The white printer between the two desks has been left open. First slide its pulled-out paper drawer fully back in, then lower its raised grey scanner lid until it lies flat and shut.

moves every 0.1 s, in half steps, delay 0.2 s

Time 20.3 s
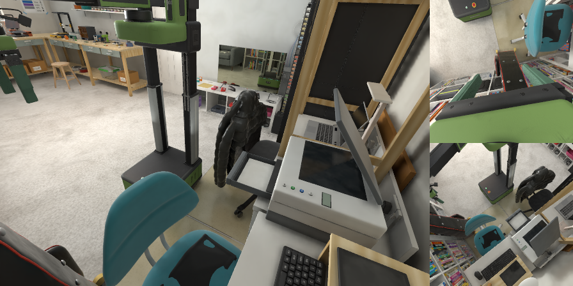C534 R363556384500600500588500453110e367489408

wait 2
R534500498490492498460
R565498497477484496460
R595494499469476495460
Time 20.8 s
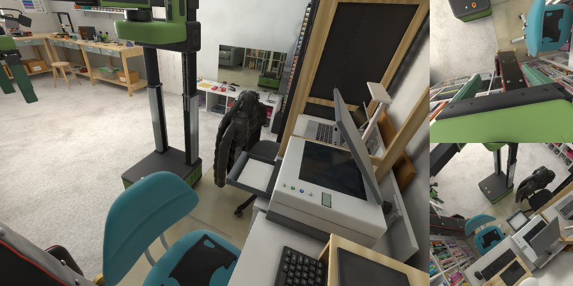C534 R364556384500600500588500453103e368489409

R607490502468474494460
R617486505468470492460
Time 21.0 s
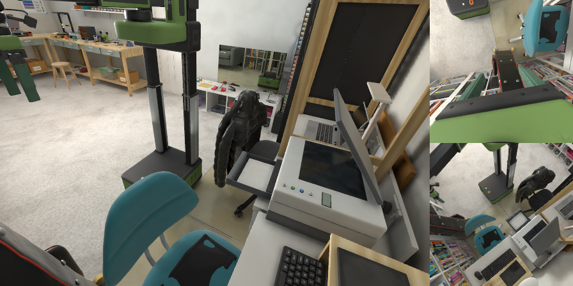C534 R370556383502600492591495458074e374489415

R620484506468470492460
R626480509470468493462
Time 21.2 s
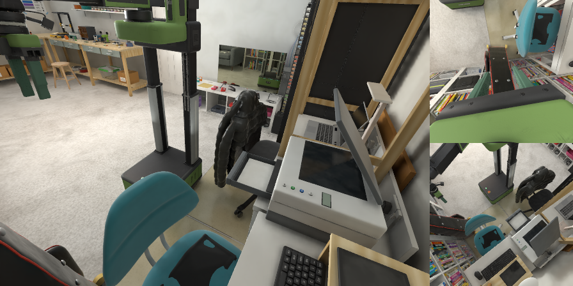C534 R380555384504598482594490467045e381489422

R628480514472468494500
R628480519476468496500
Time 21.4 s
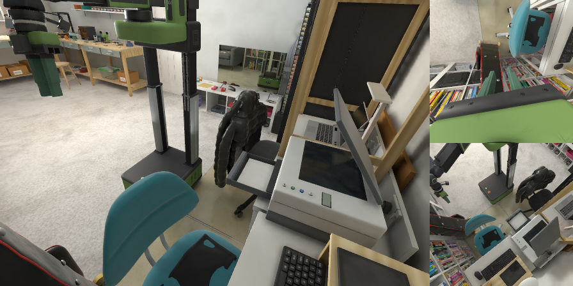C534 R391553384508596474596485478017e388489428

R629480521478468495500
R627484525482468496500
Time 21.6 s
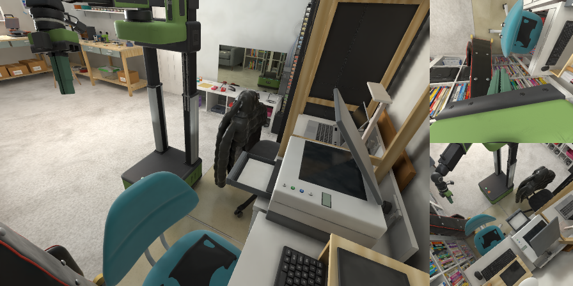C534 R402552385513593467598483489000e396489434

R628486527486466498500
R626490531489466500500
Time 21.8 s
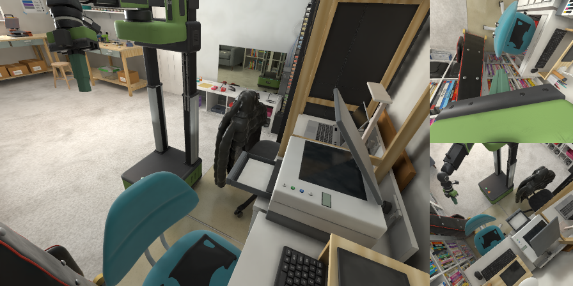C534 R414550387517591462598481500000e403489439

R627494536491466500500
R624496541495468502500
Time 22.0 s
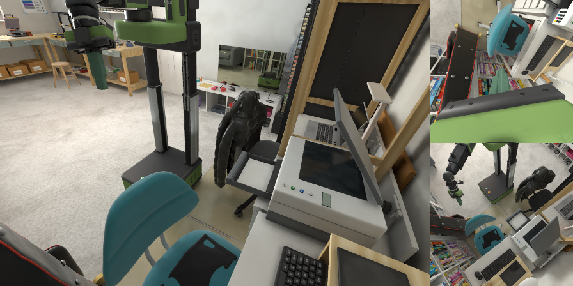C534 R425549390521589460598481511000e410489442

R622498545496468505500
R621498548496468505500
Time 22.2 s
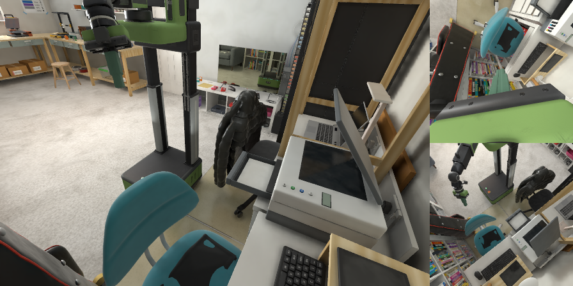C534 R437548393525588460596482521000e418489445

R620500550496466505500
R618500554497466503500
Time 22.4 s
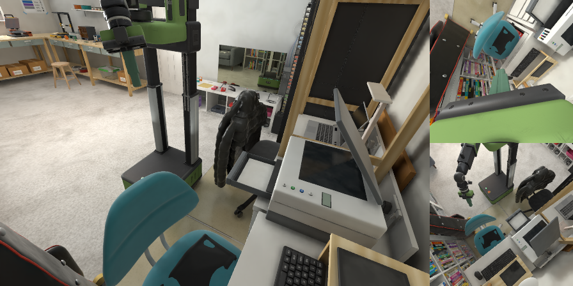C534 R448548397527588462594485531000e426489448

R617500557497466503500
R615500561497466503500
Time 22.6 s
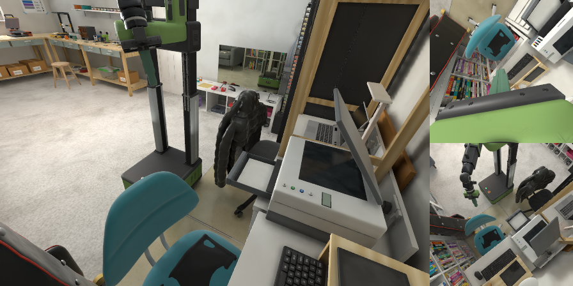C534 R458548402529588463591487540000e433489451

R613500565496466505500
R610500568496466505500
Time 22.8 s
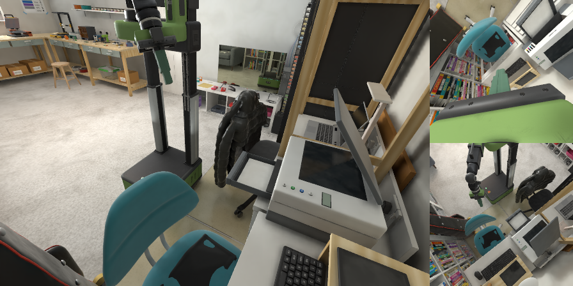C534 R469548407532588466586488550000e441489454

R609500569497468503500
R607500573497468503500
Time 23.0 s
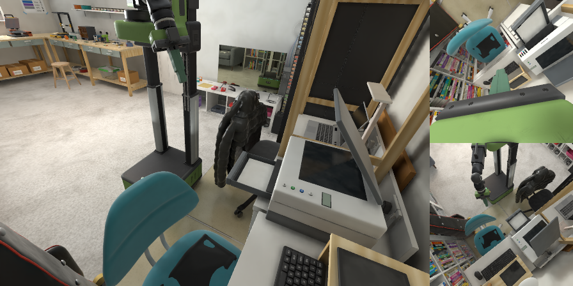C534 R479548413534588468580491559000e448489458

R606500577495466502500
R602500579495466502500
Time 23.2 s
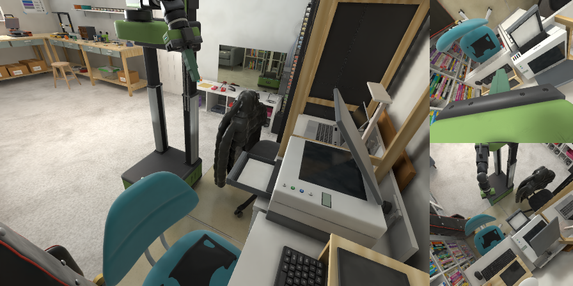C534 R489548419536588470574493566000e455489462

R599500582495466502500
R595500585497466503500
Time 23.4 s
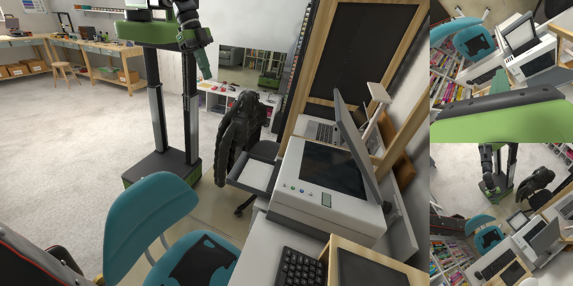C534 R498548426538588472567495574000e462489467

R592500583497468503500
R582498577497472503500
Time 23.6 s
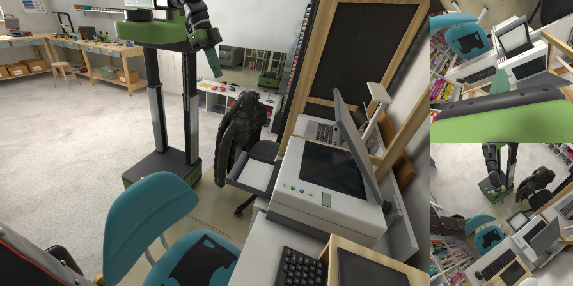C534 R507548433540588475559497581000e468489472

R565498565497476503500
R541498541497484501500
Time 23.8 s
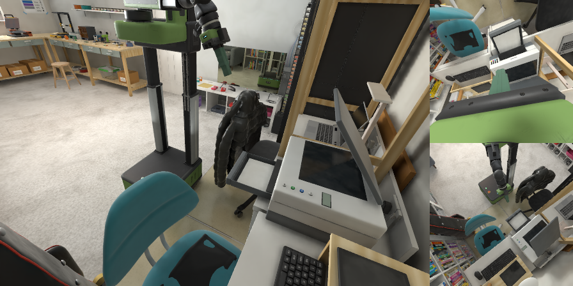C534 R516548441541588477551498586000e474489477

hold
hold
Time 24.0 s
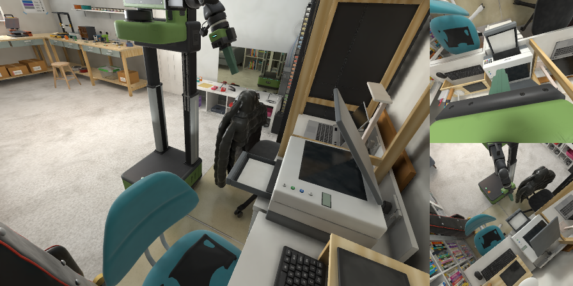C534 R521548447541589479545500589000e477489480

hold
R500502500
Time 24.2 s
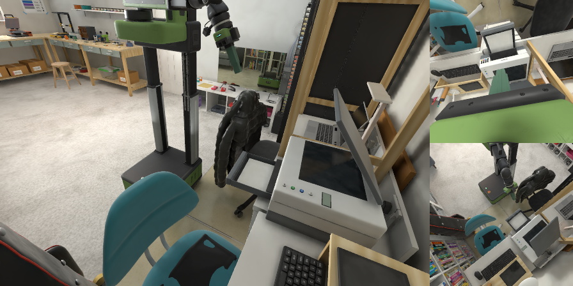C534 R522548448542588479543500590000e478489480

R500506500
R500514500e498514499
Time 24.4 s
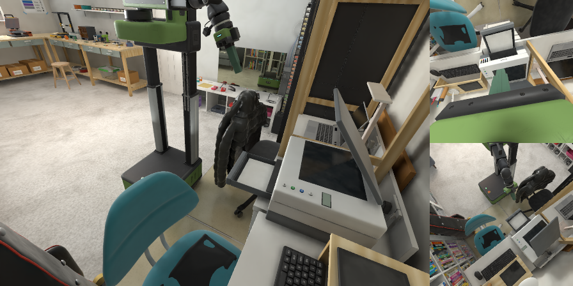C534 R522548448542588480543500590000e477489480

R500524500e498524499
R500534500e498534499
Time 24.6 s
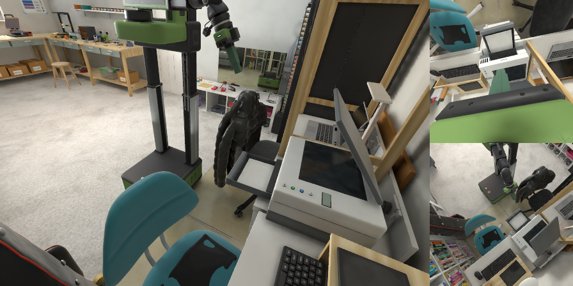C534 R522549448542588480543500590000e477490480

R501544498e500542500
R501554498e503548497
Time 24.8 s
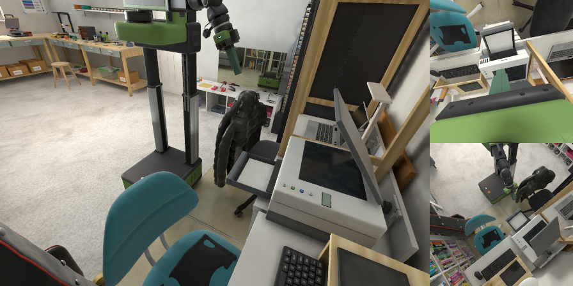C534 R522551448542588480543500590000e477493480

R501562498e506552496
R500566500e506554496
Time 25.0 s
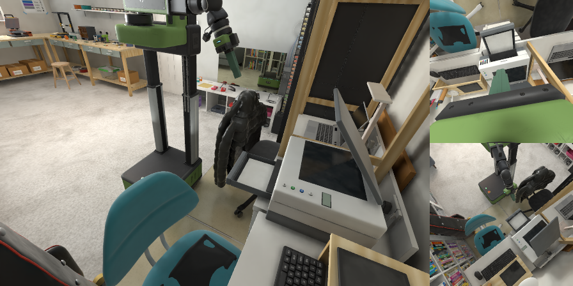C534 R522555448542588480543500590000e478497480

R500564500e503554497
R500564500e503554497
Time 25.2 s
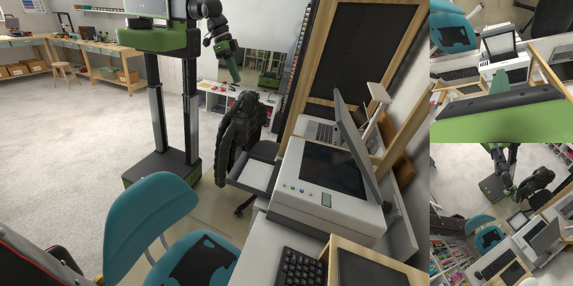C534 R523560448542589480543500590000e478502480

R500562500e501554498
R500564500e503554499
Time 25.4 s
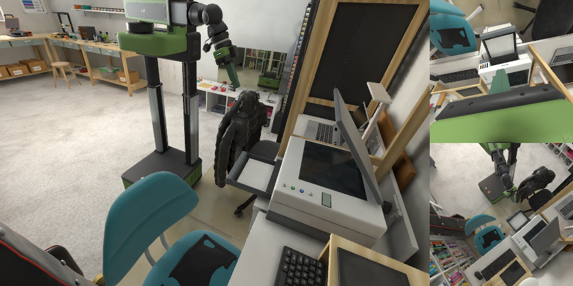C534 R522565448541589480543500590000e478507479

R500564500e503554499
R501564498e501554498
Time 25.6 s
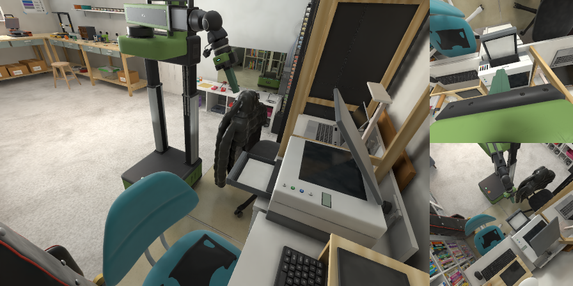C534 R522570448541589480543500590000e478512479

R501564498e501554498
R501564498e501554498
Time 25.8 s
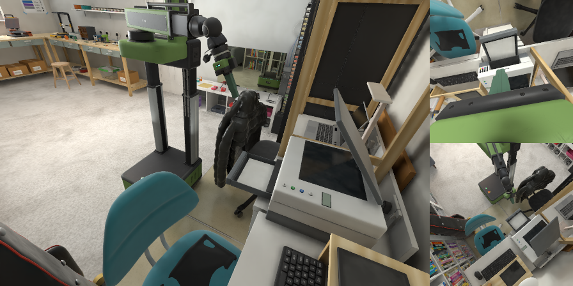C534 R522575448541589480543500590000e478517479

R500564500e500554500
R500562500e500554500
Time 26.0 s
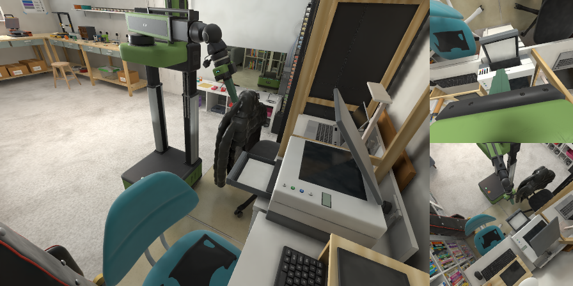C534 R523580448541589481543500590000e479522479

R500562500e500554500
R500560500e500554500
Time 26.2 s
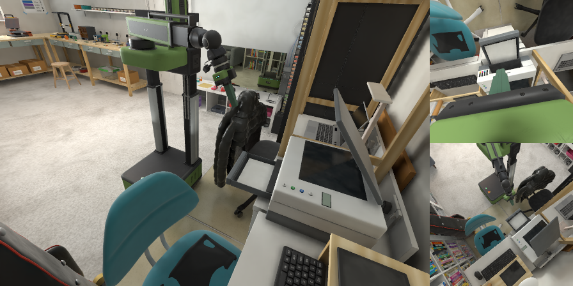C534 R522585448541589481543500590000e478527479

R500562500e501554498
R500564500e501554498
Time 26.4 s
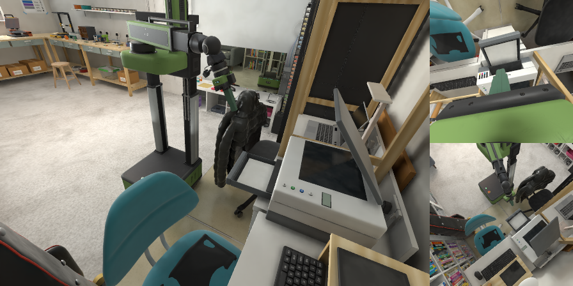C534 R522590448541589480543500590000e478532479

R500564500e501554498
R501562498e501554498
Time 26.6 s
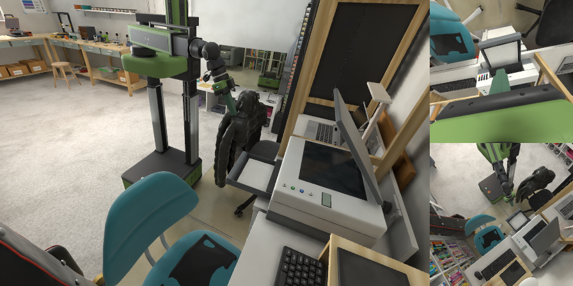C534 R522595448541589480543500590000e478537479

R501562498e501554498
R500562500e501554498
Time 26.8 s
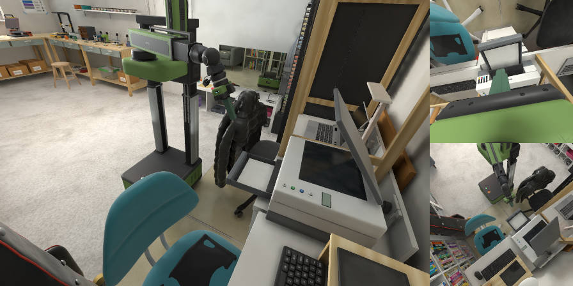C534 R522600448541589480543500590000e478542479

R500560500e500554500
R500554500e495554502
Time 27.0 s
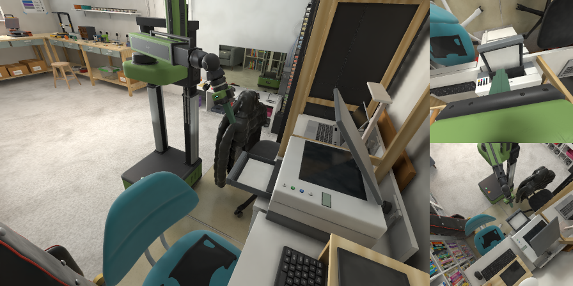C534 R523605448541589480543500590000e478547479

R500546500e492550503
R500534500e495538502
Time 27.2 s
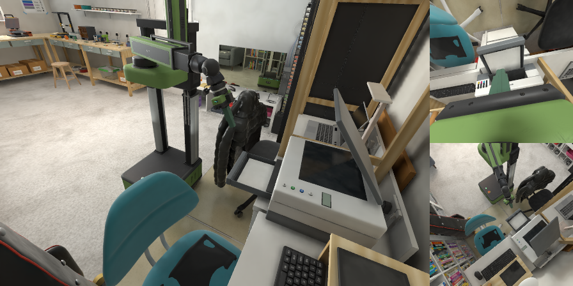C534 R523610448541589480543500590000e478552480

R500520500e497522501
hold
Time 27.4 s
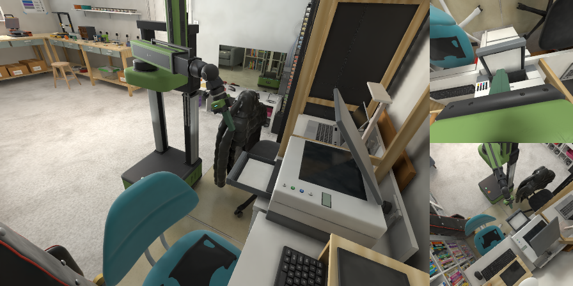C534 R523614448542588480543500590000e477556480

hold
hold
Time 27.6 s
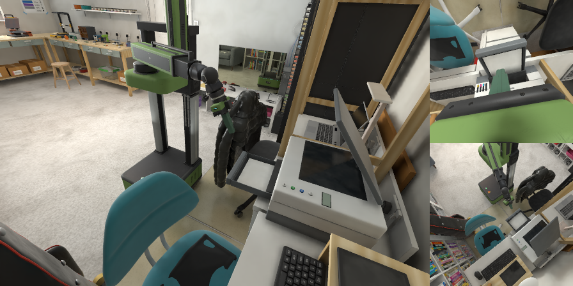C534 R523616448542588480543500590000e477557480

hold
R500504500
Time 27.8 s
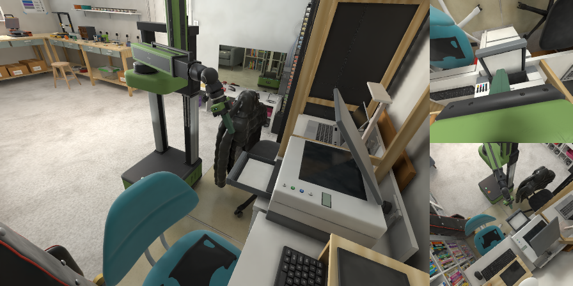C534 R522616448542588480543500590000e477557480

R500512500e500512500
R500524500e500524500
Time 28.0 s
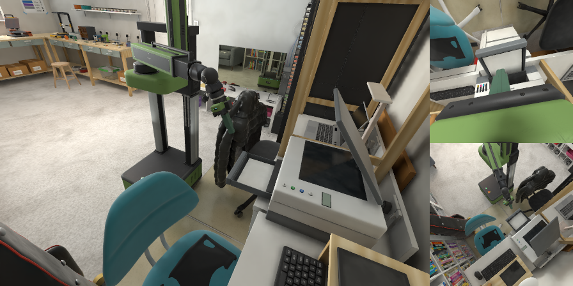C534 R522616448542588480543500590000e477557480

R501536498e498536499
R501550498e502544496
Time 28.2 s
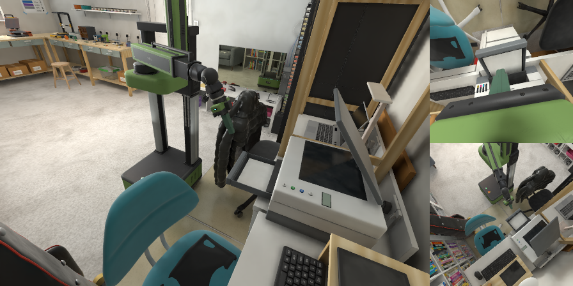C534 R522617448542588480543500590000e477559480

R501560498e506552496
R500568500e509554495
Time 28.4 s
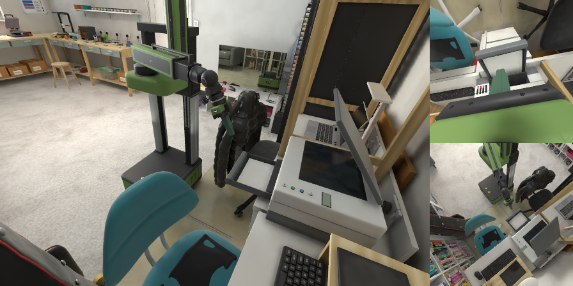C534 R522620448542588480543500590000e477562480

R500568500e506554496
R500564500e503554499
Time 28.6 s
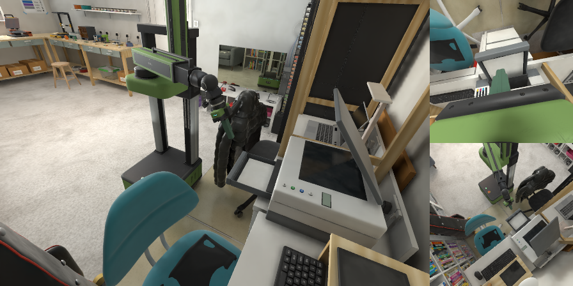C534 R522626448542589480543500590000e478567480

R500560500e500554500
R500562500e501554498
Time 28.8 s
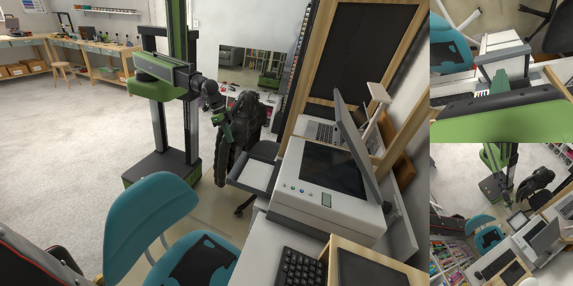C534 R522631448541589480543500590000e478572479

R500562500e501554498
R501562498e501554498
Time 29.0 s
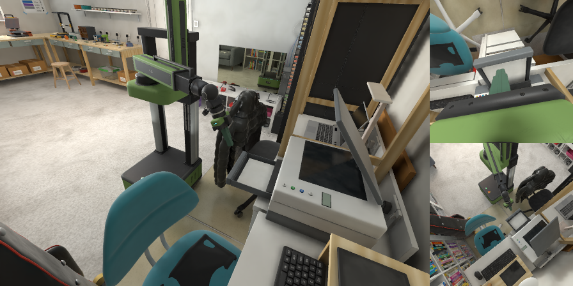C534 R522636448541589480543500590000e478577480

R501564498e501554498
R500562500e501554498
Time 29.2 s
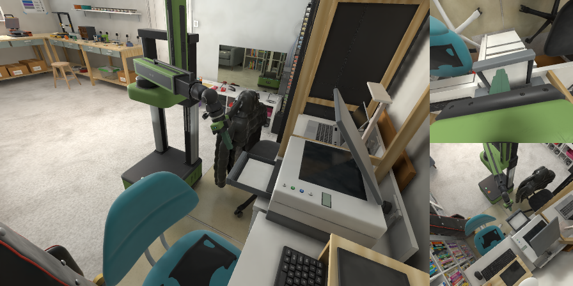C534 R522641448541589480543500590000e478582479

R500562500e500554500
R500562500e500554500
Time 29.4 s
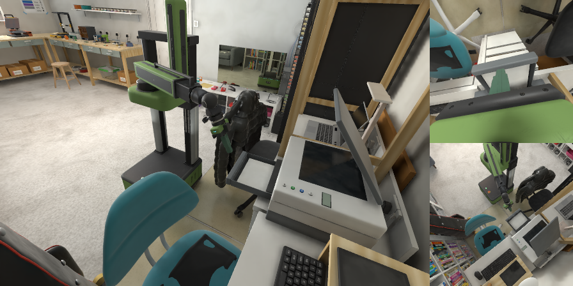C534 R523646448541589480543500590000e478587479

R500562500e501554498
R500564500e501554498
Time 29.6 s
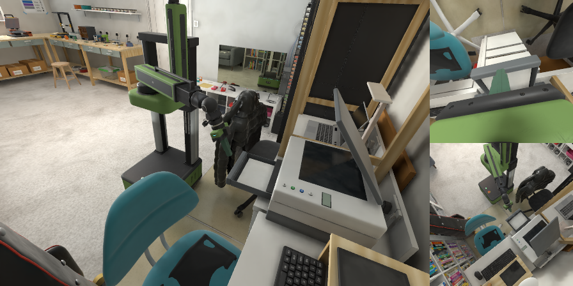C534 R522651448541589480543500590000e478592479

R500562500e501554498
R500556500e497554501
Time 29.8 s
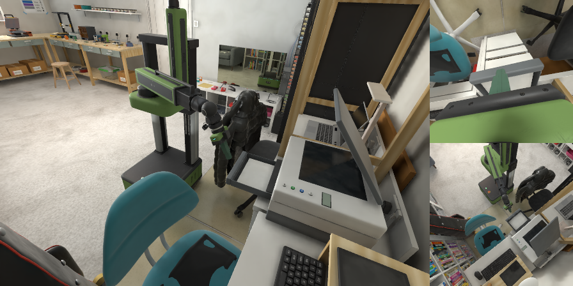C534 R522656448541589480543500590000e478597479

R500546500e492552503
R500532500e495536502
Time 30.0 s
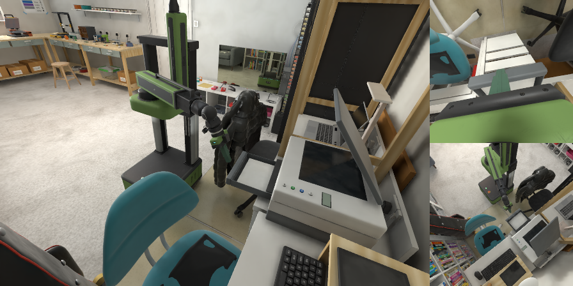C534 R522661448541589480543500590000e478602480

Re497518501
hold
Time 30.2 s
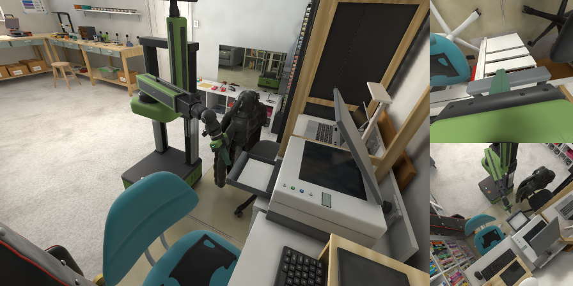C534 R522665448542588480543500590000e477606480

hold
R514500493
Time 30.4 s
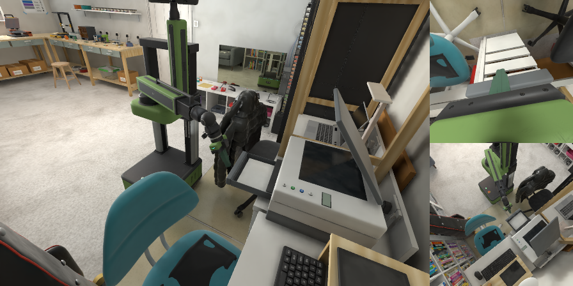C534 R522666448542588480543500590000e477607480

R528502486
R540502479
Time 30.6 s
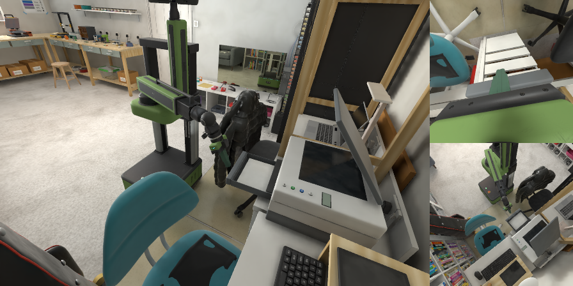C534 R523666448542588480543500590000e478607480

R546502477
R554500474
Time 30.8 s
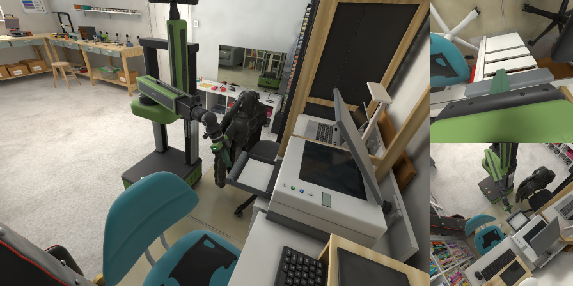C534 R525666447542588480543500590000e481607478

R563500472
R570500466
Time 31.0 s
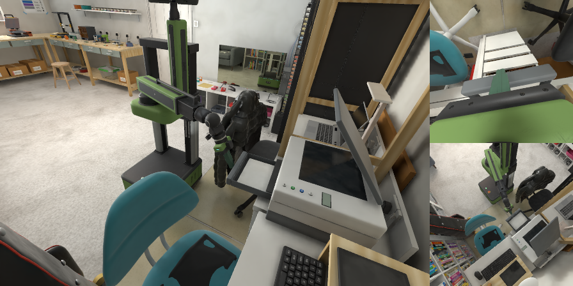C534 R530666444542588480543500590000e486607475

R575498466
R573498465
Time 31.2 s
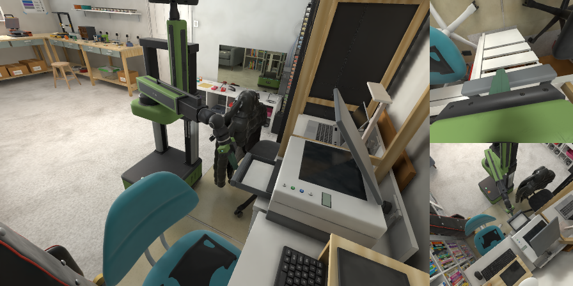C534 R535666442542588480543500590000e491607472

R570498466
R564500470
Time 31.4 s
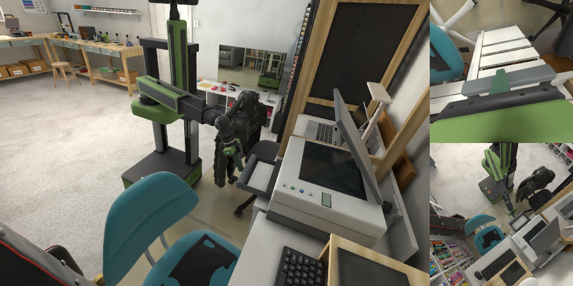C534 R542666439542589480543500590000e498607469

R556500473
R548500478
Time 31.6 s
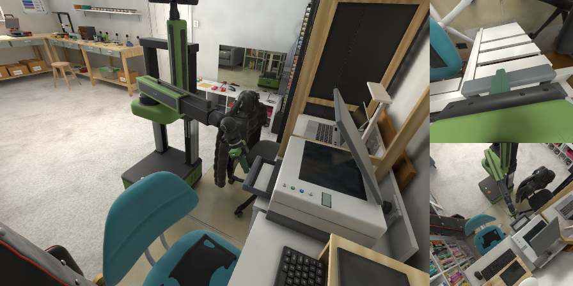C534 R548666435542589480543500590000e504607466

R540500481
R533500484
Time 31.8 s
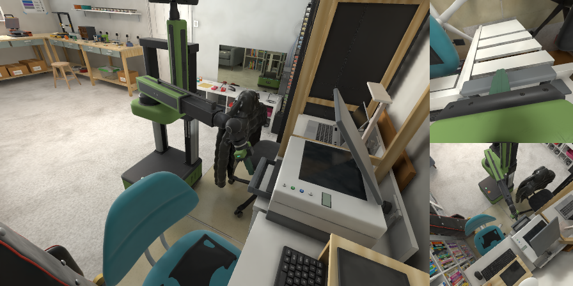C534 R553666433542589480543500590000e508607463

R528500486
R525500487
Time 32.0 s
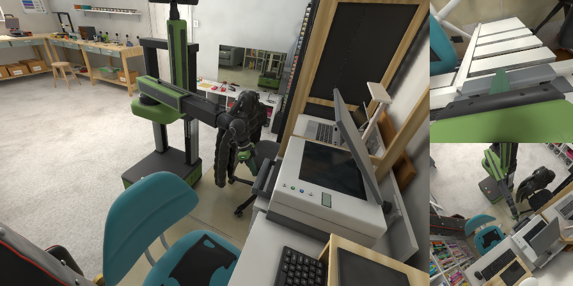C534 R557666432542589480543500590000e511607462

R522500490
R514500493
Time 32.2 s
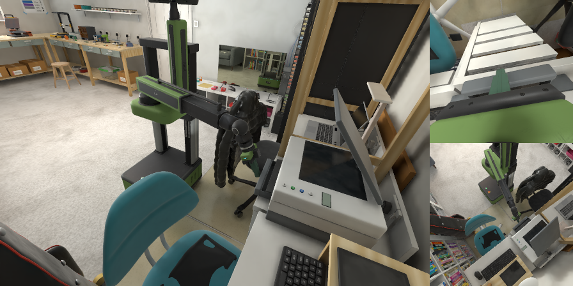C534 R559666430542589480543500590000e513607461

R508500497
hold
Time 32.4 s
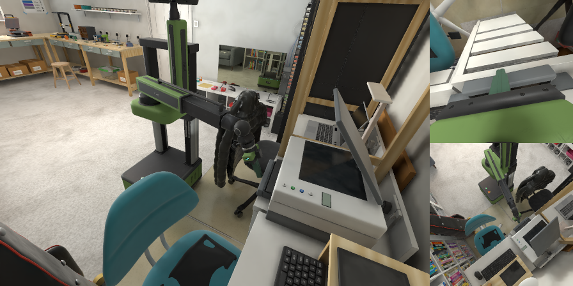C534 R561666430542589480543500590000e515607460

hold
hold
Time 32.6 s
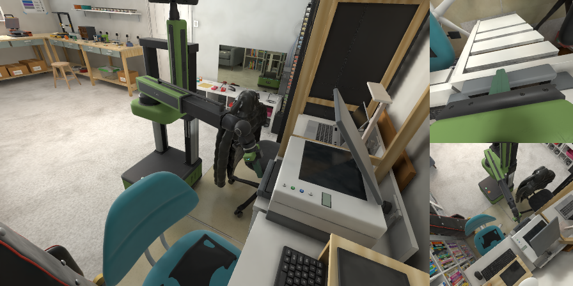C534 R561666430542589480543500590000e515607460

R492500503
R480500511
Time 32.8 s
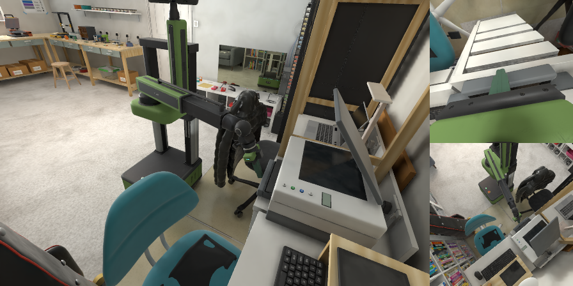C534 R561666430542589480543500590000e515607460

R467500516
R464500517
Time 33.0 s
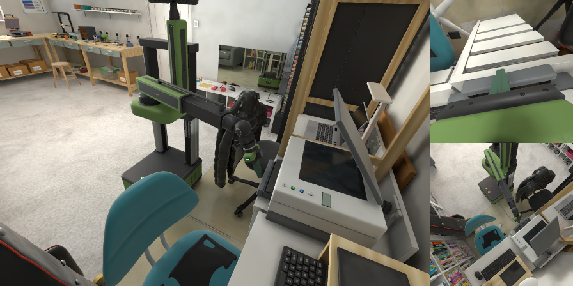C534 R560666430542589480543500590000e513607461

R475500511
hold
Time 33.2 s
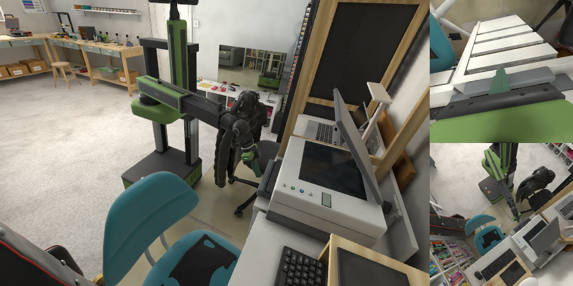C534 R557666431542588480543500590000e510607463

hold
hold
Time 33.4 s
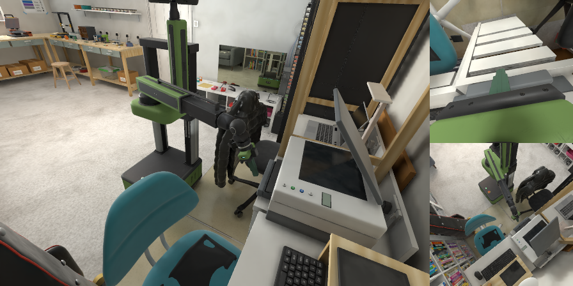C534 R555666432542588480543500590000e509607463

hold
hold
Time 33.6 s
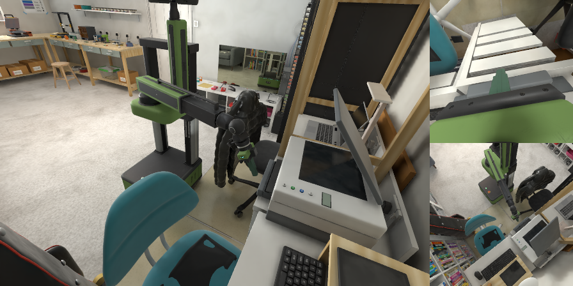C534 R555666433542588480543500590000e509607463

R500496500
R500488500e498488499
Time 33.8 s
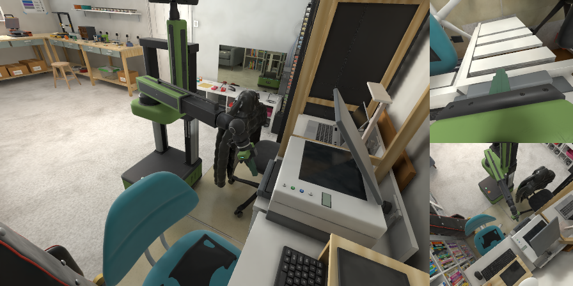C534 R555666432542588480543500590000e509607463

R500478500e498478499
R500468500e498468499
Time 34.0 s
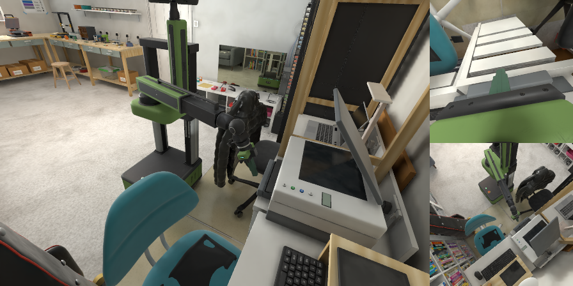C534 R555666432542588480543500590000e509606463

R498460499e498460499
R500452500e497454501
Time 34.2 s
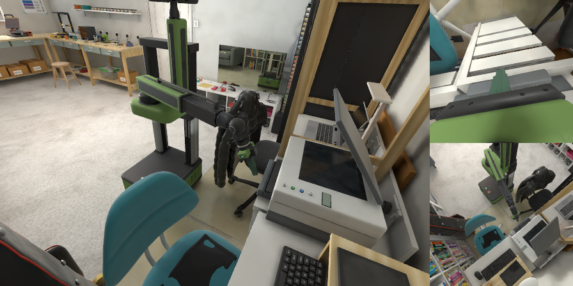C534 R555664433542588480543500590000e509604463

R500444500e495450502
R500436500e492446503
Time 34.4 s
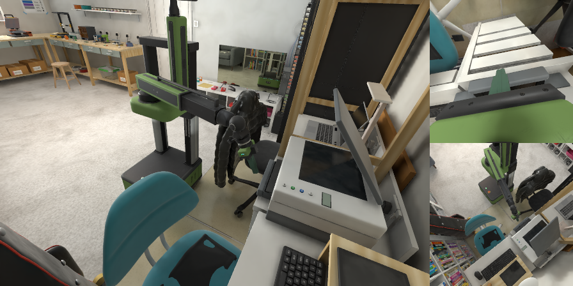C534 R555660433542588480543500590000e508600463

R500434500e491446505
R501434498e492446503
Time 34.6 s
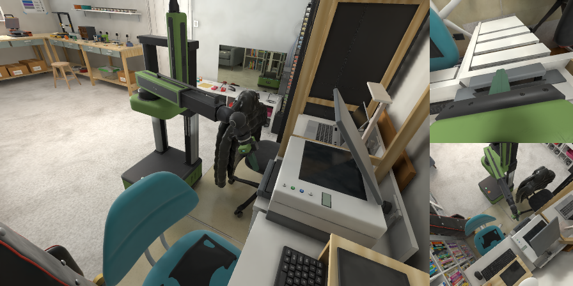C534 R555655433543588480543500590000e508595464

R501436498e495446502
R500438500e497446501
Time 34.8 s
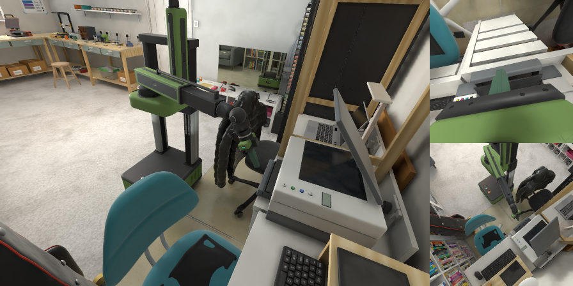C534 R555650433544588479543500590000e508590464

R500440500e497446501
R500436500e497446501
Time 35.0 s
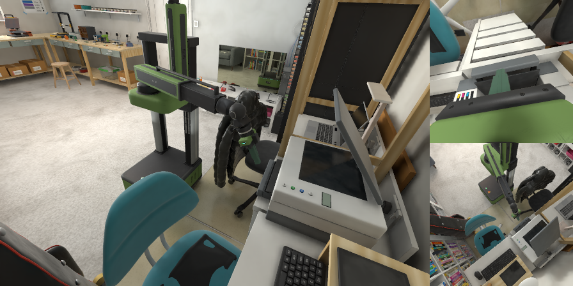C534 R555644432544587479543500590000e507585464

R500436500e497446501
R500436500e496446500
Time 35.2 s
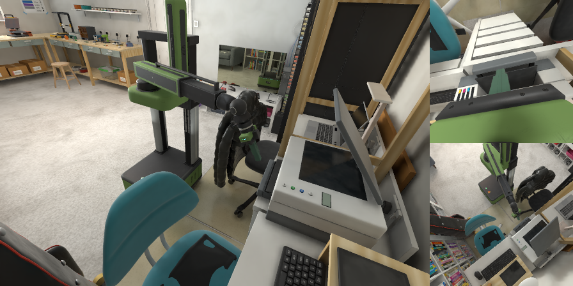C534 R555640432544588479543500590000e508580464

R500436500e497446501
R500440500e500446500
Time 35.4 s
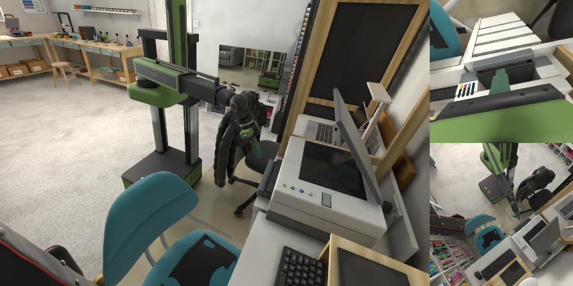C534 R555634433544587479543500590000e507575464

R500440500e500446500
R500438500e500446500
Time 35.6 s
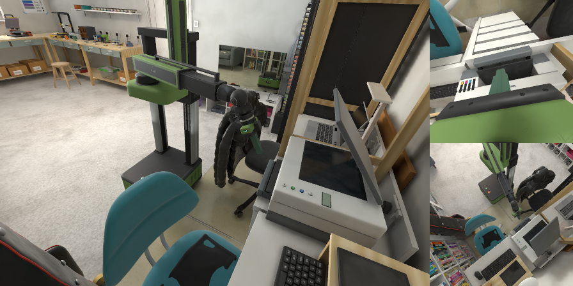C534 R555629433544587479543500590000e507570464

R501438498e498446499
R501438498e498446499
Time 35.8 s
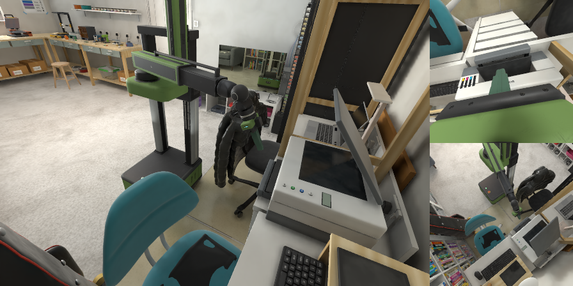C534 R555625433544588479543500590000e508565464

R501438498e498446499
R500436500e497446503
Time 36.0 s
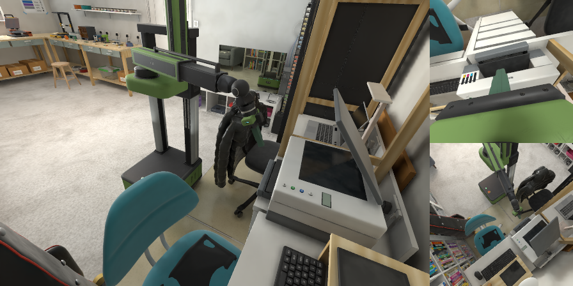C534 R555619433544587479543500590000e508560464

R500438500e497446501
R500436500e497446501
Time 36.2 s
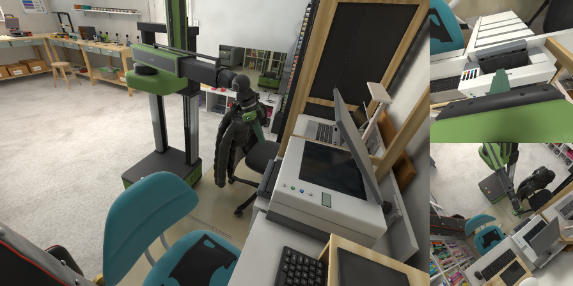C534 R555615432544587479543500590000e508555464

R500436500e497446501
R500438500e497446501
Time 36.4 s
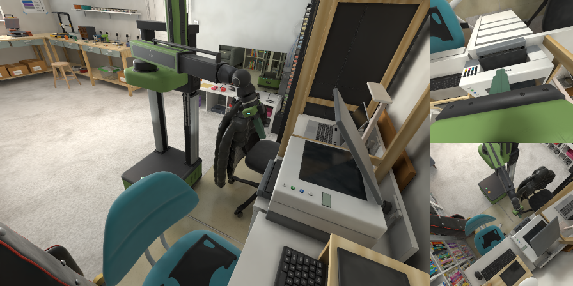C534 R555609432544587479543500590000e507550464

R500440500e500446500
R500438500e498446499
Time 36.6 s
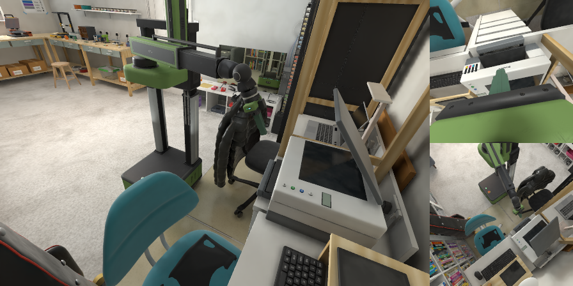C534 R555604433544587479543500590000e507545464

R500438500e497446501
R500438500e497446501
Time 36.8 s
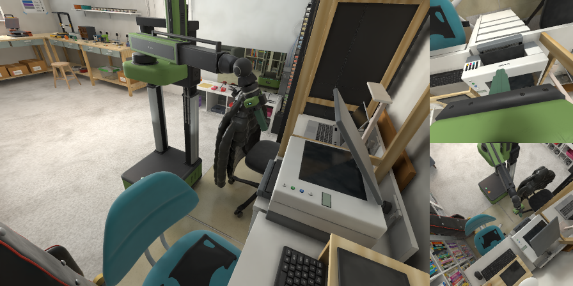C534 R555600433544588479543500590000e508540464

R501442498e501446498
R501448498e506446496
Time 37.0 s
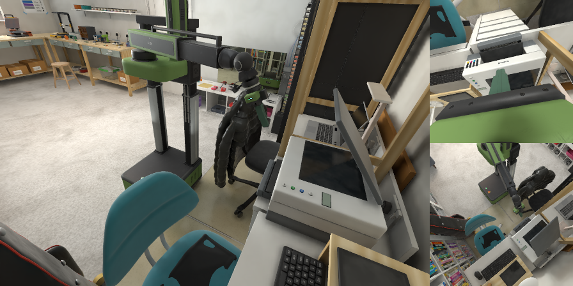C534 R555594433544587479543500590000e507535464

R501458498e506454496
R500470500e503468499
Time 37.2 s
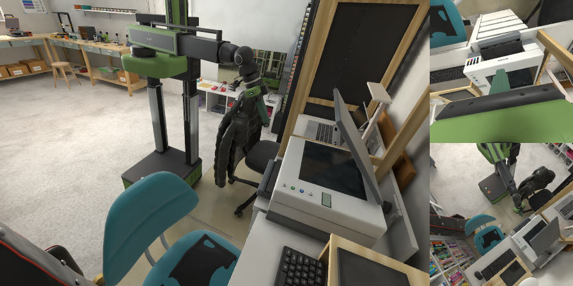C534 R555590433543588479543500590000e508530463

R500484500e500484500
hold
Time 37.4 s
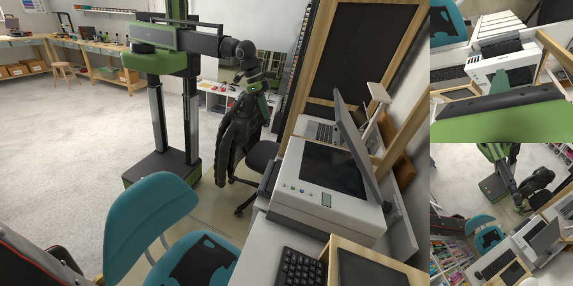C534 R555586432542588480543500590000e508526463

hold
hold
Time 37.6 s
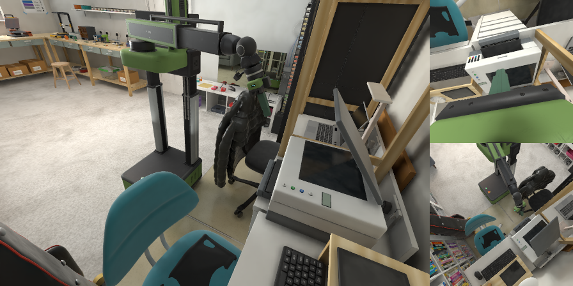C534 R555585433542588480543500590000e508525463

R516484494494500489500
R532468488488500477500
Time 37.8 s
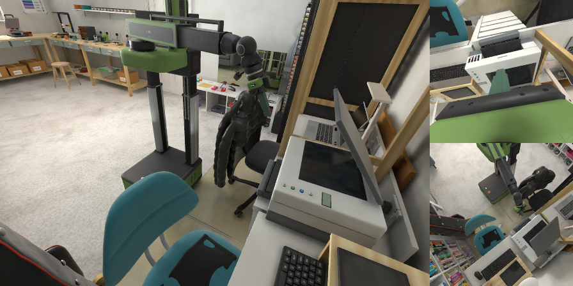C534 R555585433542588480543500590000e508525463

R550452481484500467500
R563440478482500461500
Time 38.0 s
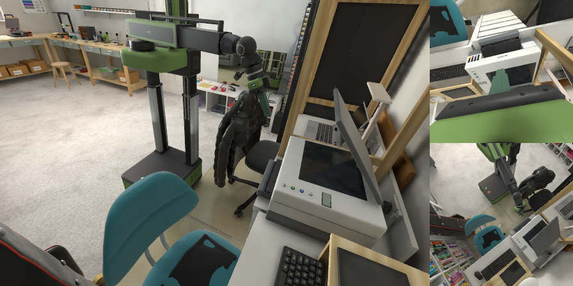C534 R556583432545586478543500590000e507525464

R573428474480500458500
R579422470480500456500
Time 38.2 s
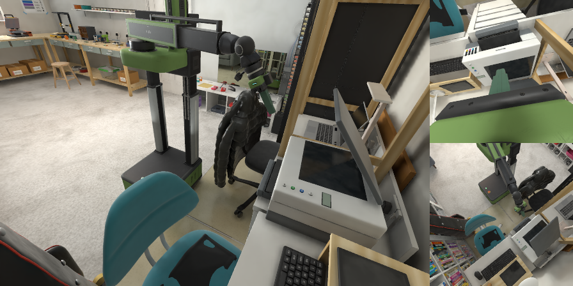C534 R561579430554580474543500590000e507525465

R590416466480500456500
R601414462481500459500
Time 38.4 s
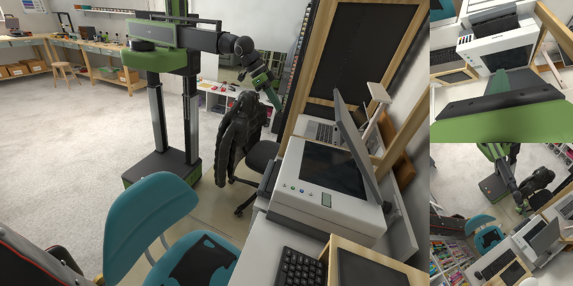C534 R568573428564571469543500590000e507525466

R609420457482500463500
R616430454485500469500
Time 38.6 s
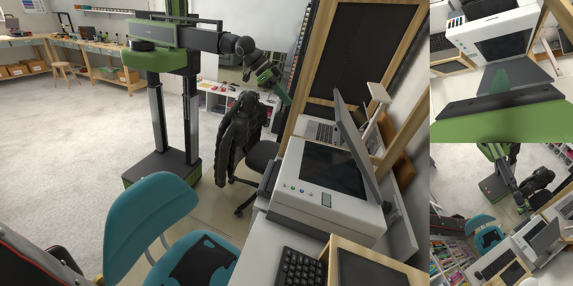C534 R576566425572560466543500590000e510525464

R616450452488500477500
R613468450
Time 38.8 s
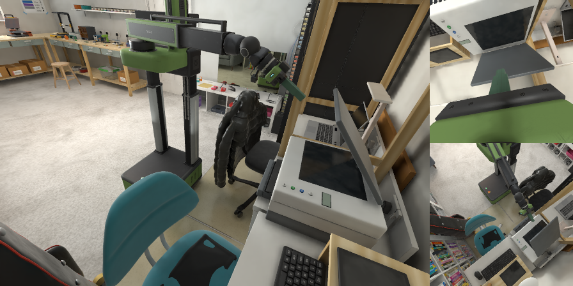C534 R585559421578550463543500590000e517525462

R599488455
R583502463500500500500
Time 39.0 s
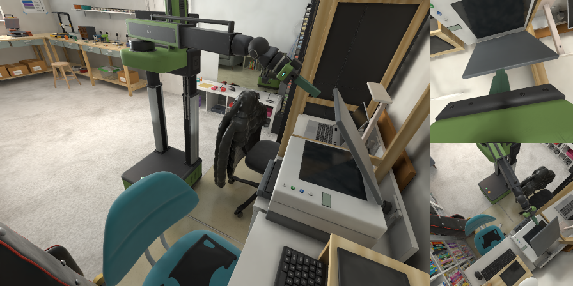C534 R596555417581545461543500590000e525525458

R563516472504500506500
R548528478506500511500
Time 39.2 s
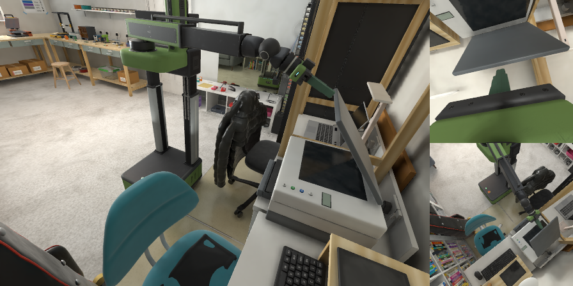C534 R604554412581543461543500590000e533525454

R525538487508500517500
R507542494509500519500
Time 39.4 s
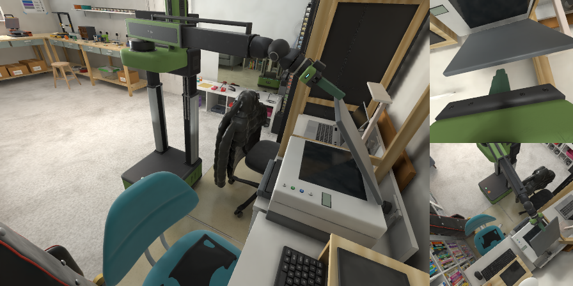C534 R610556410580546462543500590000e538525451

R492544503511500520500
R484544506510500522500
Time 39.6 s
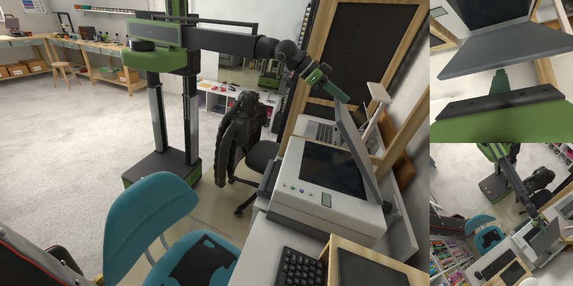C534 R612560409578551463543500590000e541525450

R483546508510500522500
R479546508510500522500
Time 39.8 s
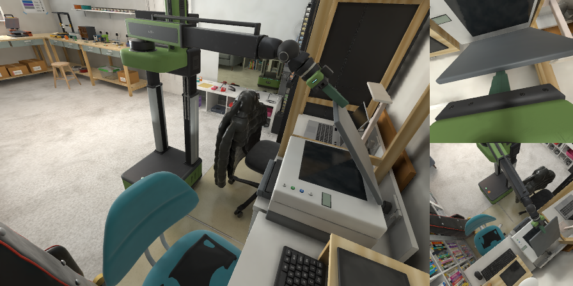C534 R611563410575557465543500590000e542525449

R475542511510500522500
R473540512510500522500
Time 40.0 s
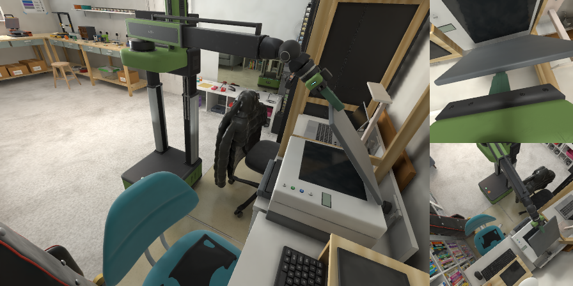C534 R609567410571562466543500590000e543525449

R473540512510500522500
R475538513511500520500
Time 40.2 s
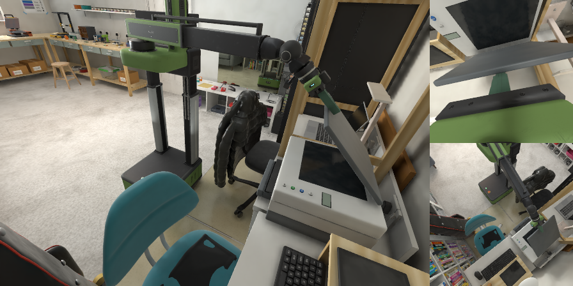C534 R607571411566568468543500590000e543525448

R475536513511500520500
R478530510509500519500
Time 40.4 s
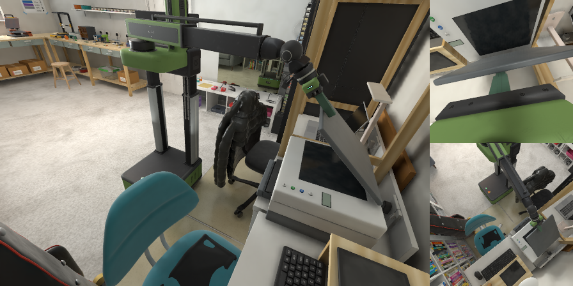C534 R605574412562573470543500590000e544525448

R484522506
R492510503503500508500
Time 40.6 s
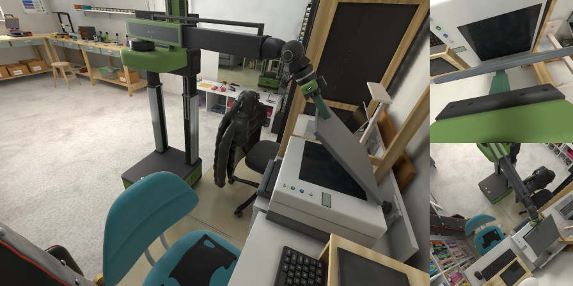C534 R602577414557577473543500590000e545525448

R497504501
hold
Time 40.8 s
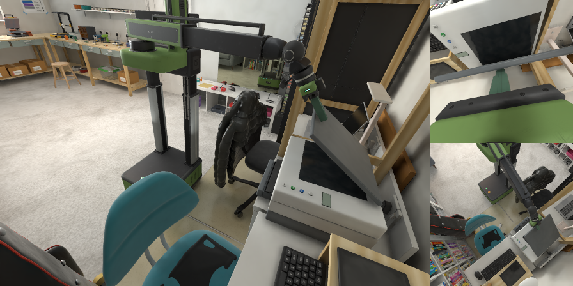C534 R601579414554580474543500590000e545525448

hold
hold
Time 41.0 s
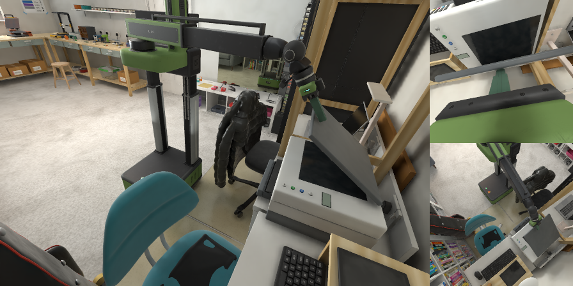C534 R601579414554580474543500590000e546525447

hold
R500504500
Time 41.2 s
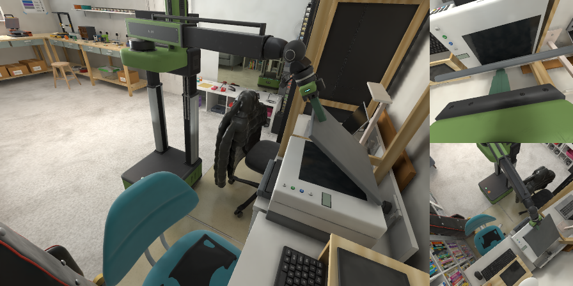C534 R601579414554580474543500590000e546525447

R500512500e499514502
R500526500e499528502
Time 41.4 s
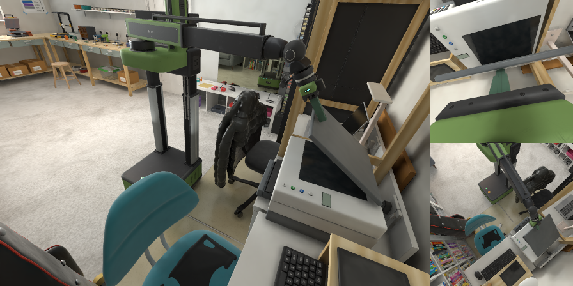C534 R601579414554580474543500590000e546525447

R501542498e500540500
R501556498e503550497
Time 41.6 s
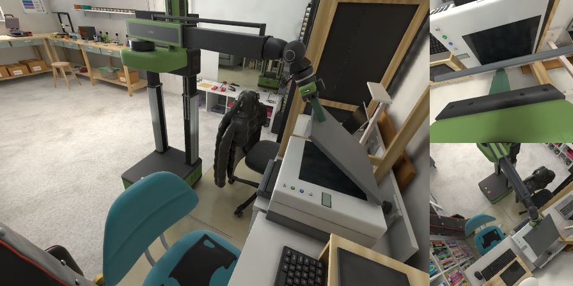C534 R601580414554580474543500590000e545527447

R503568499e507554499
R501568498e504554500
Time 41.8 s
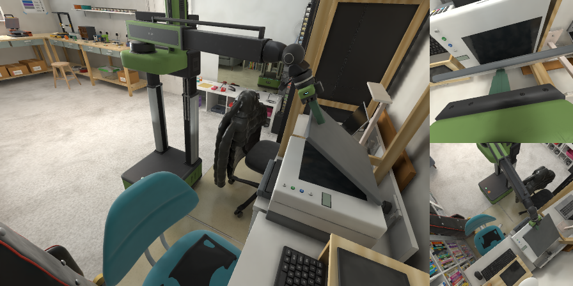C534 R601584414554580474543500590000e546531447

R503566499e504554502
R503562499e502554501
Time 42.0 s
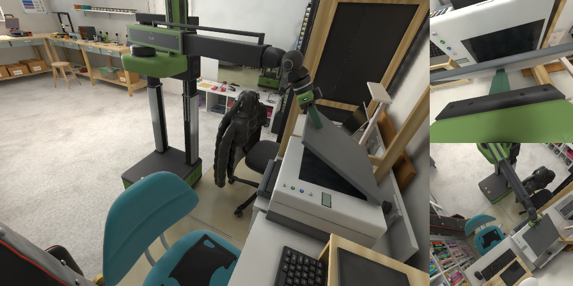C534 R601589414553581474543500590000e546537447

R503564499500500496500e500554500
R501562498e500554500
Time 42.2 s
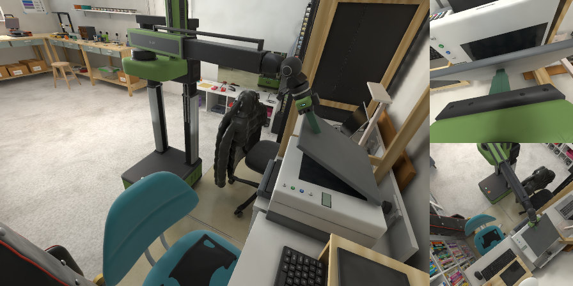C534 R601595414552581474543501590000e546542447

R501562498e500554500
R502562496e502554501
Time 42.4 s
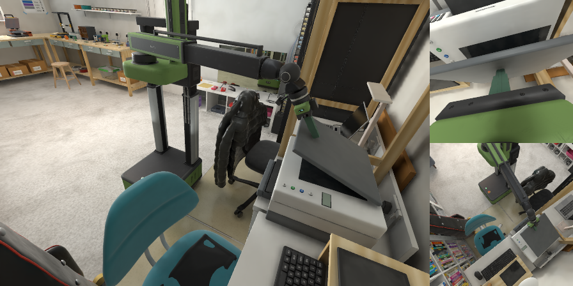C534 R601600415553581475543500590000e546546447

R501562498e502554501
R501562498e502554501
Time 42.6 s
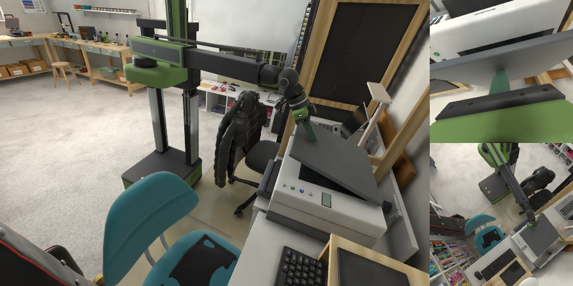C534 R601605414553581475543500590000e546551447

R503558499e500554500
R503548499e497552503
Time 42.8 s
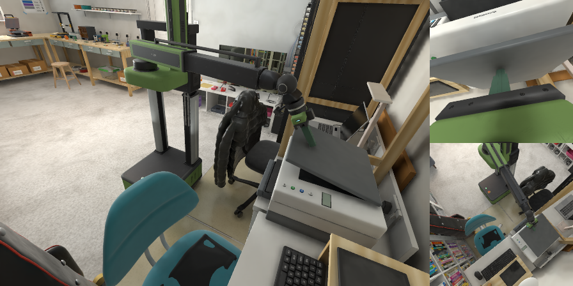C534 R601610414553581475543500590000e546556447

R501534498e497538503
hold
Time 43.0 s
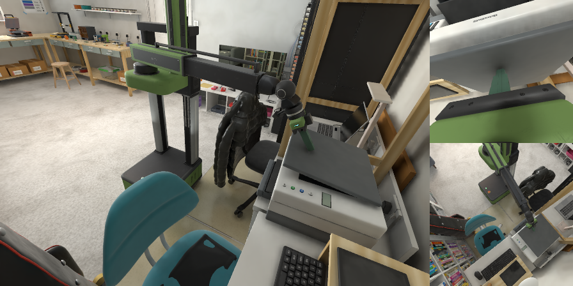C534 R601614414553581475543500590000e546561447

hold
hold
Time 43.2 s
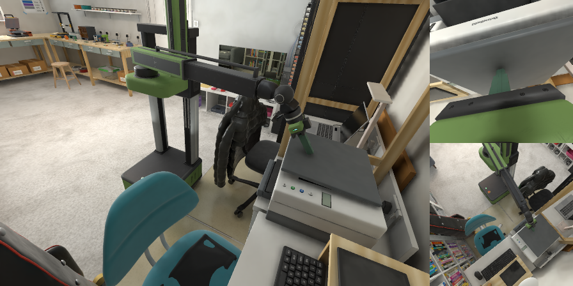C534 R601617414554580474543500590000e545564447

hold
hold
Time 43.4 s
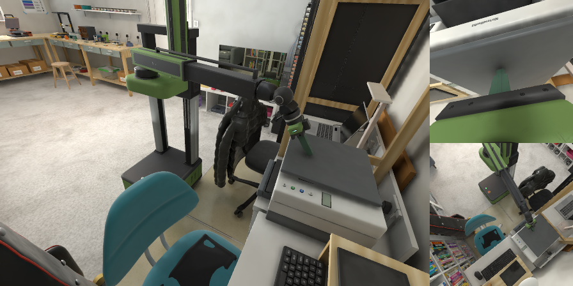C534 R601617414554580474543500590000e545564447

R492508507502500505500
R485516513506500511500
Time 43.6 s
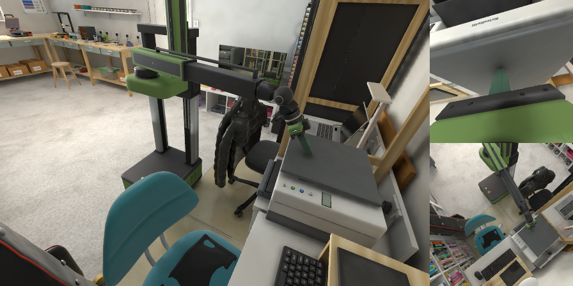C534 R601617414554580474543500590000e545564447

R478520519507500514500
R478520519507500514500
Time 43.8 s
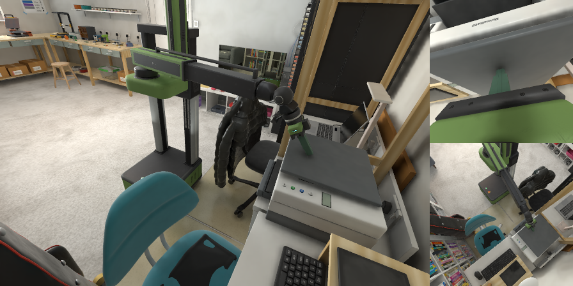C534 R600618415553581475543500590000e546564448

R479518517507500514500
R483514512506500511500
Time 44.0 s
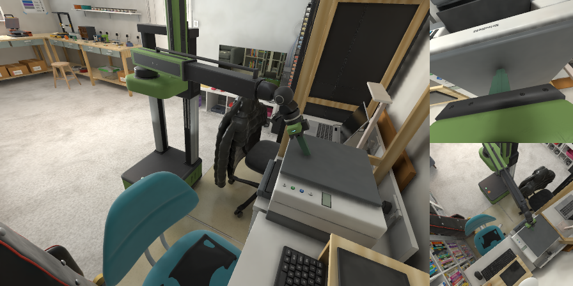C534 R598620416549584476543500590000e546564448

hold
R493508506
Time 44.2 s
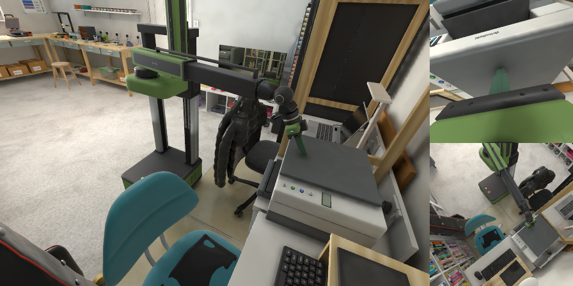C534 R597621418547586478543500590000e546564449

hold
hold
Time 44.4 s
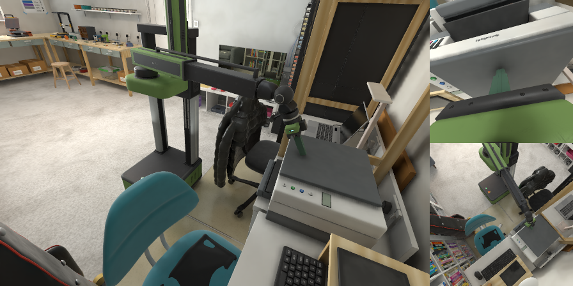C534 R596621418546586478543500590000e546564449

hold
hold
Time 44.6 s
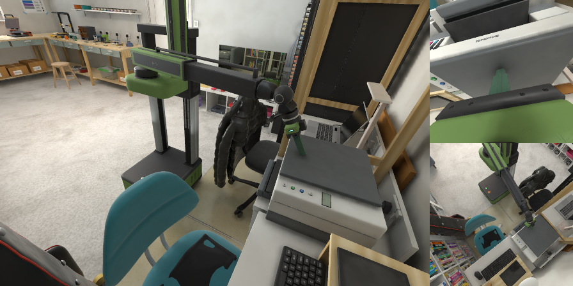C534 R596621418546586478543500590000e546564449

R497496501499500497500
R494484504495500487500
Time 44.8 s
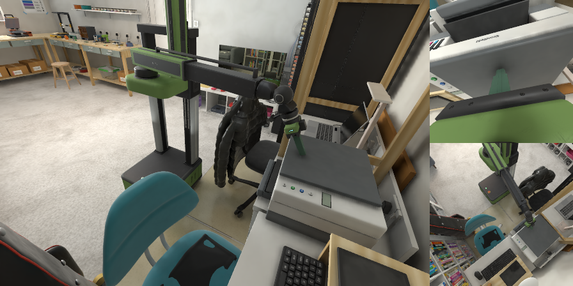C534 R596621418546586478543500590000e546564449

R472466514489500475500
R441456528486500472540
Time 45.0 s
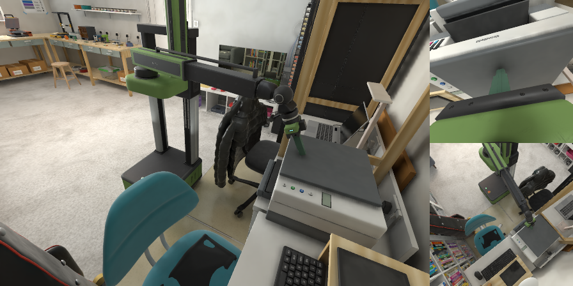C534 R596621419547585477543500590000e544564450

R411462541488500477540
R392476550493500486540
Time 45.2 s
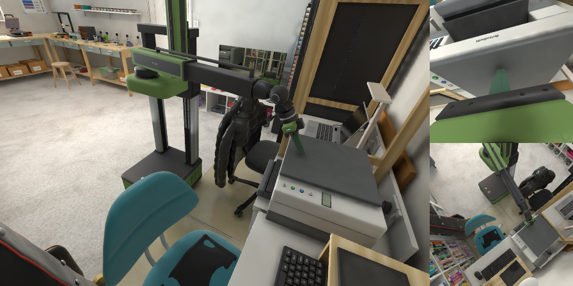C534 R593618420554580474543500590000e535564455

R383488554497500492540
R385496555499500497540
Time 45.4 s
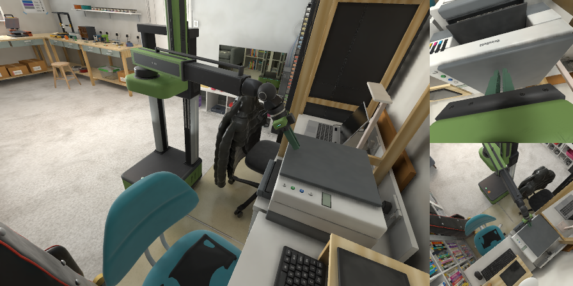C534 R584614424559576471543500590023e523564461

R399500549500500500540
R416502539502500501540
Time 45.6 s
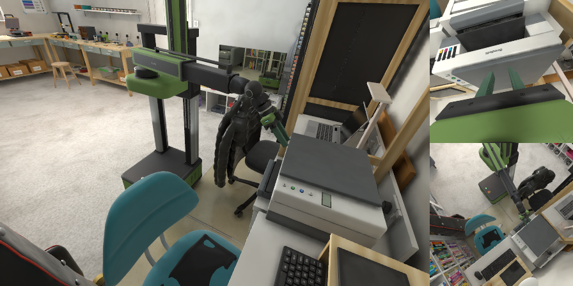C534 R574613429561574471543500590052e512564467

R449502525502500501536
R477502512
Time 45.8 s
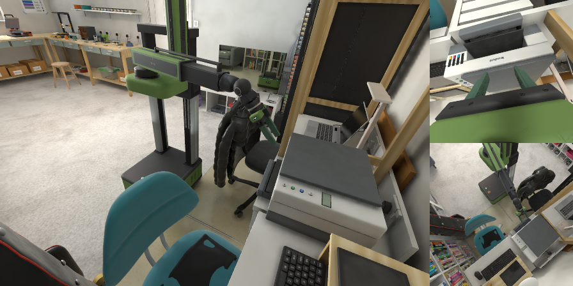C534 R565613433561574470544500590081e504564471

R495502502
hold
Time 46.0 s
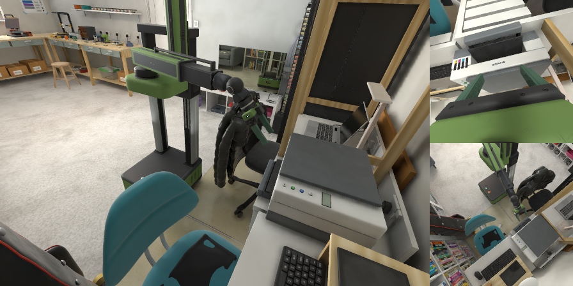C534 R560613436561574471544500590109e501564472

hold
hold
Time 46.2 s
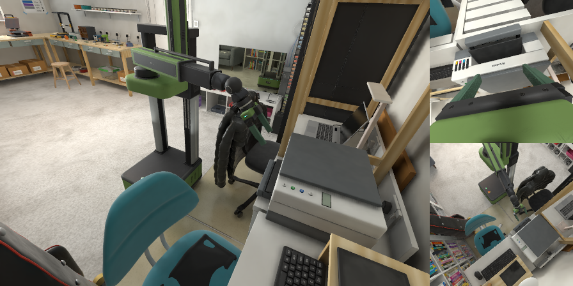C534 R560613436561574471544500590110e501564472

hold
hold
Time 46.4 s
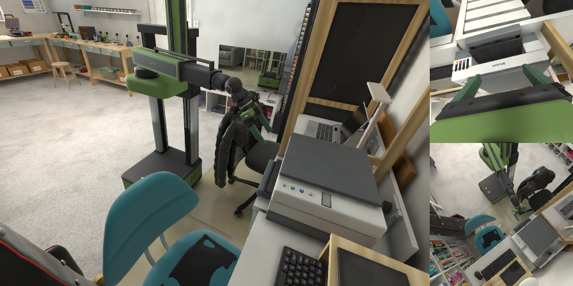C534 R560613436561574471544500590110e501564472

hold
hold
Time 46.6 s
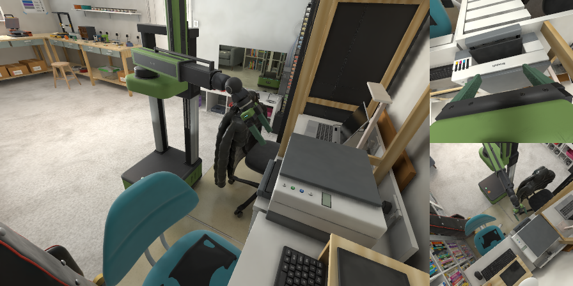C534 R560613436561574471544500590110e501564472

hold
hold
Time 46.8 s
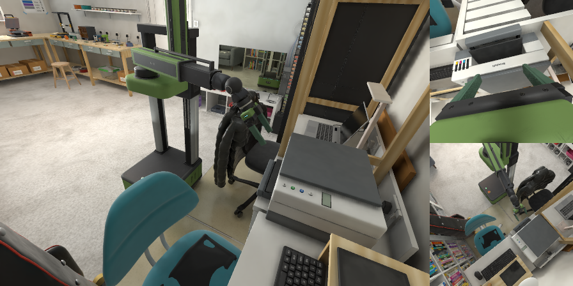C534 R560613436561574471544500590110e501564472

hold
hold
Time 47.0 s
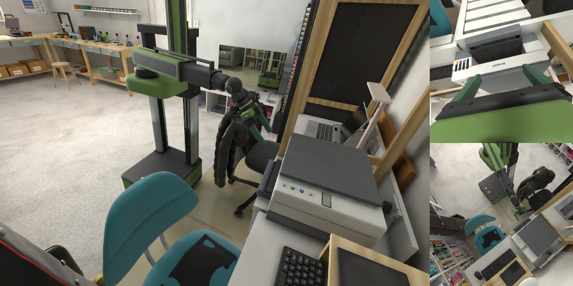C534 R560613436561574471544500590110e501564472

hold
hold
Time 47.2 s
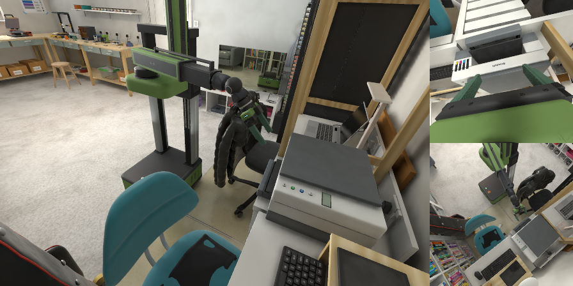C534 R560613436561574471544500590110e501564472

hold
hold
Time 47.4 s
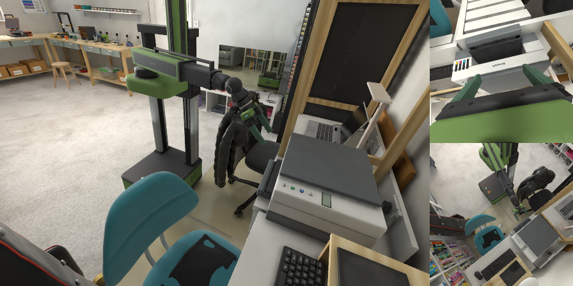C534 R560613436561574471544500590110e501564472

hold
hold
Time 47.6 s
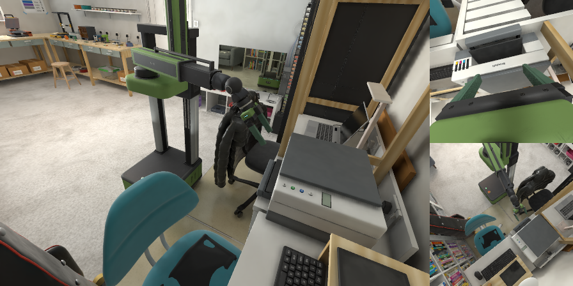C534 R560613436561574471544500590110e501564472

done
